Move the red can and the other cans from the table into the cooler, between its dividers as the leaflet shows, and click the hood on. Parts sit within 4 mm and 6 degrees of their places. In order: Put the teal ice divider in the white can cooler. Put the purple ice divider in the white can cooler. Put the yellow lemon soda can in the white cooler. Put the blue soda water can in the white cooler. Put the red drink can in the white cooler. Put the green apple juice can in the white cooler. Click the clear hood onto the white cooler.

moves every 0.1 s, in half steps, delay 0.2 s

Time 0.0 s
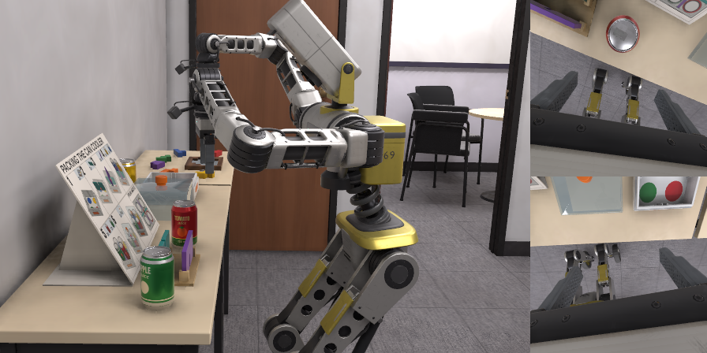C513 R457562714500600500480500598110e512511761 L465582626500600500480500598110e493558567

hold
R500494500 L500494500
R500482500e500482500 L500482500e500482500
R500464500e500464500 L500464500e500464500
R500452500e500454500 L500452500e500454500
R500448500e500454498 L500448500e500452502
R500452500e500456498 L500452500e500454502
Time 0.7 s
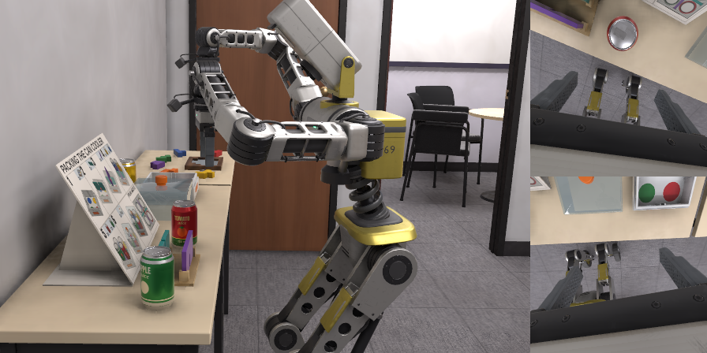C513 R457554714500600500480500598110e512504761 L465575626500600500480500598110e493552568

R500458500e500458500 L500458500e500458500
R500466500e500460502 L500466500e500462498
R500480500e498468504 L500480500e500472498
hold
L500500500
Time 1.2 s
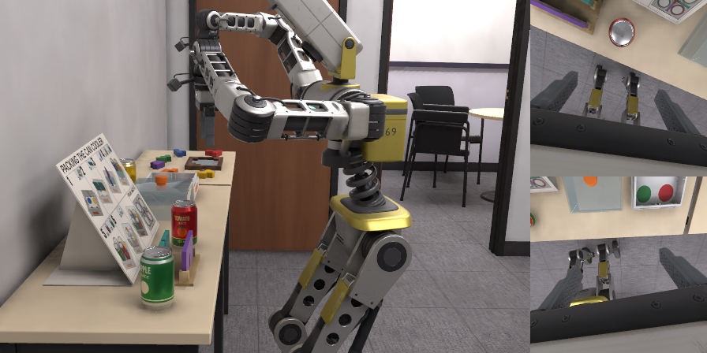C513 R457544714500600500480500598110e512493761 L465565626500600500480500598110e493541567

hold
hold
hold
B502500505
B509500518
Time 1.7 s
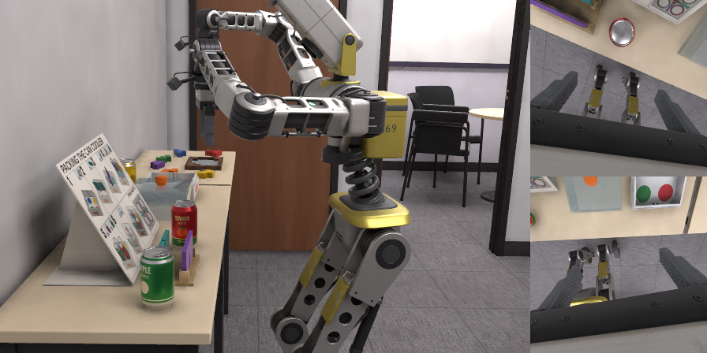C513 R457544714500600500480500598110e512493761 L465565626500600500480500598110e493541567

B519501536
L496502496 B527501551
R496502496 B532501559
R498500498 B531501559
B527502551
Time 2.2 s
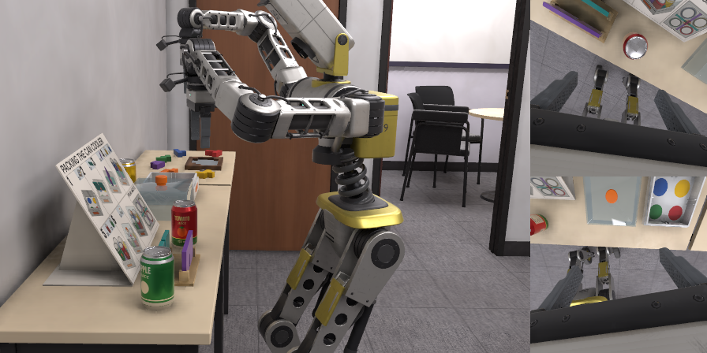C513 R440544696500600500466500594110e487493750 L460565609500600500466500594110e497541556

B519501537
B510500519
R504498504 L502498504
hold
R502500502
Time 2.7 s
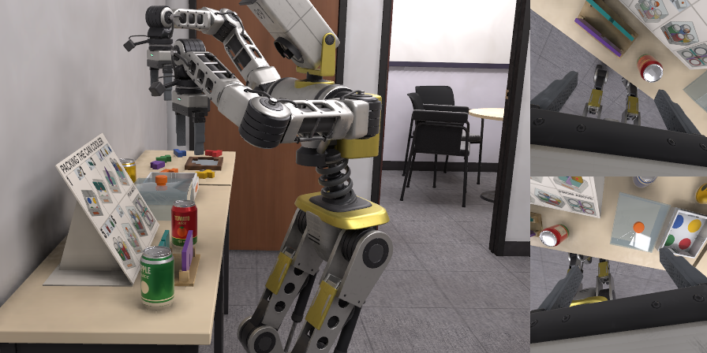C513 R428544679500600500455500589110e469493738 L458565596500600500455500589110e501541547

hold
hold
hold
R499518518500508500460 L501508478500502500478e517490483
R498538540500516500460 L502520450500504500500e540476462
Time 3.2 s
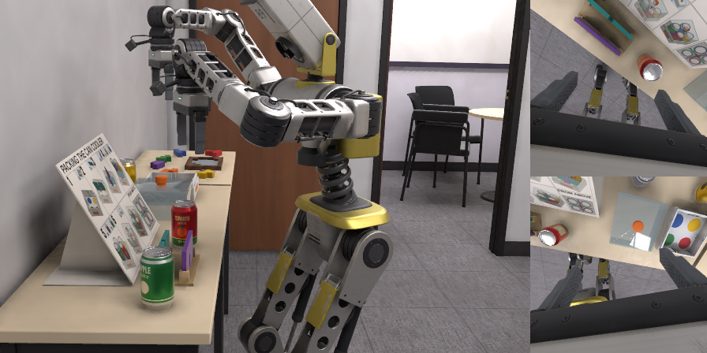C513 R428544680500600500455500589110e469493739 L458565596500600500455500590110e501541547

R499556560500522500460 L504530424500504500500e559472449
R499566572500528500460 L502534410500506500500e567476447
R500576576500532500463 L503536402500506500500e566486453
R501580572500532500500 L503538400500506500500e560502461
R503580566502530500500 L505538402500506500500
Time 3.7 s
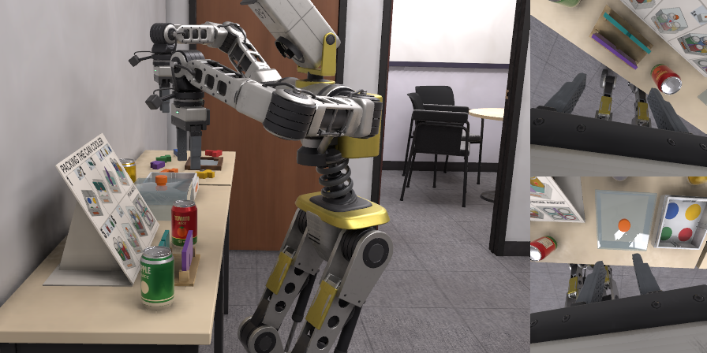C513 R427560696500600499477500597032e472507753 L459572576500600500460500592088e516535535

R505578560502528500500e522568541 L502536406500506500500
R510586549502530500500e529538527 L502538406500506500500
R514594537502530500500e527506513 L505538404500508500500
R522592507502530500500e508504504 L505538400498508500500
R527582473500530500500 L503538402498506502500
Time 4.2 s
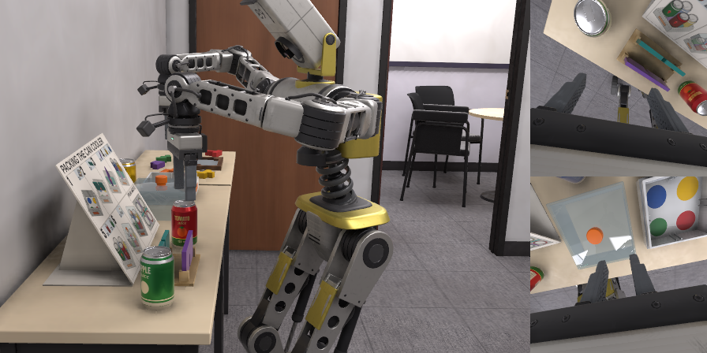C513 R429583710500600500504500600032e478521763 L461583550500600501466500594088e528540528

R526560453500526500500 L502532420500504500500
R520532449500520500500 L503524438500504500500
R516516451500516500500 L500518452
R514514451500516500500e458644490 L500516454498502500500
R515514443500520500500e452678464 L502516460498504500500
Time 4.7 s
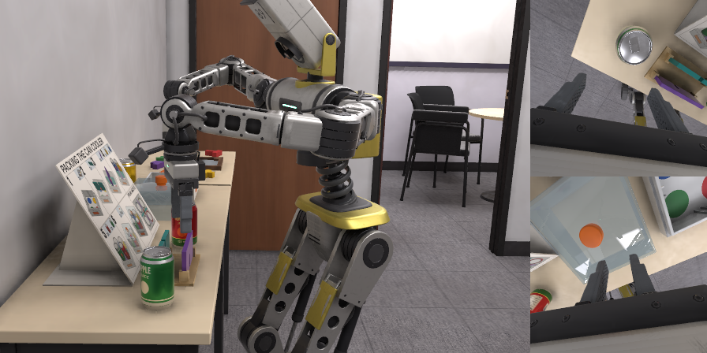C513 R436597699500600500526500597032e470534762 L462591530500600500470500595088e533544527

R513510431500522500500e445654439 L502514468
R516506423500522500500e441600427 L501512472
R518504411500524500500e436562421 L501506482
R521504399500528500500e428538406
R519500393500532500500e429520402
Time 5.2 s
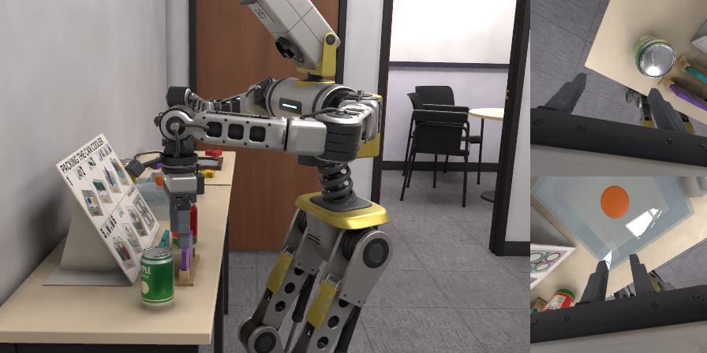C513 R440599680500600500545500589032e455568746 L462594521500600500471500596088e534545526

R517498393500532500500e433500399
R517498393498532500500e441486399
R517496393498532500500e449476401 L500500500
R515496393498532500500e457464400
R513496391498532500500e463454402
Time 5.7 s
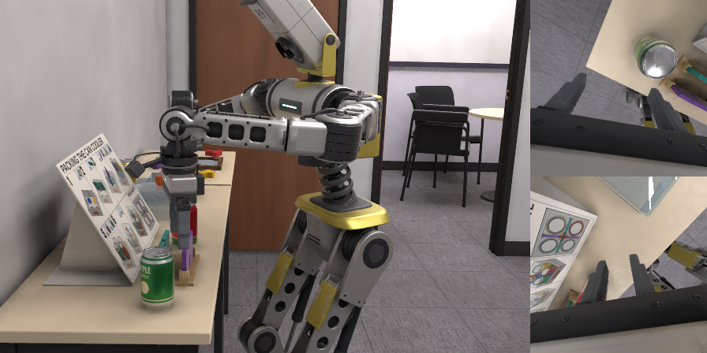C513 R445599651500600501569500572032e438568718 L462594521500600500471500596088e534545526

R511498390498532498500e473452399
R511498392498532498500e483452399
R509500392498532500500e495468400
R505502392498532500500e507486398
R503506390498532500500
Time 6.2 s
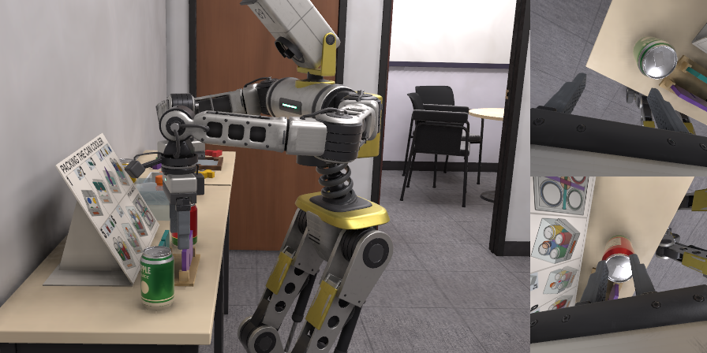C513 R449598622500600501587500548032e433556690 L462594521500600500471500596088e534545526

R501508390496532500500
R497516392496530500500
R491524395498530500500
R485534401498532500500
R478544413498530500500
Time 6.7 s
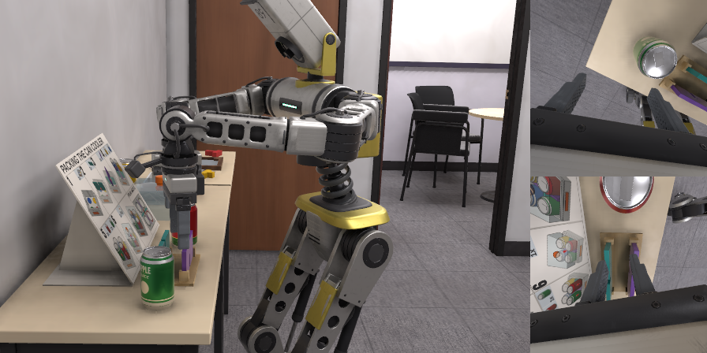C513 R449602593500600501598500521032e440555663 L462594521500600500471500596088e534544526

R477544441498522498500
R480538467496516500500
R489524485496508500500
hold
hold
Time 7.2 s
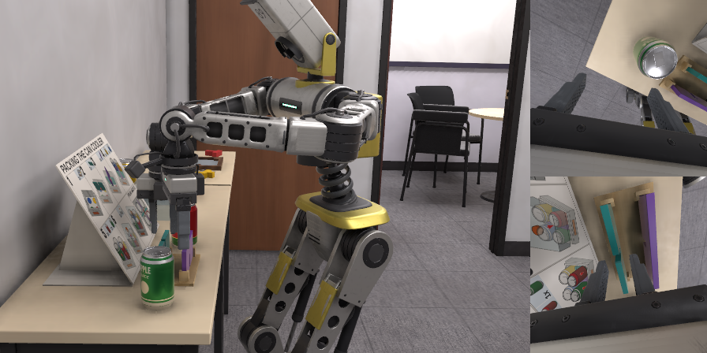C513 R445611579500600500600500503032e449557650 L462594521500600500471500596088e534545526

R498500500
hold
R500502500
R500516500
R498534500
R498552500
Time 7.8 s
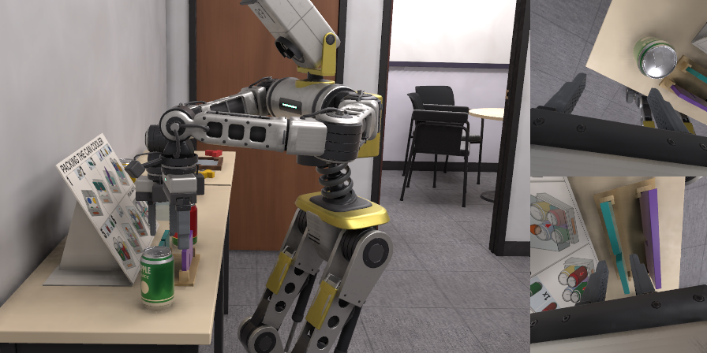C513 R444612578500600500600500503032e450558650 L462594521500600500471500596088e534545526

R500562500
R500552502
R498536502
R498518500
hold
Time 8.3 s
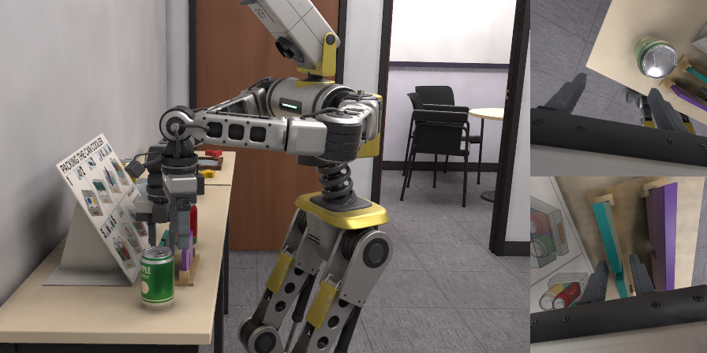C513 R444625578500600500600500503032e452563650 L462594521500600500471500596088e534544526

hold
R502500500500500500468
R500500500
hold
hold
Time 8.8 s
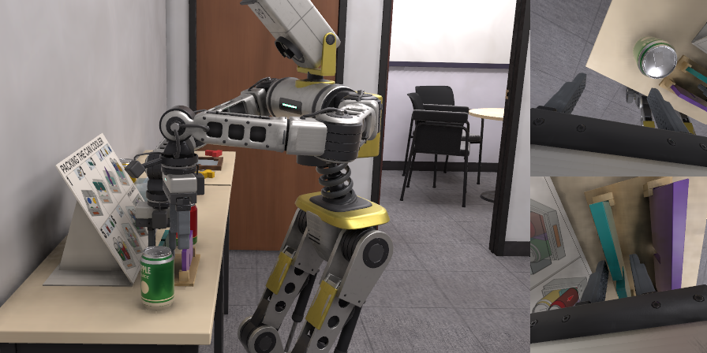C513 R444626578500600500600500503010e452564650 L462594521500600500471500596088e534545526

R500494500
R500472500
R498446504
R493424524
R488416547
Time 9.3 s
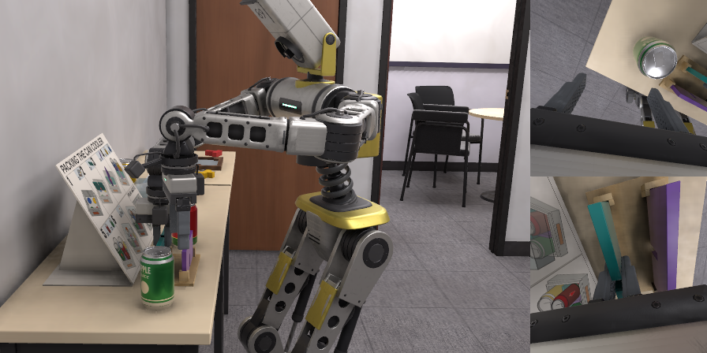C513 R444621579500600500600500503010e450561651 L462594521500600500471500596088e534545526

R484428575
R481448595
R479466605e455500602
R481476609e465506602
R483484611
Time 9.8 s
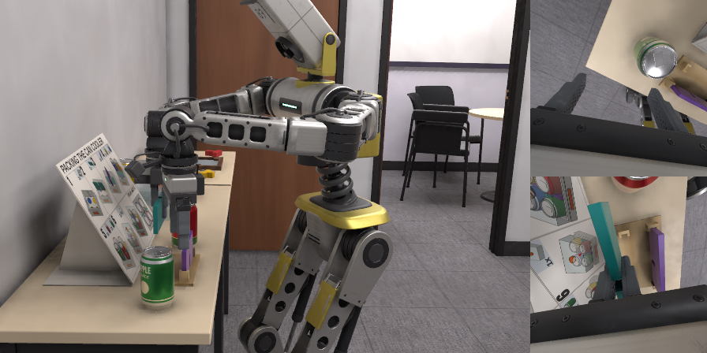C513 R439604599499600499600501503010e437556671 L462594521500600500471500596088e534545526

R485488613
R485492613
R487492613
R489492614
R489492614
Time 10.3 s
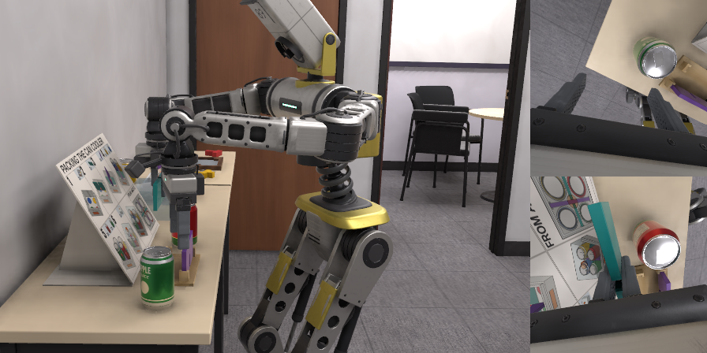C513 R434600629499600499600501503010e432556700 L462594521500600500471500596088e534545526

R489492614
R491492614
R493492614
R493492612
R491490612
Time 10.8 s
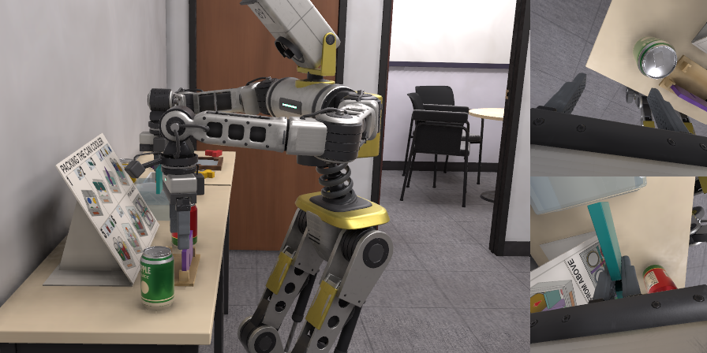C513 R431598660500600499600500503010e440554731 L462594521500600500471500596088e534545526

R491490612
R493490612
R495490612
R493490612
R493490612
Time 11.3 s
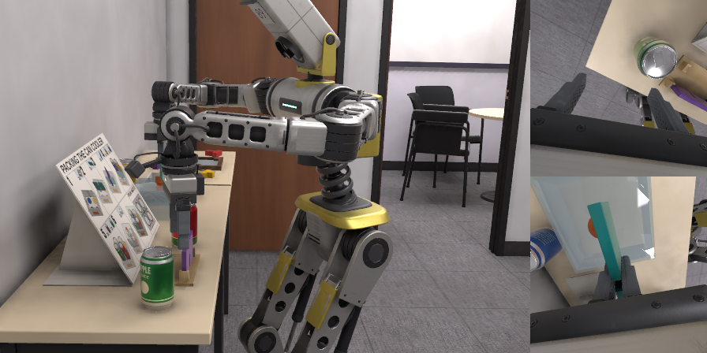C513 R428595690500600500600500503010e459546755 L462594521500600500471500596088e534545526

R491490612
R491492612
R491496612e571478527
R493502612e565486521
R491516610
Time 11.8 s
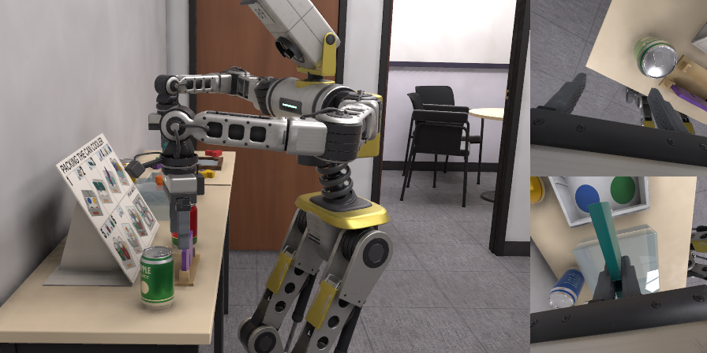C513 R426593720500600500600500503010e480538767 L462594521500600500471500596088e534545526

R491532604
R492554586
R493570564
R496568538
R499552514
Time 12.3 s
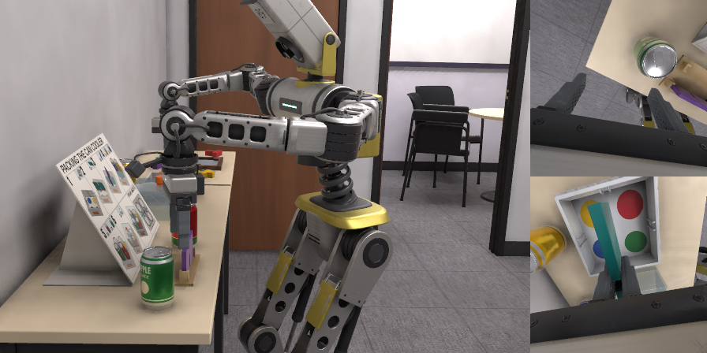C513 R423604745500600500600500503010e489535770 L462594521500600500471500596088e534545526

R500528502
hold
hold
hold
R500504498500502500500
R500512496
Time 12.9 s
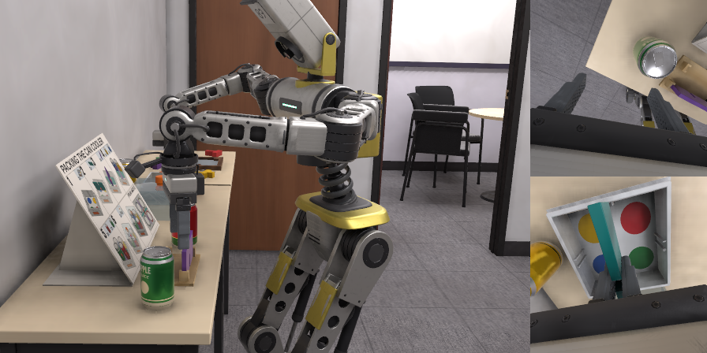C513 R423611747500600500600500503010e488535769 L462594521500600500471500596088e534545526

R500524496
R500534498
R500548500
R500556500
R500546500
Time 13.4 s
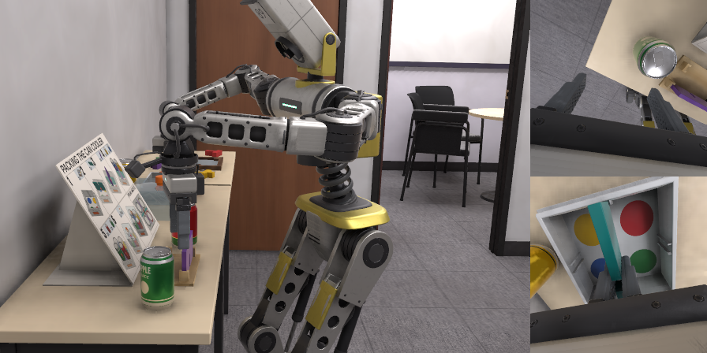C513 R423619747500600500600500502010e485536769 L462594521500600500471500596088e534545526

R500526500
R500510498
hold
hold
R500500500500500500522
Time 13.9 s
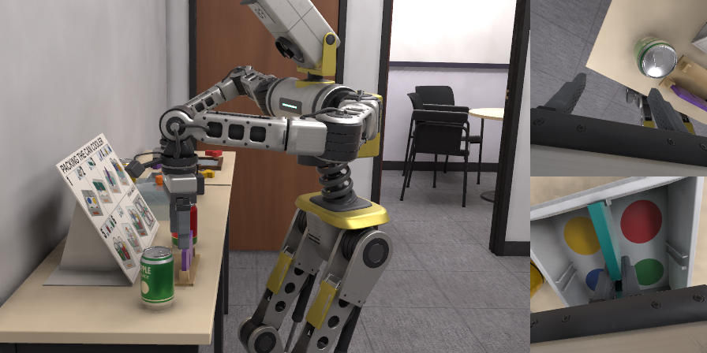C513 R423626747500600500600500502010e483537768 L462594521500600500471500596088e534544526

hold
R500500500
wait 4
R500498500
R500494500
R500474500
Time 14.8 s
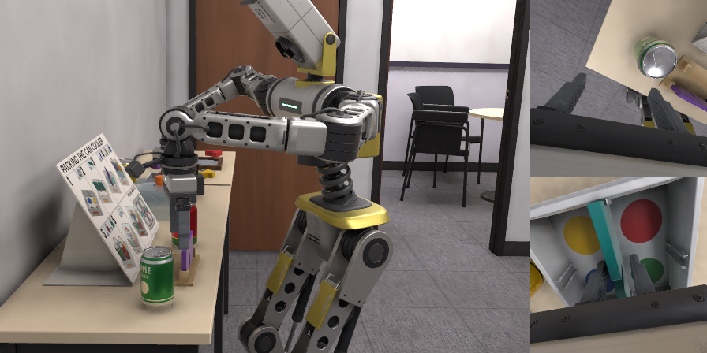C513 R423626747500600500600500502032e483537768 L462594521500600500471500596088e534545526

R500448500e520496505
R500418494e530496507
R505402484
R510406460
R513422435
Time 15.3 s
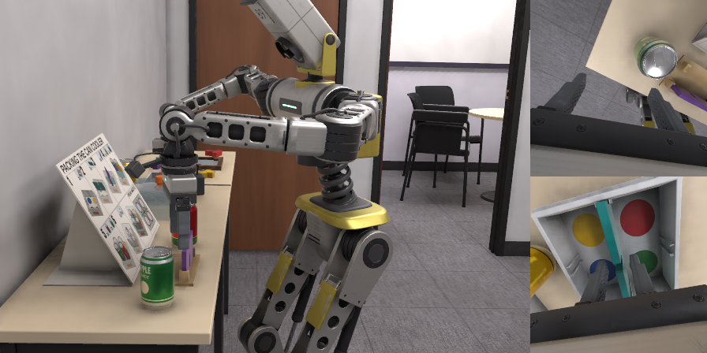C513 R423612746499600500600501502032e489536770 L462594521500600500471500596088e534544526

R516450413
R521476397
R523492391
R521500391
R521502389
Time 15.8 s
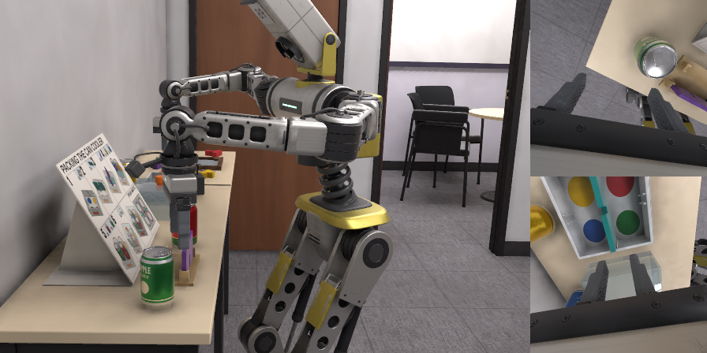C513 R428597725499600500600501502032e483537768 L462594521500600500471500596088e534545526

R523502389
R521502391
R521502391
R521502391e411534436
R521502391e413530426
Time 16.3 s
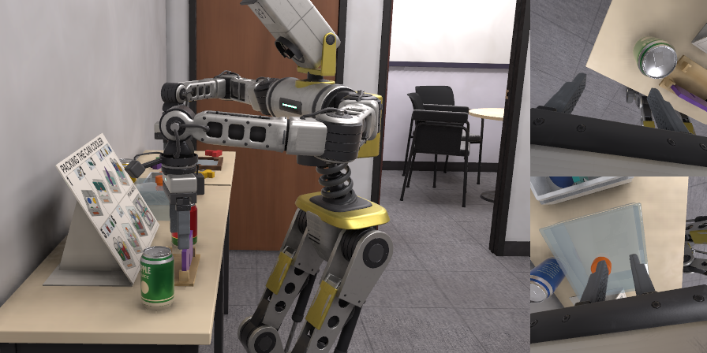C513 R434598695500600500600500502032e463546758 L462594521500600500471500596088e534545526

R521502391e416528412
R523502391
R521502391
R521502391
R523502391
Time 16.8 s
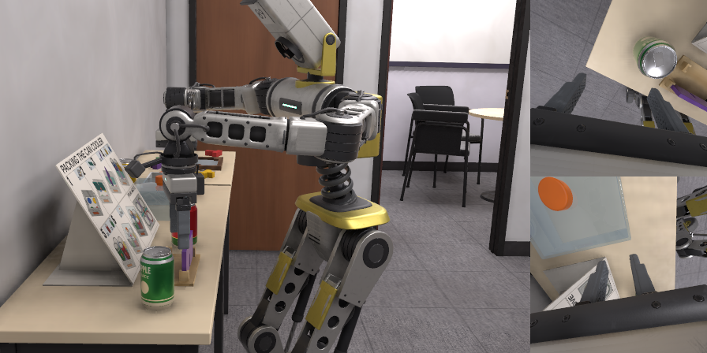C513 R441598665500600500600500502032e441553733 L462594521500600500471500596088e534545526

R523502391
R521500391
R521500391
R523502389
R523502389
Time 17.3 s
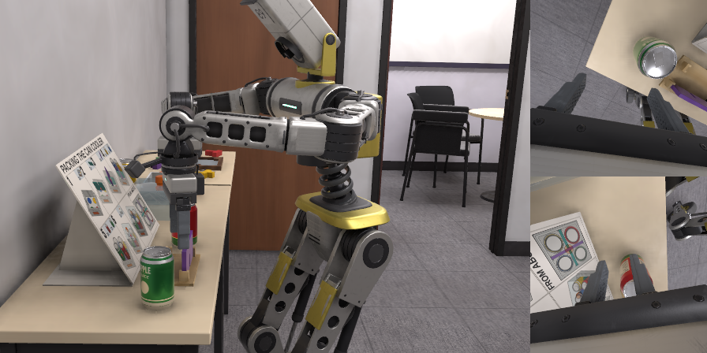C513 R447599636500600501600500502032e432557701 L462594521500600500471500596088e534545526

R521502391
R521504391
R521510391498498500500
R521516393
R519528399
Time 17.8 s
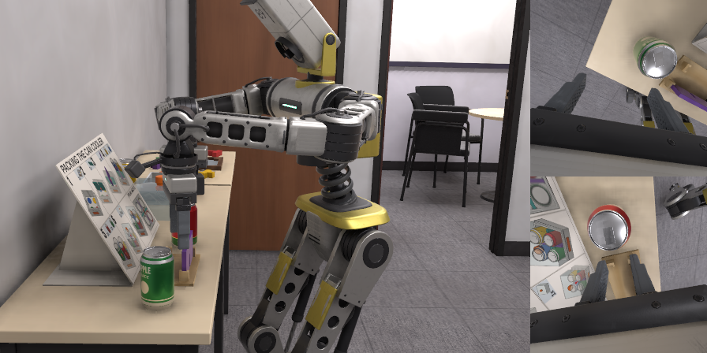C513 R454600606500600501600500502032e437557671 L462594521500600500471500596088e534545526

R516540411
R509546442
R503542474
R498526492
hold
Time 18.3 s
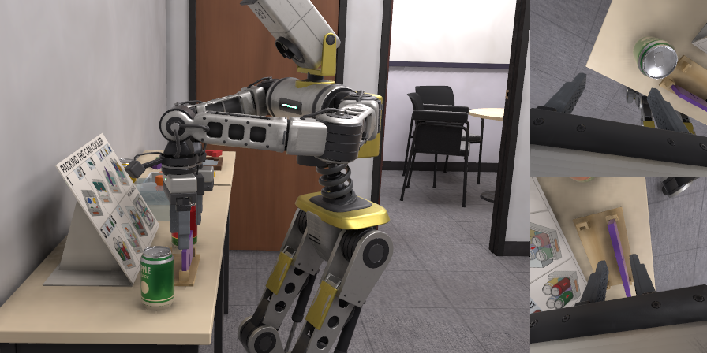C513 R459609584500600501600500503032e446559655 L462594521500600500471500596088e534545526

R500502500
hold
hold
hold
R498528500
R498556502
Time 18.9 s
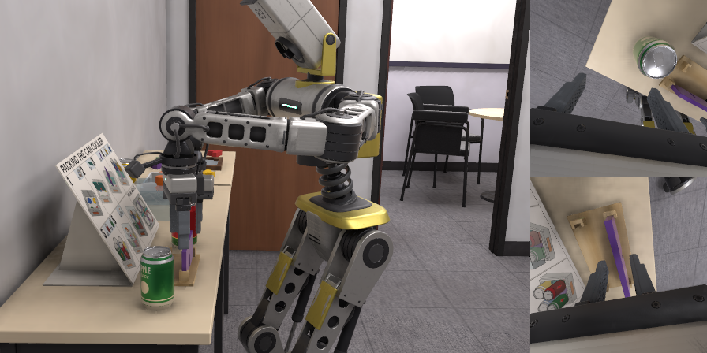C513 R458611584500600500600500503032e447559655 L462594521500600500471500596088e534545526

R498562502
R498552502
R500530500
R500510500
hold
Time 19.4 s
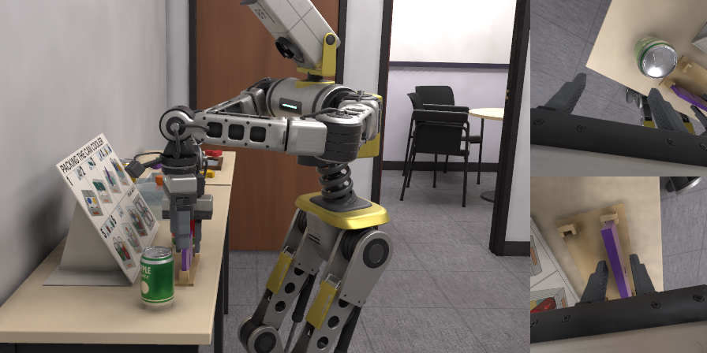C513 R458624584500600500600500503032e448565655 L462594521500600500471500596088e534545526

R500500500500500500468
hold
hold
hold
R500496500
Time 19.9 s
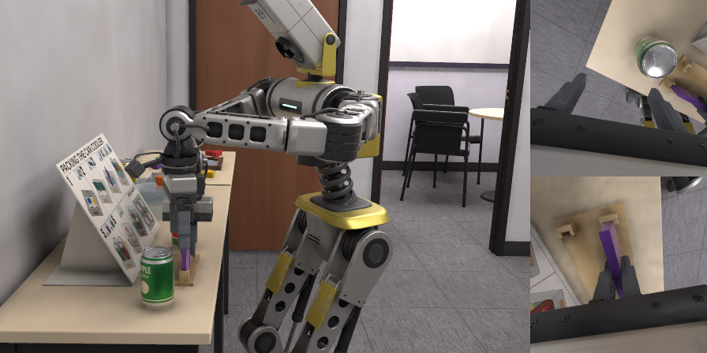C513 R458624584500600500600500503010e448565655 L462594521500600500471500596088e534545526

R500472500
R500444502500498500500
R498416510500488500500
R493400522500478500500
R490402542500474500500
R487414563502472500500
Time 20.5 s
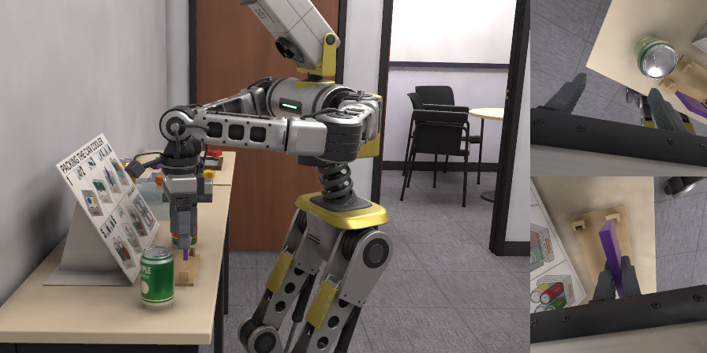C513 R457608586500600500599500511010e444557657 L462594521500600500471500596088e534545526

R480434583502472500500e461464570
R477456597500474500500e460464588
R475476607500474500500e465478600
R475488611502472498500
R475496611502472498500
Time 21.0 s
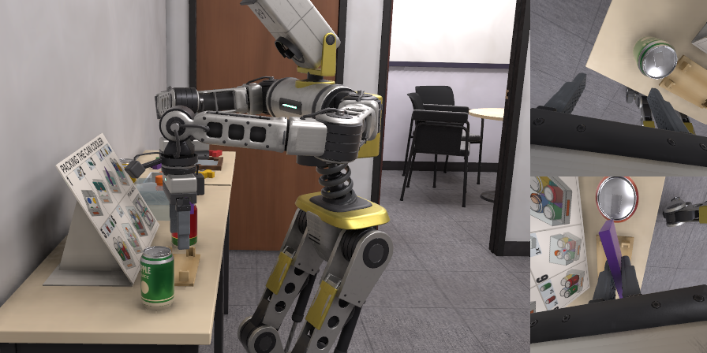C513 R452592609499600499593501536010e434548678 L462594521500600500471500596088e534545526

R475502611502474498500
R475504611502474500500
R477506611502472500500
R477506611502472498500
R475504611500474498500
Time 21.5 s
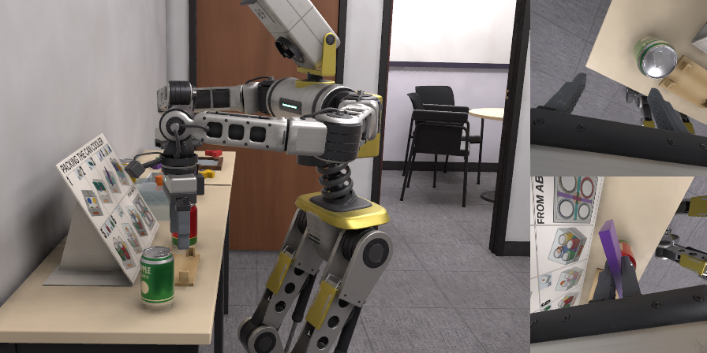C513 R445591638499600500581501559010e432549708 L462594521500600500471500596088e534545526

R475504611500474500500
R475504611502472500500
R475504609502472500500
R475504609502474500500
R475502609500474500500
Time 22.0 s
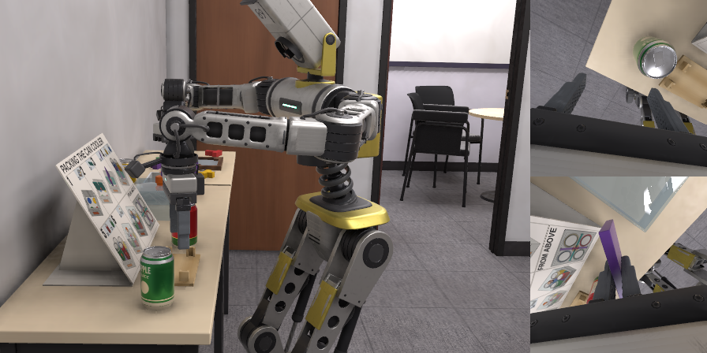C513 R437592668500600500563501577010e444548739 L462594521500600500471500596088e534545526

R475502609500474498500
R475504611502472500500
R475504609502472500500
R475502609500472500500
R475502609500472500500
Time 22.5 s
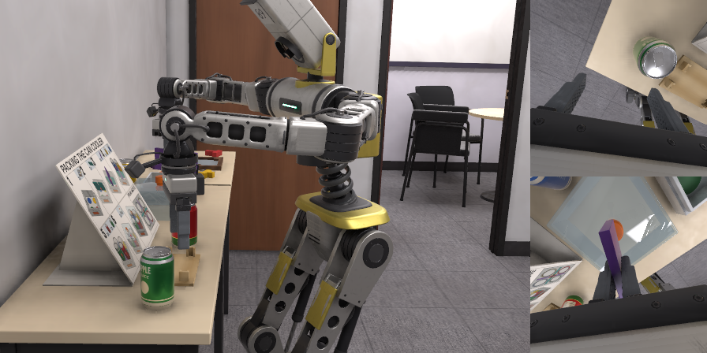C513 R430593698500600500542500591010e466543760 L462594521500600500471500596088e534545526

R475504609502472500500
R477506609502474500500
R475510609500474500500e547490516
R477514607500472500500e537496512
R477526601502472500500
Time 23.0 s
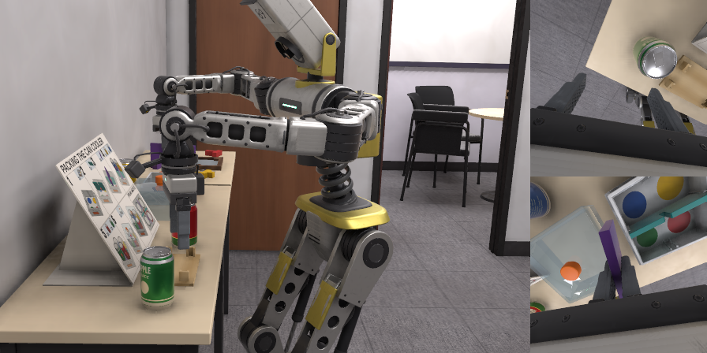C513 R423595728500600499519501598010e482539768 L462594521500600500471500596088e534545526

R480540591502474500500
R485546559500480500500
R493542528500488502500
R498524506502494502500
hold
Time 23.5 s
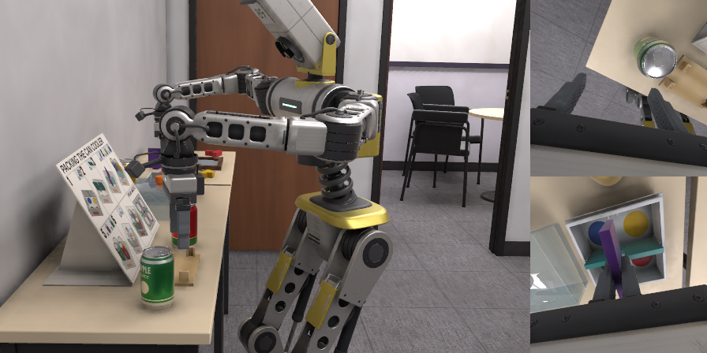C513 R418605747500600499499501600010e486538769 L462594521500600500471500596088e534544526

R500500498
hold
hold
R500504500
R500512500500500498500
R500522500
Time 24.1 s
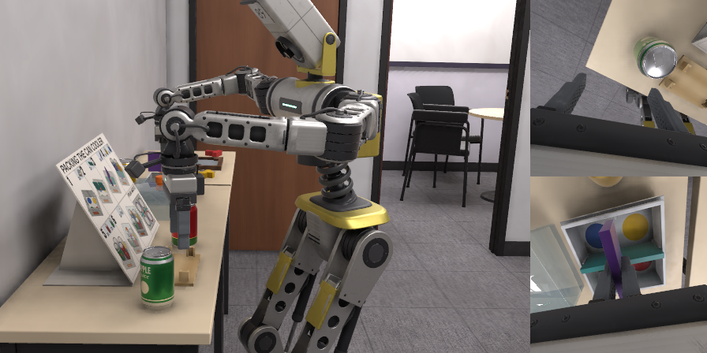C513 R418606747499600500498500600010e485538769 L462594521500600500471500596088e534544526

R500528498
R500536500
R500546500
R500552500
R500550500
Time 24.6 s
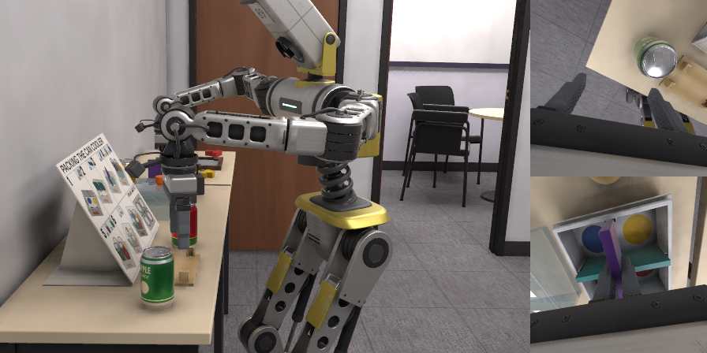C513 R418615747500600500498500600010e483538768 L462594521500600500471500596088e534544526

R500538500
R500526500
hold
hold
R500502498
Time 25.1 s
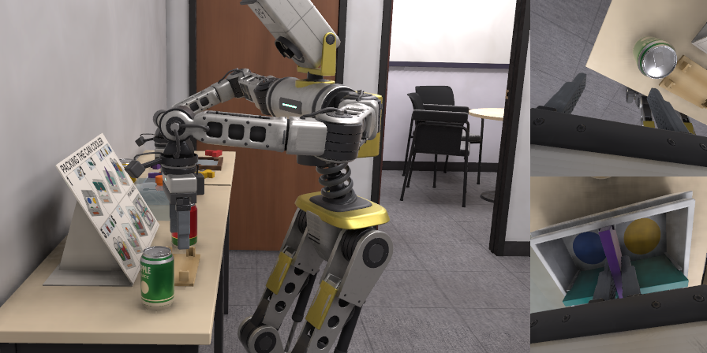C513 R418624747500600500498500600010e480539767 L462594521500600500471500596088e534544526

hold
R500502500498500500522
hold
R500502500500500500500
hold
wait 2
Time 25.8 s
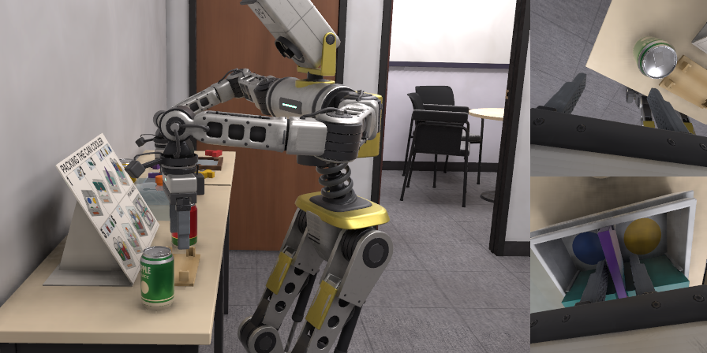C513 R418624747500600500498500600032e480539767 L462594521500600500471500596088e534544526

R500498500
hold
R500494500
R500476500
R498452500500502500500
R494426500500506500500e516498505
R484410501500512500540e508502502
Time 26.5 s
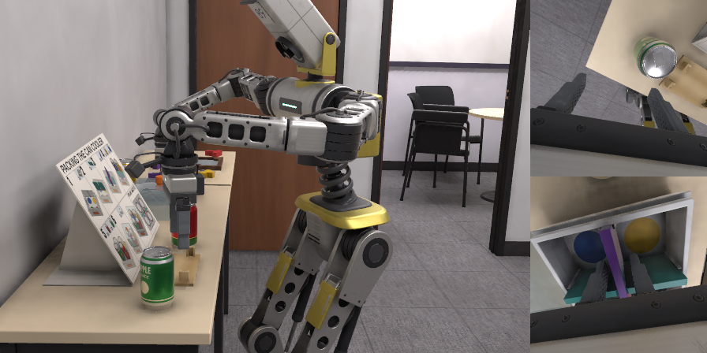C513 R418621747500600500498500600032e482538768 L462594521500600500471500596088e534544526

R460410504500516500540e484510495
R436424505500518500540
R416448504500516500521
R402470505500516500500
R402490505500516500500
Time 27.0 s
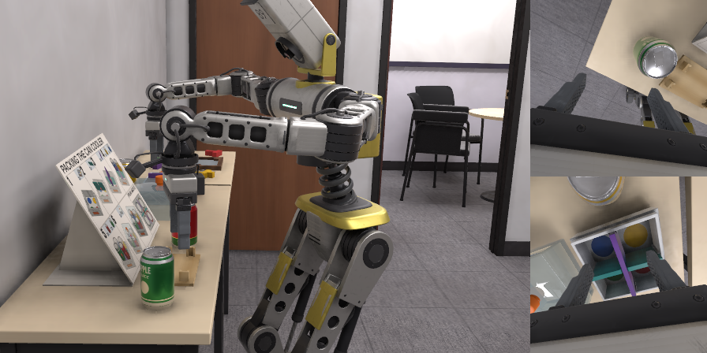C513 R407599748500600499511501599088e475541765 L462594521500600500471500596088e534545526

R410504506502516500500
R438518503502510500500
R468528502502506502500
R490522504
R498510502
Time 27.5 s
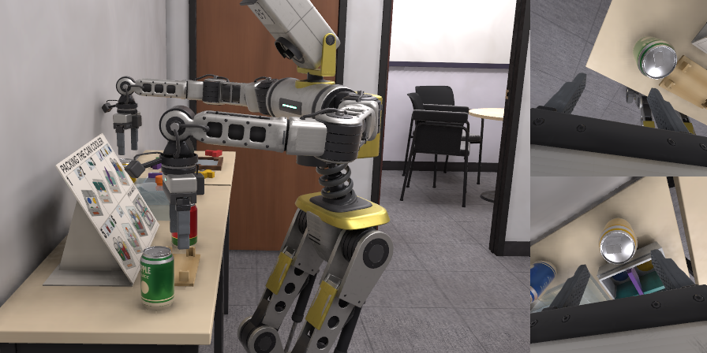C513 R386599748501600499523501597088e457547754 L462594521500600500471500596088e534545526

hold
R500500500500500500500
hold
R498504500
R498530500
R500556500
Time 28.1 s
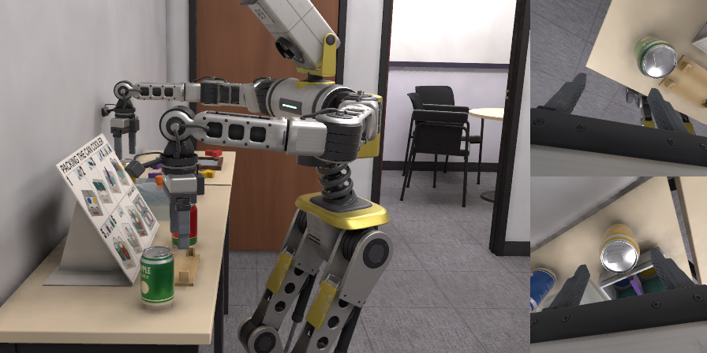C513 R385601749500600500524500597088e457547754 L462594521500600500471500596088e534545526

R500562502
R500554502
R500532500
hold
hold
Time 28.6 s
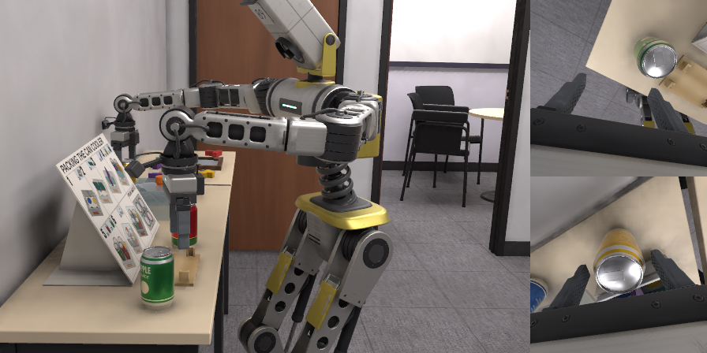C513 R385614749500600500524500597088e456550753 L462594521500600500471500596088e534545526

R500498502500500500460
R500500502500500500460
R500500500500500500460
R500500500500500500490
R500496500500500500490
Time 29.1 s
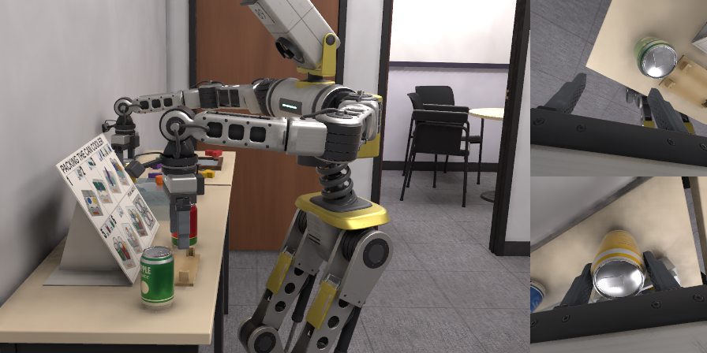C513 R385614749500600500524500597065e456550753 L462594521500600500471500596088e534545526

R500480500500504500490
R502456500500510500500
R512428503500520500500
R524412507500528500500
R543414512500530500500
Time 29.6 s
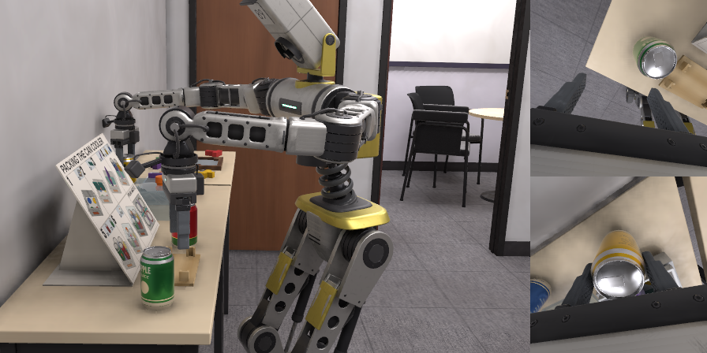C513 R386606749500600500531500595066e458548754 L462594521500600500471500596088e534545526

R559428517500532500500
R575446520500532500500
R583464522498530500500
R581486522498528500500
R569506519500526498500e565486525
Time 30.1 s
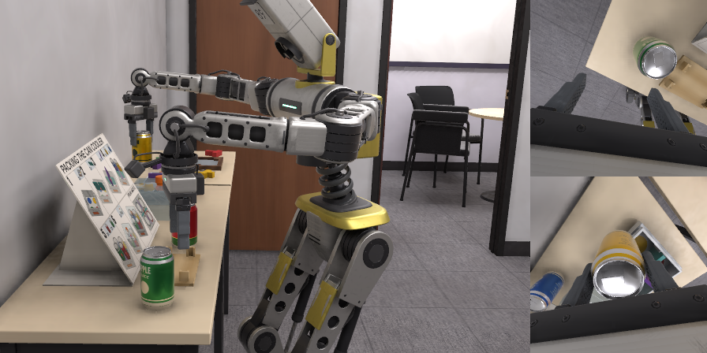C513 R402589754499600500557500582066e474541765 L462594521500600500471500596088e534545526

R544522510500518498500e541498514
R518528503500510500500
R504518500500506500500
hold
R500498500
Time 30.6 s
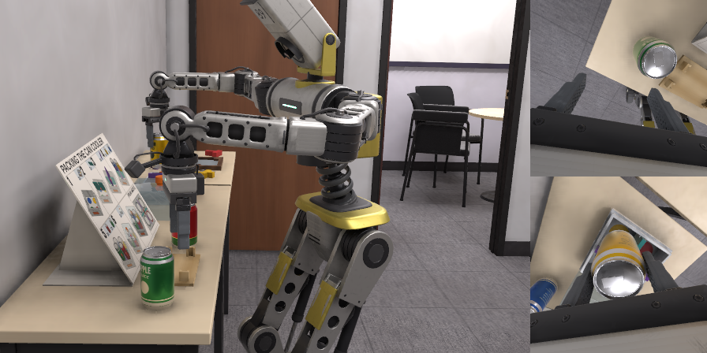C513 R413594757500600500569500572066e484539769 L462594521500600500471500596088e534545526

hold
R500500500
R500510500
R500522500500498500500
R500542500
R500558500
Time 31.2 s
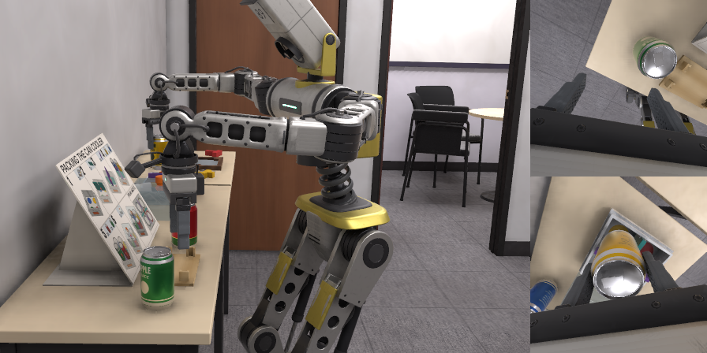C513 R413596757500600500569500572066e484539768 L462594521500600500471500596088e534545526

R500560498
R502554498
R502538500
R500522500
hold
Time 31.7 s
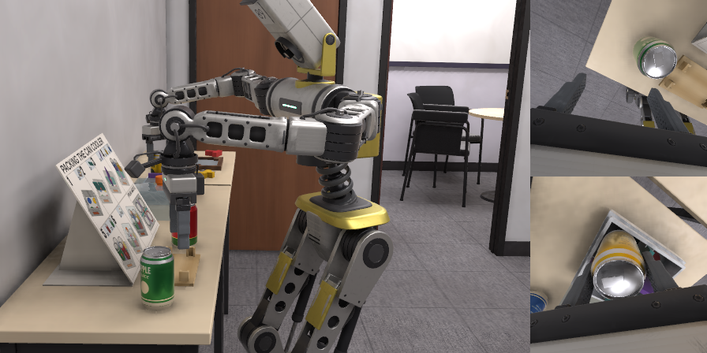C513 R413611757500600500569500573066e482539768 L462594521500600500471500596088e534545526

R500500500
hold
hold
R500502500500500500523
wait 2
R500500500
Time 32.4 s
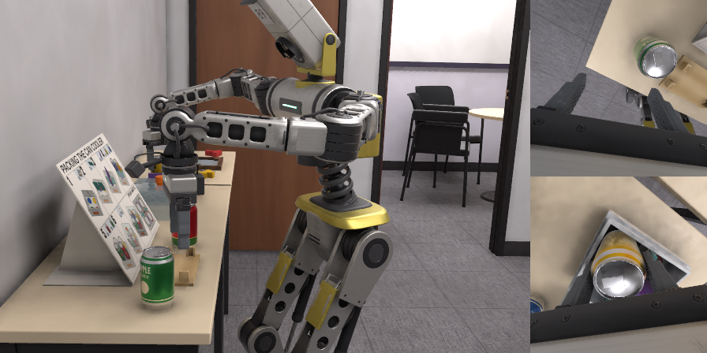C513 R413612757500600500569500573083e482539768 L462594521500600500471500596088e534545526

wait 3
R500498500
R500486500
R500462500
R498436494500494500500
R495414484500484500500
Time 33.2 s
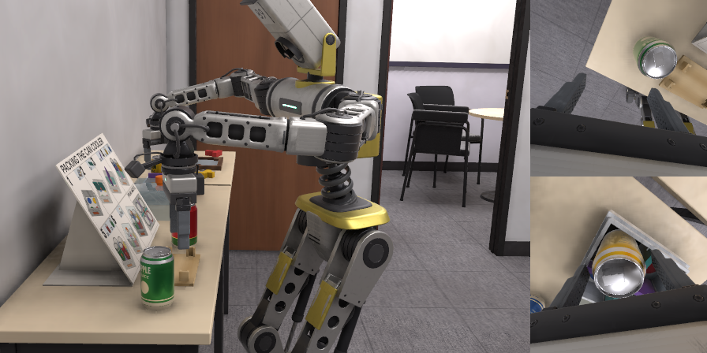C513 R412609757500600500569500573089e482539768 L462594521500600500471500596088e534545526

R486414461500476500500
R473432435500472498500
R464456414500472498500
R460478406500472500500
R461494402500470500500
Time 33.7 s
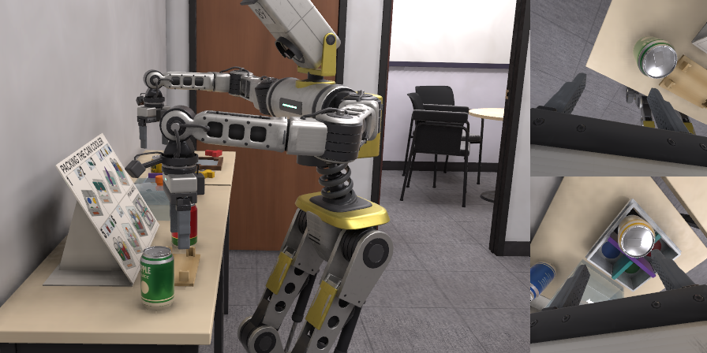C513 R407590744500600500552500586089e476540766 L462594521500600500471500596088e534545526

R461504400500470500500
R459510400500472500500
R459514400500472500500e432512453
R461516400500470500500
R461518400500470502500
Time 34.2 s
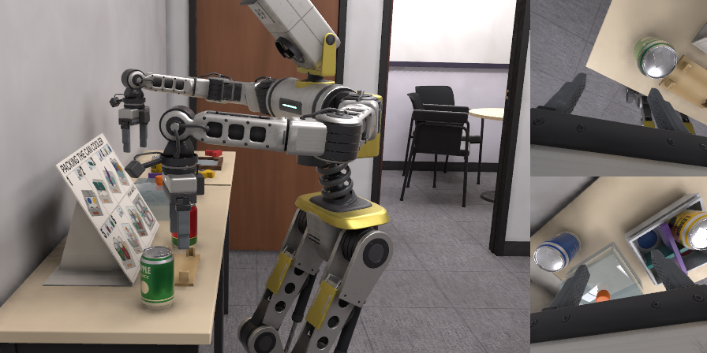C513 R397591717500600500527500596089e457545754 L462594521500600500471500596088e534544526

R461524404498472502500
R462526408498474500500
R469530426500478500500
R482534455500484500500
R493528482500492502500
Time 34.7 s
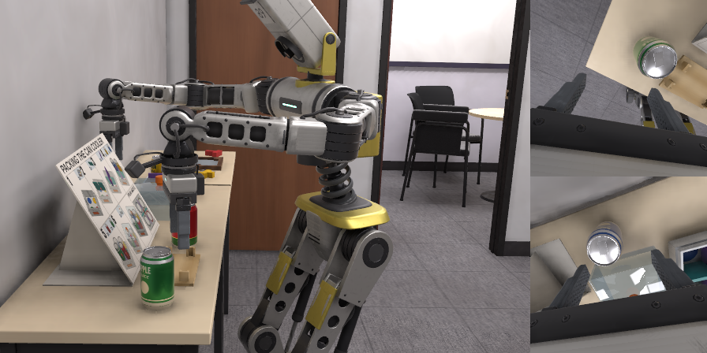C513 R387597692500600500502500600089e443549737 L462594521500600500471500596088e534544526

R498514496
hold
R500500500
hold
R500514500
R500542500
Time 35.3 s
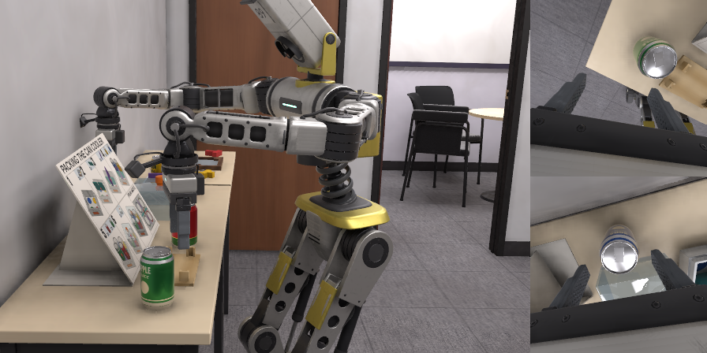C513 R387601689500600500498500600089e442551735 L462594521500600500471500596088e534544526

R500560502
R500562502
R500544502
R500520500
hold
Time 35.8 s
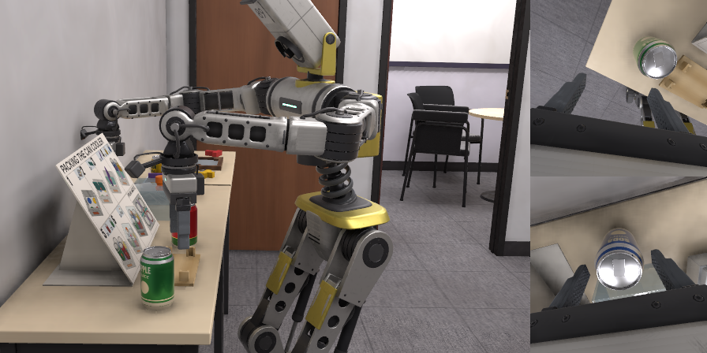C513 R387613690500600500498500600089e442555735 L462594521500600500471500596088e534544526

hold
R500498500500500500460
R500498500500500500460
R500500500500500500460
R500500500500500500490
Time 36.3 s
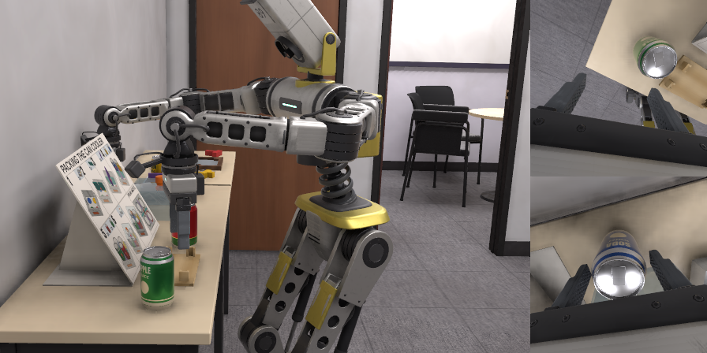C513 R387614690500600500498500600065e442555735 L462594521500600500471500596088e534544526

R502488504500502500490
R506466510500508500490
R510444533500518500500 L500500500
R517438565500528500500
R518444591500536500500
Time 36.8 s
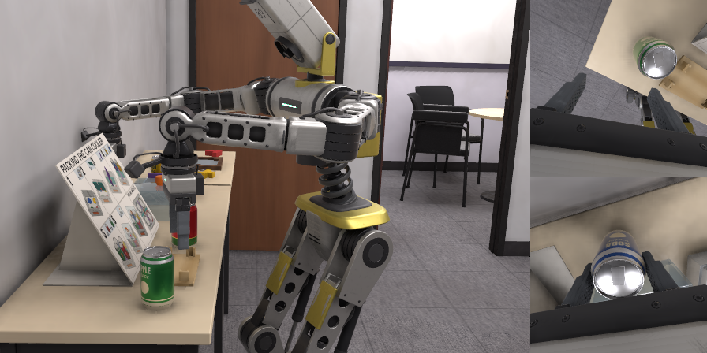C513 R388608693500600500505500600065e444553738 L462594521500600500471500596088e534544526

R513452601498536500500
R511460603500536500500
R515466603500538500500
R531468598500538500500
R552470591500536500500
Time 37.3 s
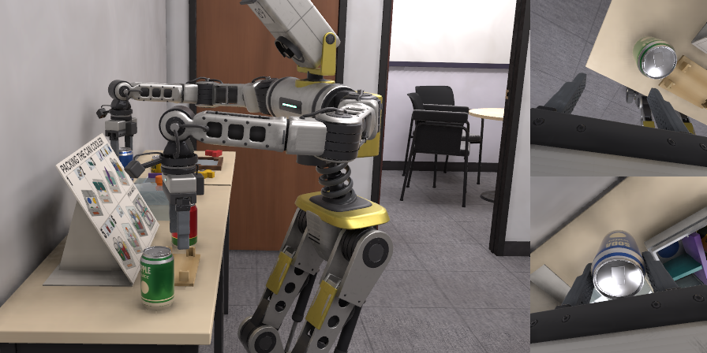C513 R391596719499600500538501592065e456547752 L462594521500600500471500596088e534544526

R571476571500536498500
R586482548500534498500
R579494528500528500500e574482538
R555512513500520500500e551494522
R528516501500512498500
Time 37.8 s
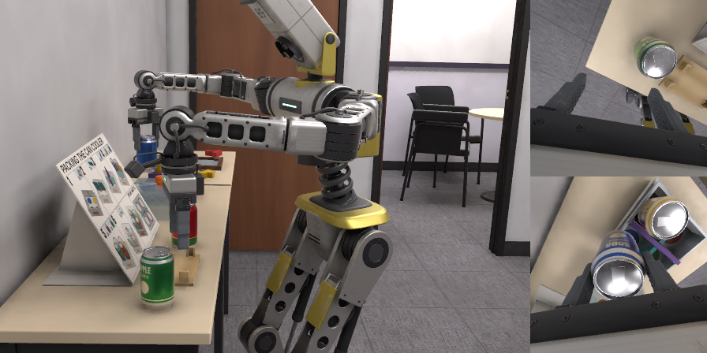C513 R410591737499600500565501576065e476540766 L462594521500600500471500596088e534545526

R510508498
hold
R500498500
hold
R498504500
R498514500502500502500
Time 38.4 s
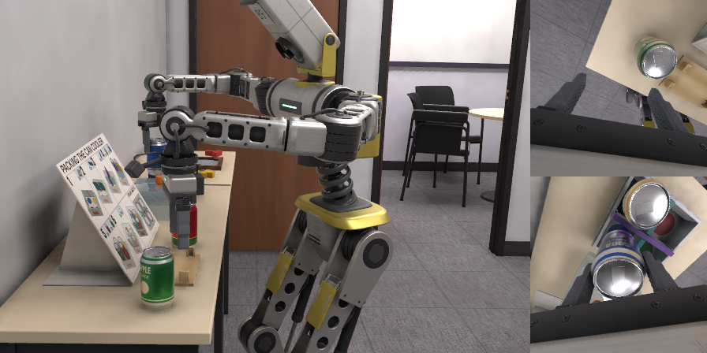C513 R413594737500600500569500572065e479540767 L462594521500600500471500596088e534545526

R498532500
R500550500
R500560500
R500560500
R500546500
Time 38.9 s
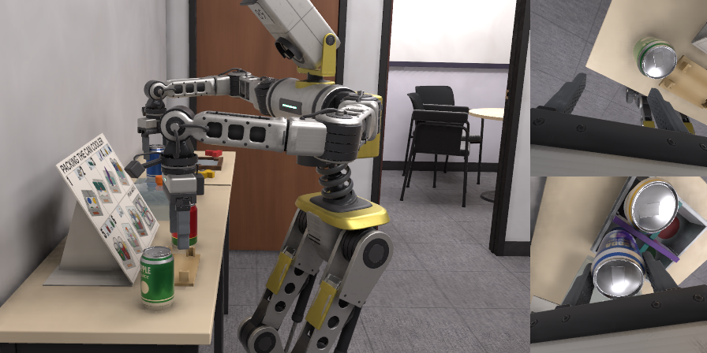C513 R413603737499600501569500572065e478540767 L462594521500600500471500596088e534545526

R500530500
R500514500
hold
hold
R500502500500500500523 L485508513
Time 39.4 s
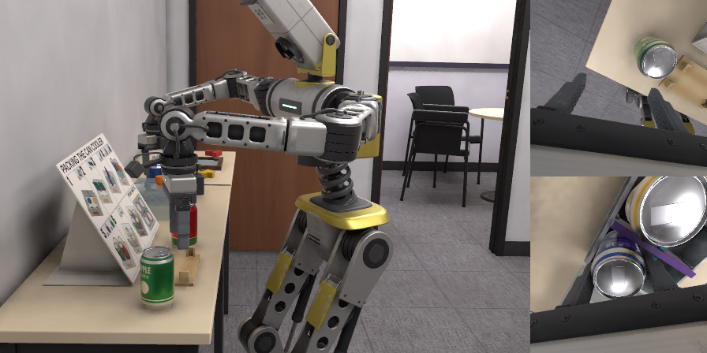C513 R413612737499600501569500572065e477541766 L462594521500600500471500596088e534545526

L471516527
L456524540
L448528548
L454526542
R500494500 L469516527e471498515
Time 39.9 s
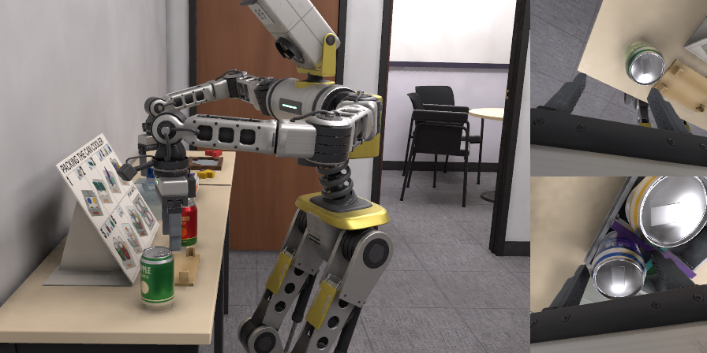C513 R413612737499600501569500572088e477541766 L455598528500600500472500596088e525547530

R502474500 L485508511e486498507
R502450496 Le496500502
R507432480
R512424459
R521438433
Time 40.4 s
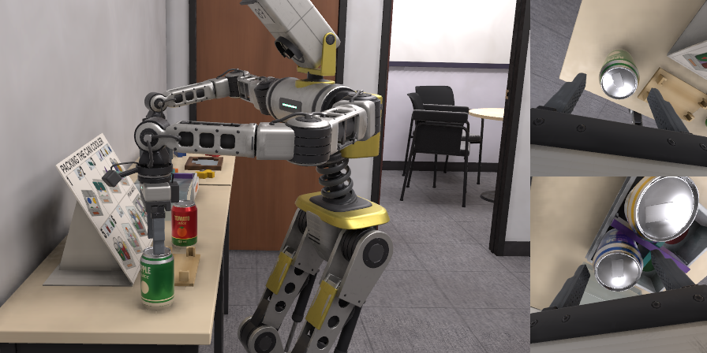C513 R413605736499600500569500572088e478540767 L449601532500600500471500596088e521547532

R528458411
R531476401
R531484397 L500500502
R531492395
R533496395 L500500500
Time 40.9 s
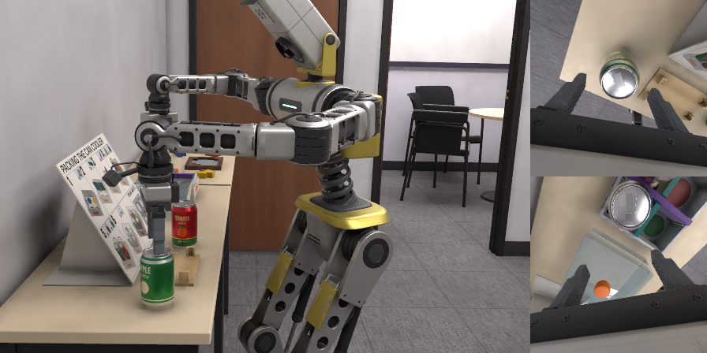C513 R420592715499600501569500572088e472542764 L449601532500600500471500596088e521547532

R533498397
R533498397e432512453
R531496397e431508445
R531496395
R533498395
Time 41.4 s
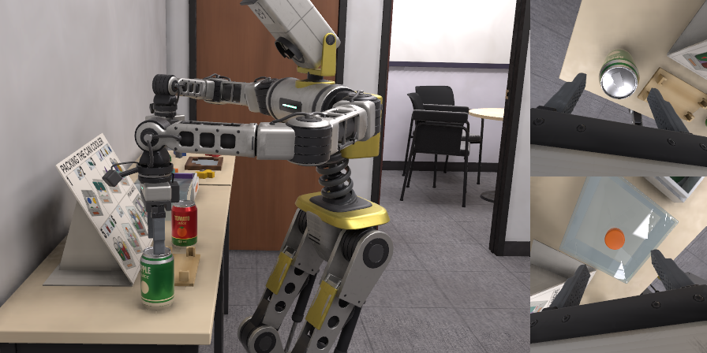C513 R429591687499600501569500572088e454546751 L449601533500600500471500596088e521547532

R533498397
R531498397
R531498397
R531500395
R533502395
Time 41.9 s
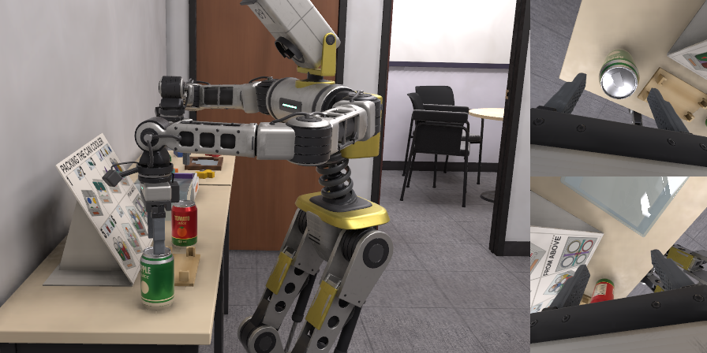C513 R439590659499600501569500572088e437549726 L449601533500600500471500596088e521547532

R533506397e473500397
R531512399498500500500
R529522403
R526534415
R519542447
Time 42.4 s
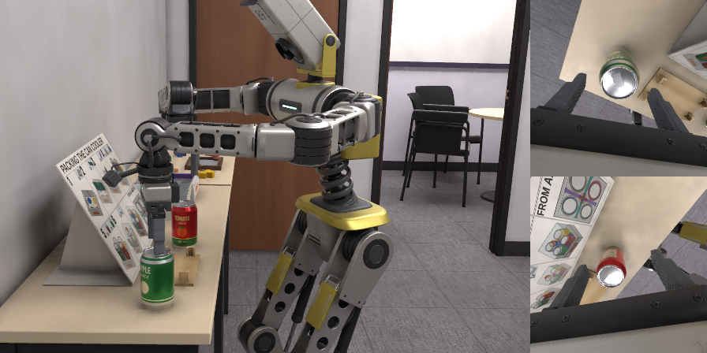C513 R448592631499600501569500572088e431551697 L449601533500600500471500596088e521548532

R507542476
R500526494
hold
hold
R500500500
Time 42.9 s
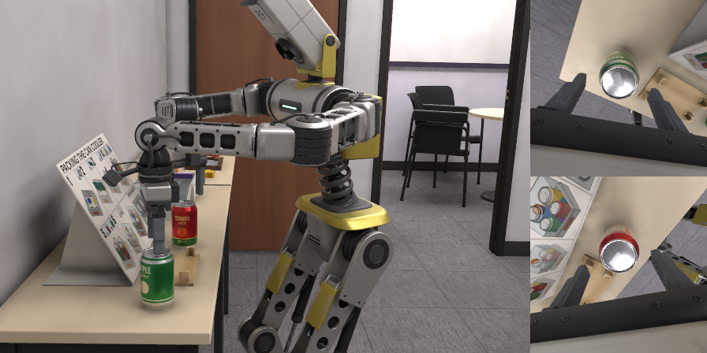C513 R451601621499600500569500572088e432554690 L449601533500600500472500596088e521548532

R500506500
R500530502
R500554502
R500562502
R500554502
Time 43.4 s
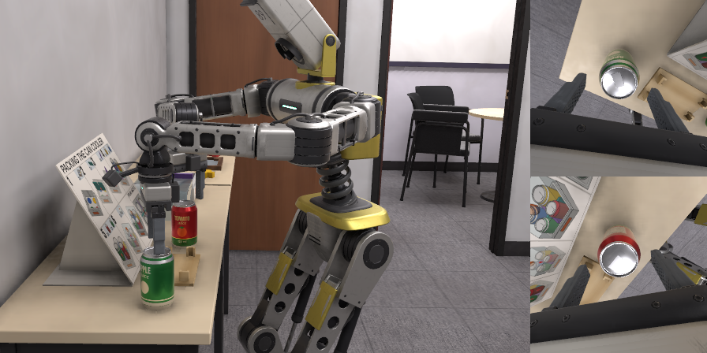C513 R451607622499600500569500572088e433558691 L449601533500600500471500596088e521548532

R500532502
hold
hold
R500498500498500500460
R500500500500500500460
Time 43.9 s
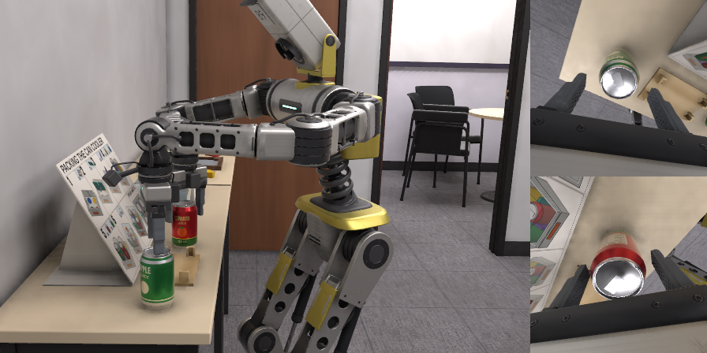C513 R451615622499600500569500572088e433561691 L449601533500600500471500596088e521548532

R500500500500500500460
R500500500500500500490
R500496500500500500490
R500474502500500500490
R500446506
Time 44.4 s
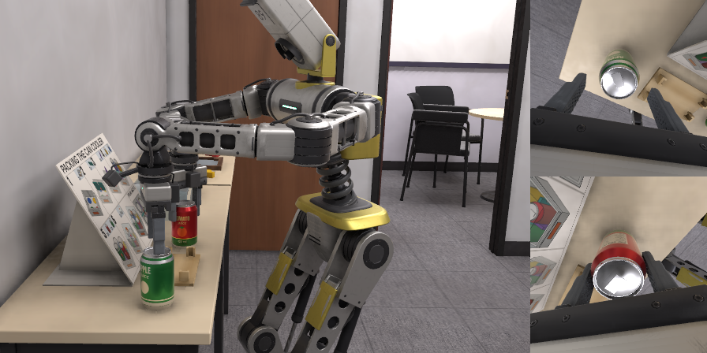C513 R451614622500600500569500572066e433561692 L449601533500600500471500596088e521548532

R497422524
R494410544
R493418570
R490438588
R487458600
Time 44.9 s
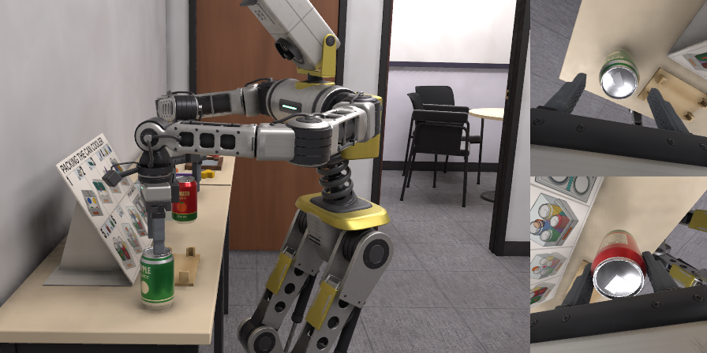C513 R450595631499600499569501572066e432552700 L449601533500600500472500596088e521548532

R487472605
R489484610
R489490612
R487494611
R487494609
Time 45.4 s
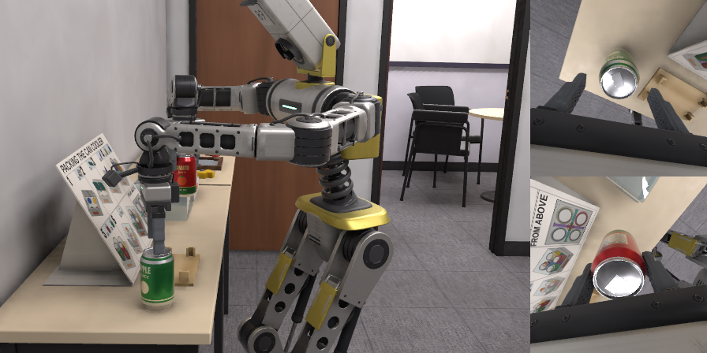C513 R446589659499600499569501572066e439549730 L449601533500600500472500596088e521548532

R487494609e583476602
R489496610
R489496610
R487494609
R487492609
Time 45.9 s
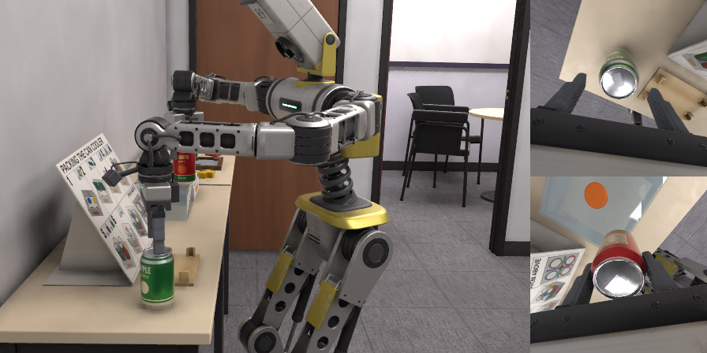C513 R442588689500600499569501572066e462543758 L449601533500600500472500596088e521547532

R489494610
R487494609502500500500
R487494609
R487496607e573494516
R487496607
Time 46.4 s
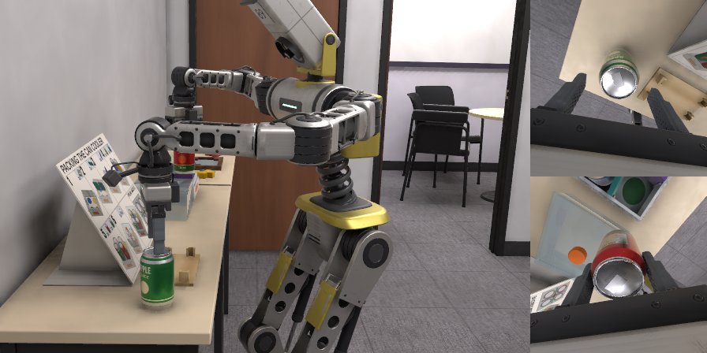C513 R438586719500600500569501572066e489538770 L449601533500600500471500596088e521547532

R487498609
R487504607
R487512603
R489520596e520502501
R493528566
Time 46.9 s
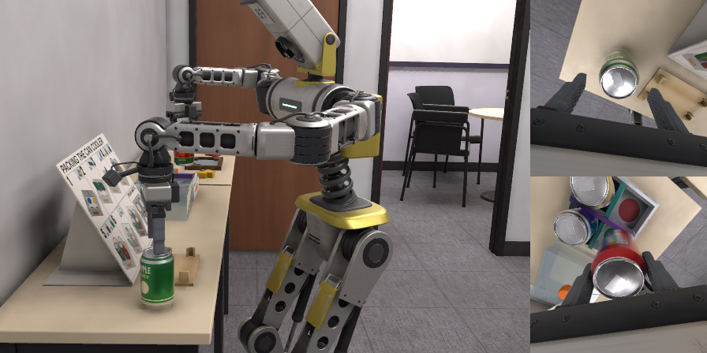C513 R434588748500600500569501572066e502536771 L449601533500600500471500596088e521547532

R496532532
R498520510
hold
R500498498
hold
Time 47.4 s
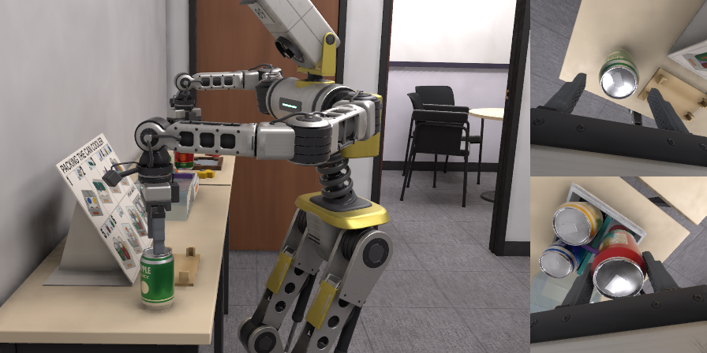C513 R433594758499600500569500572066e504536772 L449601533500600500471500596088e521547532

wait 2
R500510498
R500524498
R498542498
R498556500
R500560500
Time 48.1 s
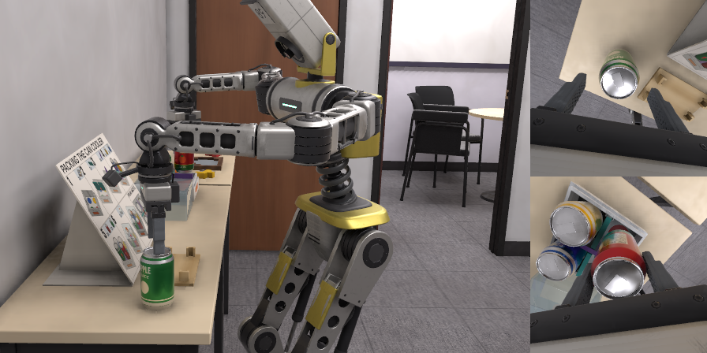C513 R433598757499600500569500572066e503536772 L449601533500600500471500596088e521547532

R500554500e486506499
R500538500e488508499
R500520500e492508500
R502506498
R502500498
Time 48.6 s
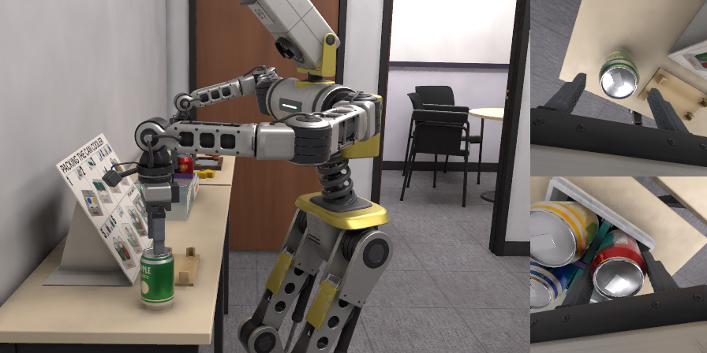C513 R432612757500600500569500572066e501538771 L449601533500600500472500596088e521547532

hold
R500500500
R500502500500498498522 L500504500
L502528500
L502556502
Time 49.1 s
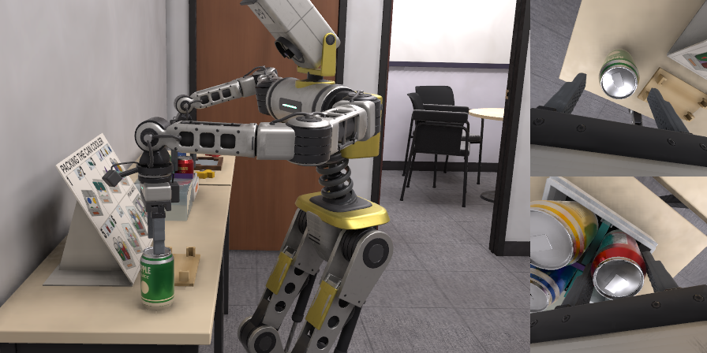C513 R432612757500600500569500572067e501538771 L449601533500600500471500596088e521547532

L502564502
L502552502
L500530500
L500510500
hold
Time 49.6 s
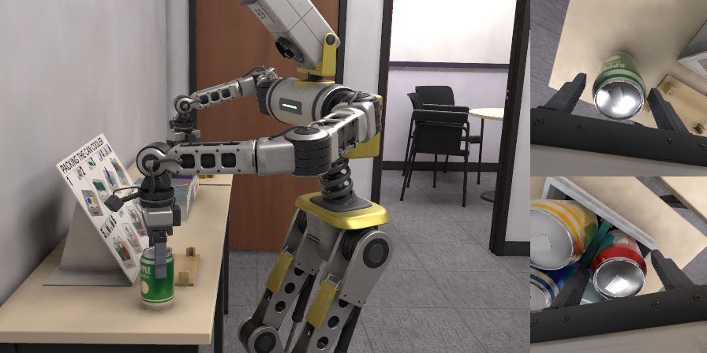C513 R433612757500600500569500573088e500538771 L450614533500600500471500596088e521553532

L500500500500502500460
L500500500500502500460
L500500500500500500460
R500498500 L500500500502500500490
R500494500 L500496502500498500490
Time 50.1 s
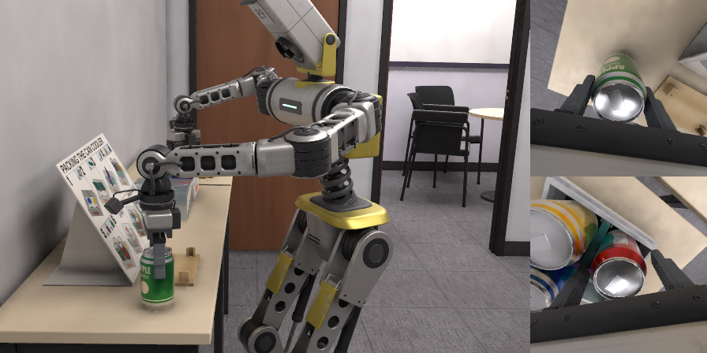C513 R433612757500600500569500573088e500538771 L450614533500600499472500596065e521553532

R500476500 L502478506500496500490
R500454498 L505456514500492500500
R503428488 L514436535500486500500
R505416474 L525428557500478500500e515466489
R509428446 L531428570500476500500
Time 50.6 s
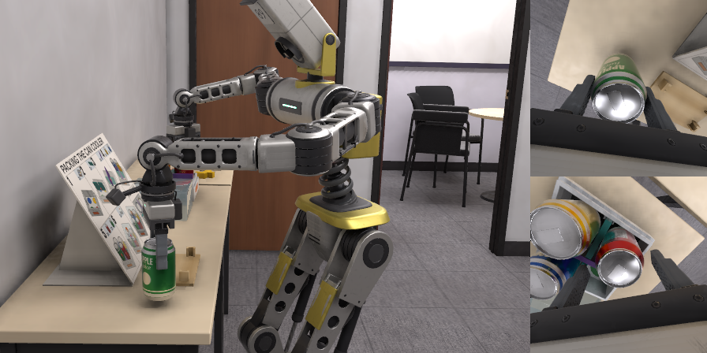C513 R433603756500600500569500573088e502536771 L451607537500600500466500594065e523551531

R512452418e486504499 L532434576502476500500
R513474404e474506499 L532438578502476500500
R512488406e468508498 L532440578500474500500
R512496426 L530440578500476500500
R508498450 L529444571502478498500
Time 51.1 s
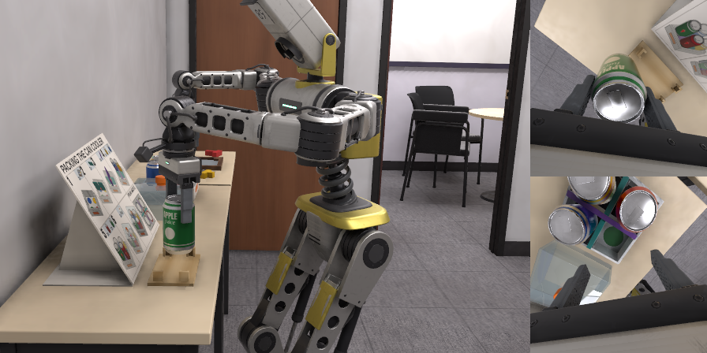C513 R436591736500600501569500573088e498537771 L459589557499600499445500584065e526543530

R505498476 L523456555502482498500
R502500492 L516470539500488500500
R500500498500500500500 L507484520
hold
hold
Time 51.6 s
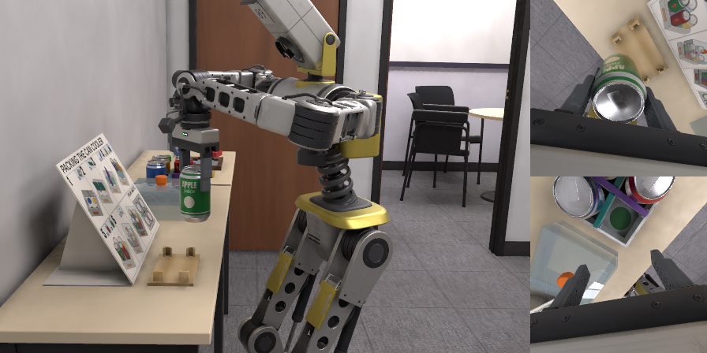C513 R437590729500600500569500573088e495537771 L464580570500600500434500575065e523539531

hold
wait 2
B500500498
B500500493
B500500487
B500500479
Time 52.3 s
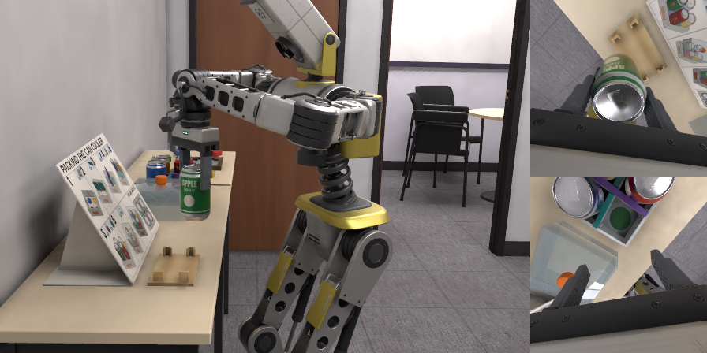C513 R438590730500600501569500572088e496537771 L463580570500600500435500576065e522539531

R500500502 B500500472
B500500465
R502500502 L500496502 B500500459
B500500453
B500500447
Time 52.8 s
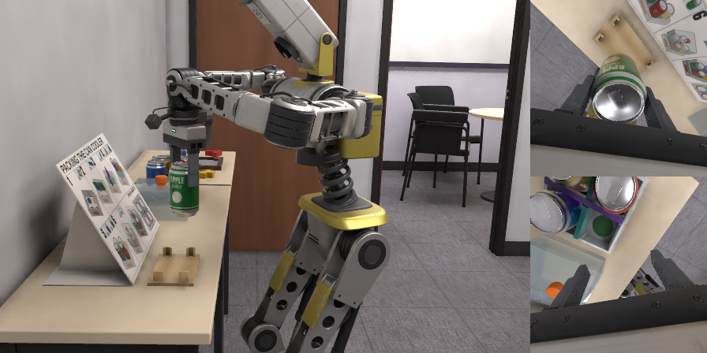C513 R447590741500600501577500564088e510537776 L455580580500600500444500583065e508539534

L500498502 B500500441
R500500500500502500500 B500500436
R502500502 B500500432
L500498500 B500500428
B500500425
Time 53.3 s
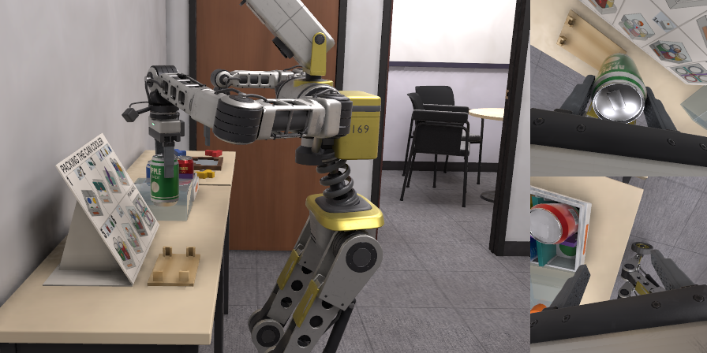C513 R470590760500600501590500544088e539537780 L440580602500600500464500593065e482539545

B500500422
B500500419
B500500417
B500500416
B500500416
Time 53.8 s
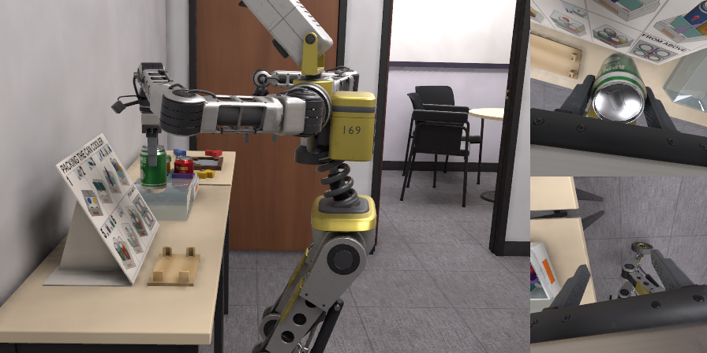C513 R505590777500600500599500515088e577537775 L429580634500600500494500600065e453539567

B500500416
B500500417
B500500419
B500500421
B500500423
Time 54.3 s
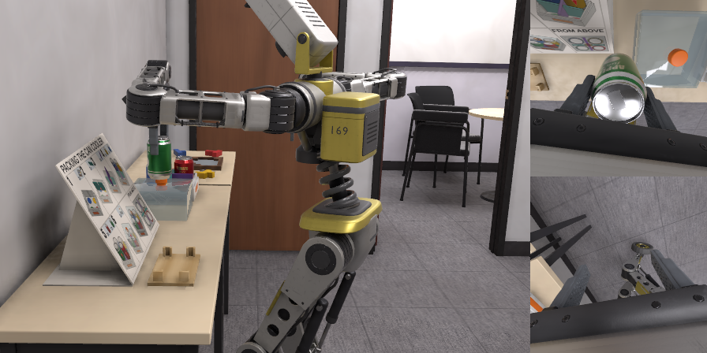C513 R545590782500600500599500484088e613537758 L429580670500600500525500597065e430539599

B500500426
B500500430
B500500434
B500500438
B500500444
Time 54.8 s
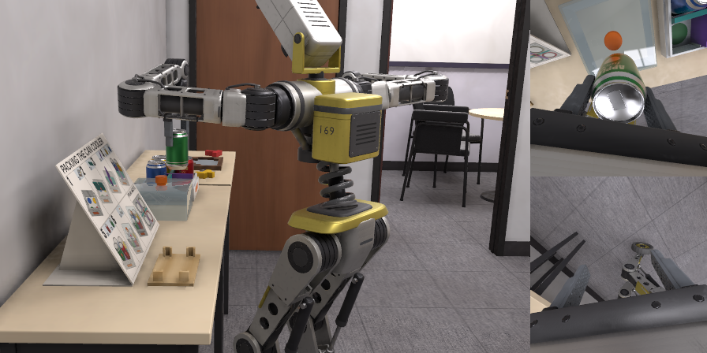C513 R580590776500600500591500458088e639537734 L438580700500600500550500586065e420539632

R498500500 B500500450
B500500456
B500500462
L500498498 B500500469
R500500500 B500500476
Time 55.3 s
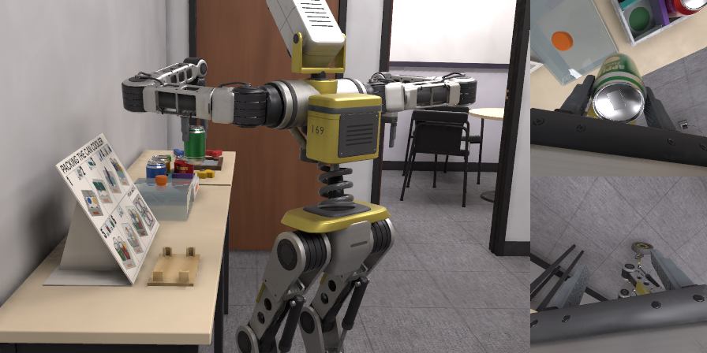C513 R602590767500600500581500442088e652537716 L448580718500600500565500576065e418539654

B500500482
R498500502500498500500 L498498498 B500500489
hold
R500500500
hold
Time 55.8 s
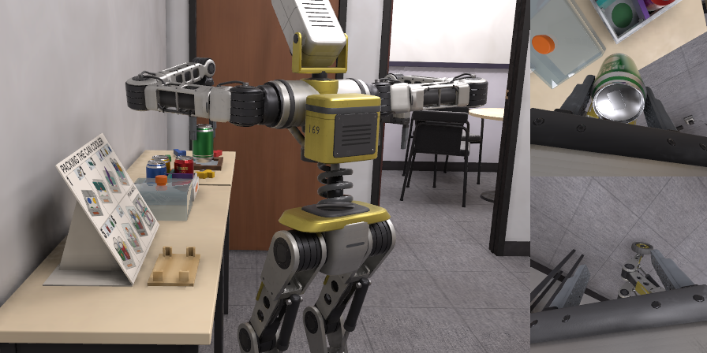C513 R608590764500600500578500438088e655537709 L452580723500600500570500572065e418539661

hold
L498480502
L492464506
L475476519
L458502534
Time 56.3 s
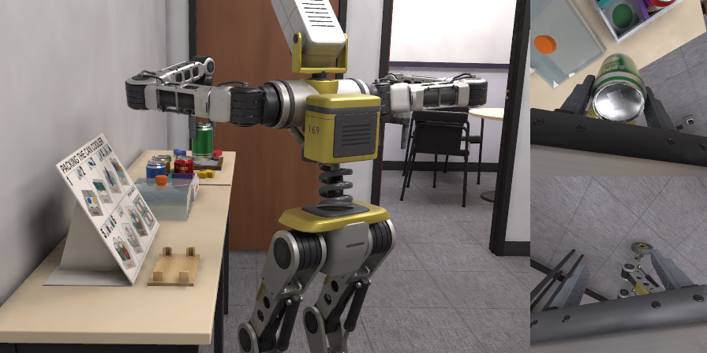C513 R608590764500600500578500438088e655537709 L451576723500600500570500572065e418538661

L446530545
L442550547
L446560543
L454562538502498500500
L471552523
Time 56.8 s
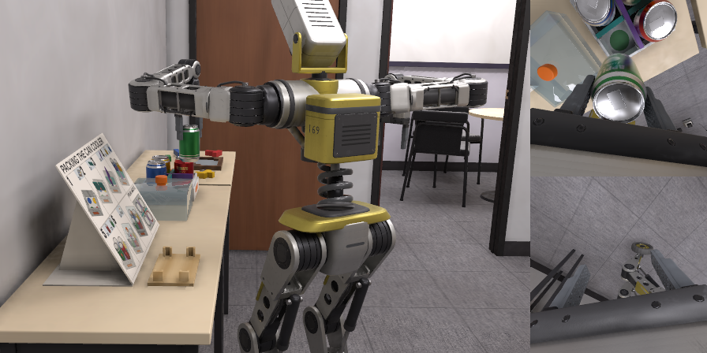C513 R608590764500600500578500438088e655537709 L437585734500600500570500572065e420542665

L488538509
L496520504
hold
hold
hold
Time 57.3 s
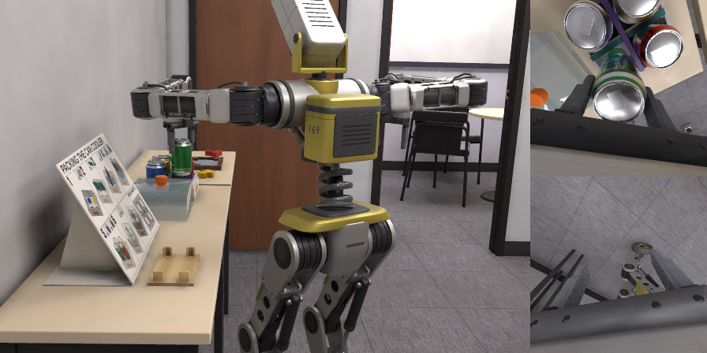C513 R608590764500600500578500438088e655537709 L433594738500600500569500572065e420546667

L500508496
L500522496e498506496
L500542496e498514494
L500556498e500520498
L500562498e502526500
L500554500e504524504
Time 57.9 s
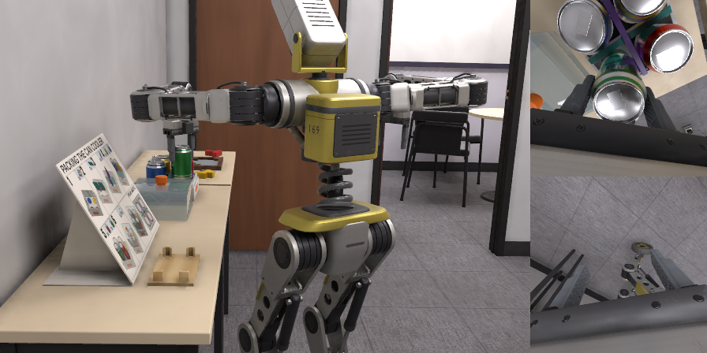C513 R608590764500600500578500438088e655537709 L433603737500600500569500572065e420549666

L500538500e502516500
L500522500e502508504
L500508500
hold
L500500500500500500500
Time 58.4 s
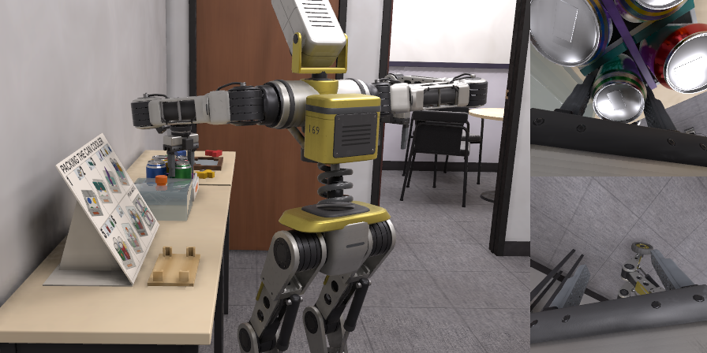C513 R608590764500600500578500438088e655538709 L433612737500600500569500572065e421553666

hold
L500502500500500500523
hold
hold
hold
hold
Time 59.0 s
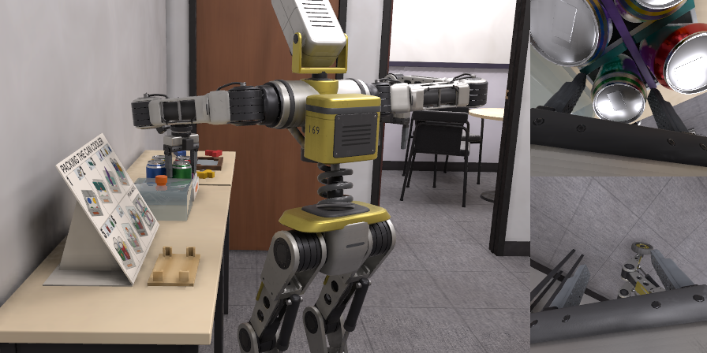C513 R608590764500600500578500438088e655538709 L433613737500600500569500572088e421553666

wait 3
L500496500
L500476500
L500452500
L498426494
L497410484500500500469
L492416462
L485436435
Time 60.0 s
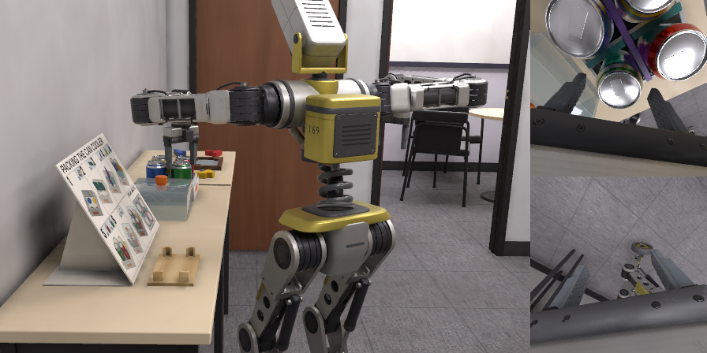C513 R608590764500600500578500438088e655538709 L433600736500600500569500572088e419547664

L478468415e472482419
L477494405
L477516401
L477528403
L478536409
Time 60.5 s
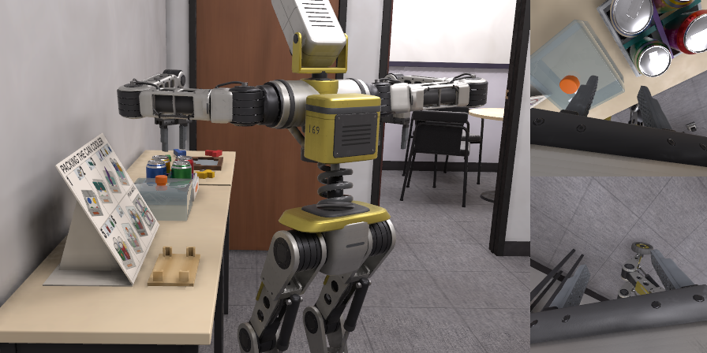C513 R608590764500600500578500438088e655537709 L428590716499600501569500572057e414544642

L482540419
L487542445
L493538474
L498522492
L500506498
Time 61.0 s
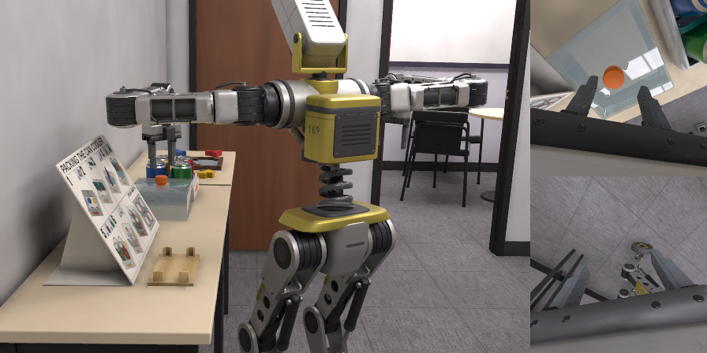C513 R608590764500600500578500438088e655537709 L424600696500600501569500572057e414547624

hold
hold
L500520500
L498538500
L498540500
L500532502
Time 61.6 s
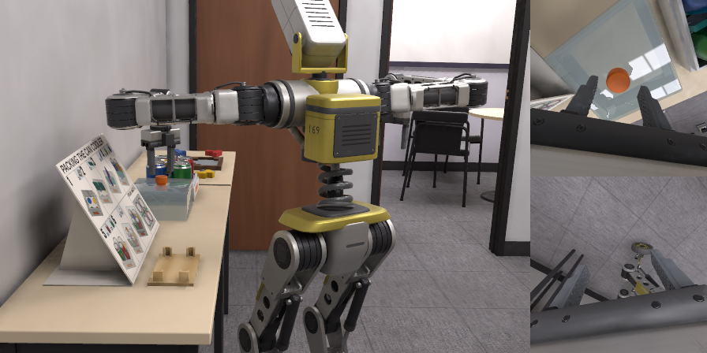C513 R608590764500600500578500438088e655537709 L424604695500600500569500572057e414548624

L500520500
L500508500
hold
L500498500500500500460
L500498500500500500460
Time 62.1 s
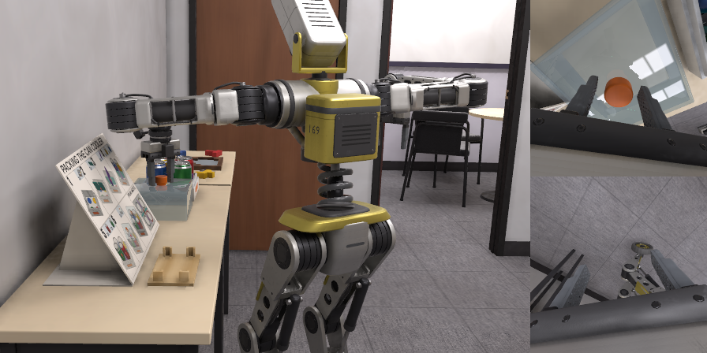C513 R608590764500600500578500438088e655537709 L424610695500600500569500572057e414549624

L500500500500500500460
L500500500500500500490
L500496500500500500490
L500476500500500500490
L500450500
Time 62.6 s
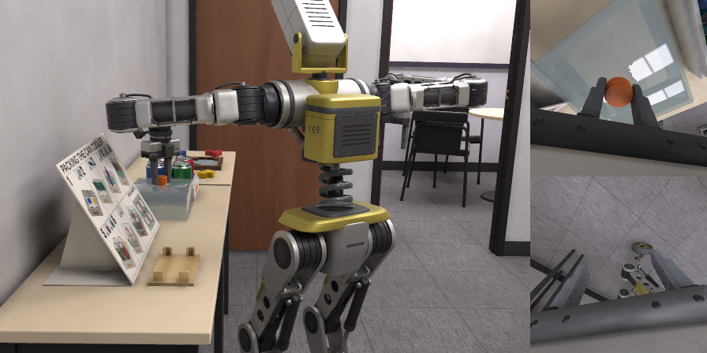C513 R608590764500600500578500438088e655537709 L424610695500600500569500572035e414549624

L500422502
L500402506e496470508
L501396520
L500400536
L499414556
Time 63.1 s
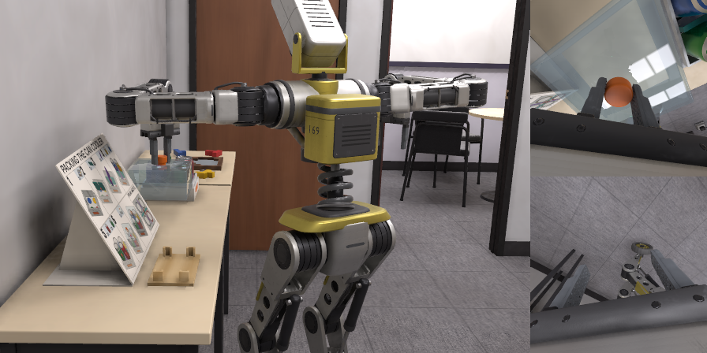C513 R608590764500600500578500438088e655538709 L424589697500600500569500572035e414543626

L500428574
L502444588
L501458596
L499468600e524466593
L499474602e532460590
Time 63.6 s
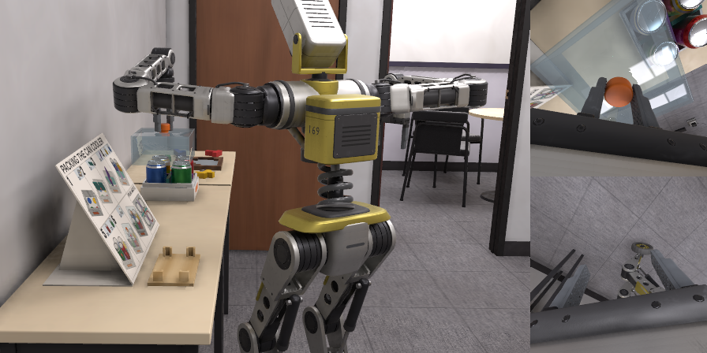C513 R608590764500600500578500438088e655538709 L423571717500600500569500572035e415537649

L499488602e540472594
L499510600e544492586
L498544580e535510566
L499574556
L499594530
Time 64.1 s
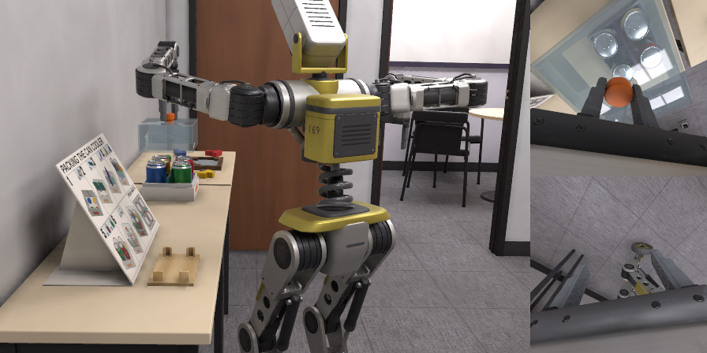C513 R608590764500600500578500438088e655537709 L423571743500600500569500572035e425532673

L498596510
L498578500
L498552498
L500526500
hold
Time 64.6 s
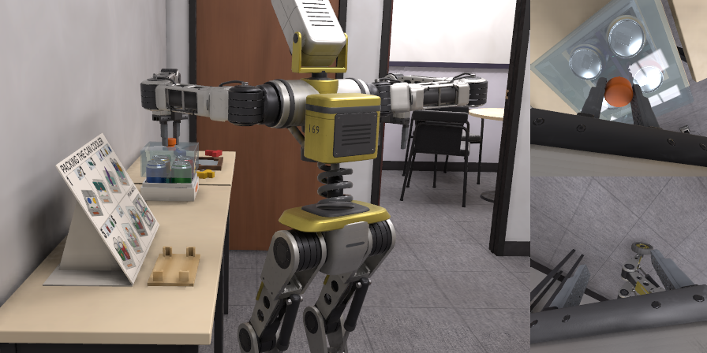C513 R608590764500600500578500438088e655537709 L423592747500600500569500572035e425542675

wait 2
L500502500
L498508500
L498514498
L500518498
L502522500
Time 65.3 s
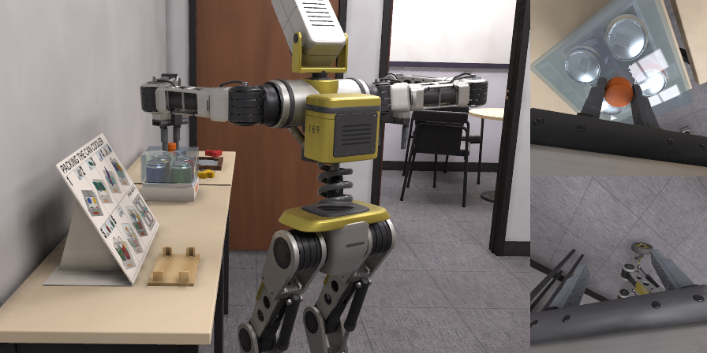C513 R608590764500600500578500438088e655537709 L422595747500600500569500572035e425544675

L500526500
L500524500
L500528500e500506500
L500530500
hold
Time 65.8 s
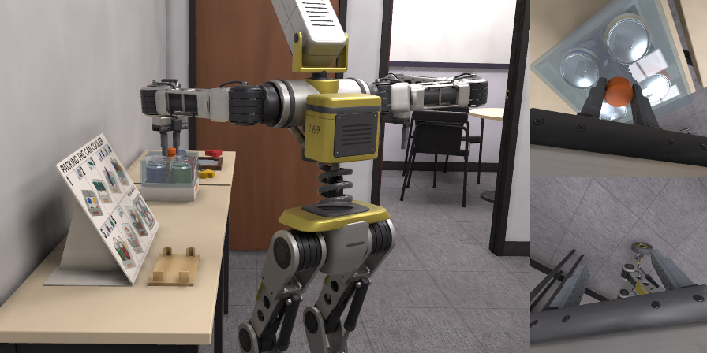C513 R608590764500600500578500438088e655537709 L423598747499600501569500572035e425545675

hold
L500514500
L500500500
L500496500
hold
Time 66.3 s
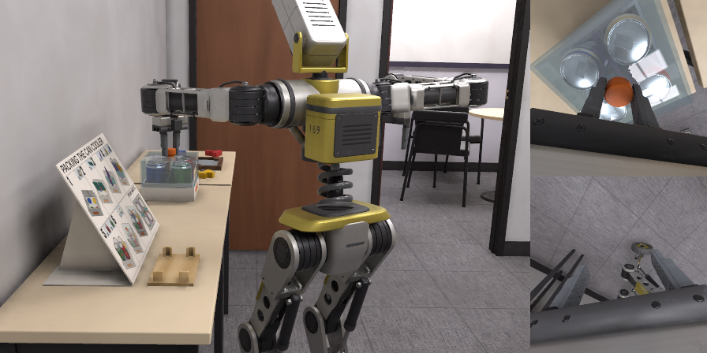C513 R608590764500600500578500438088e655537709 L422598747500600500569500572035e425545675

L502500500
L502504500
hold
L500506500
hold
hold
L500506500500500500523
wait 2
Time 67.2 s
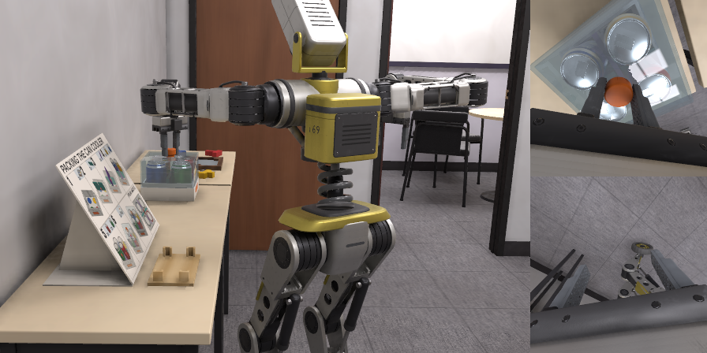C513 R608590764500600500578500438088e655537709 L422598747500600500569500572035e425545675

hold
L500500500
hold
L500498500
hold
L500490500
L500474500
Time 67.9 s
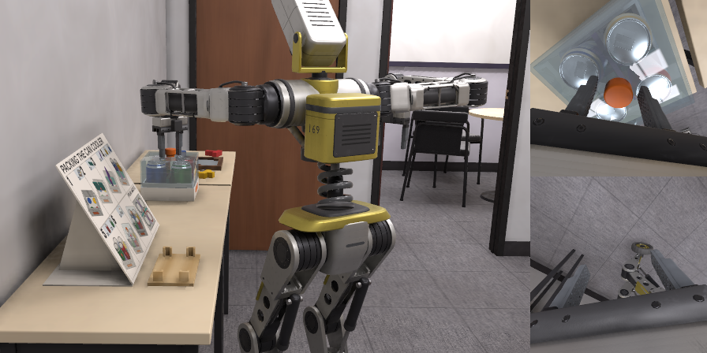C513 R608590764500600500578500438088e655537709 L423599747500600500569500572058e425545675

L504452494
L511434482
L515426473500500500522
L520428467e487464473
L518442469
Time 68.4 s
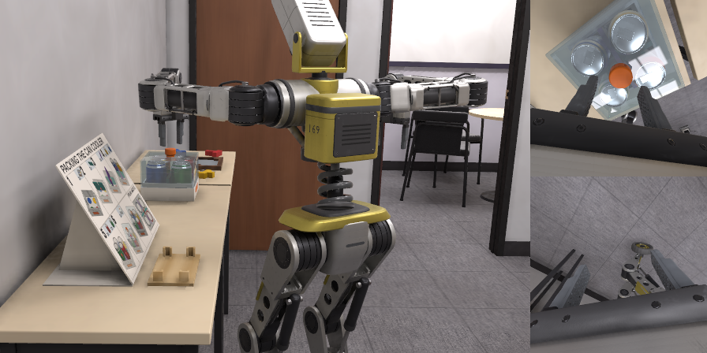C513 R608590764500600500578500438088e655537709 L425585744500600501569500572059e423540672

L513460477
L509476486
hold
hold
hold
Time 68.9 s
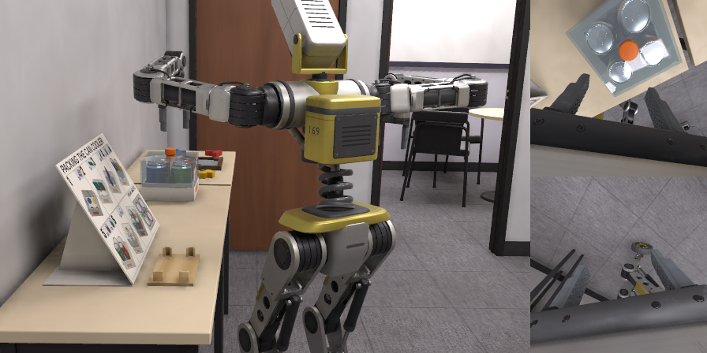C513 R608590764500600500578500438088e655538709 L428575738500600501569500572080e421535668

hold
hold
hold
hold
hold
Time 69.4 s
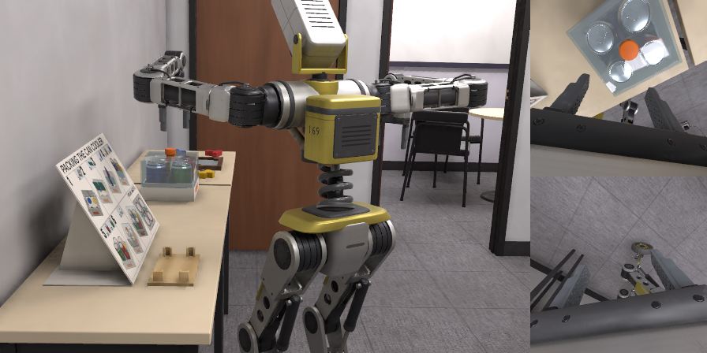C513 R608590764500600500578500438088e655538709 L428575738500600500569500572080e421535668

hold
hold
hold
hold
hold
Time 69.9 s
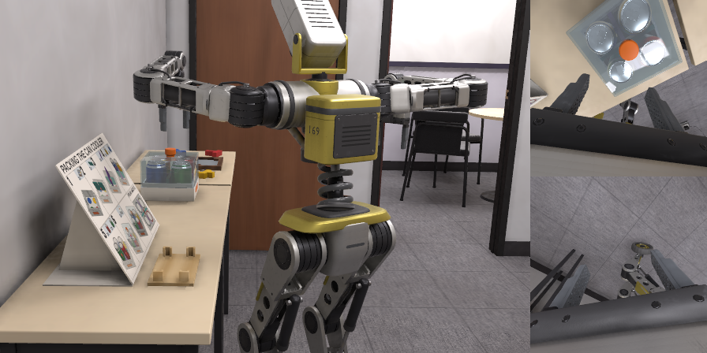C513 R608590764500600500578500438088e655538709 L428575738500600500569500572080e421535668

done
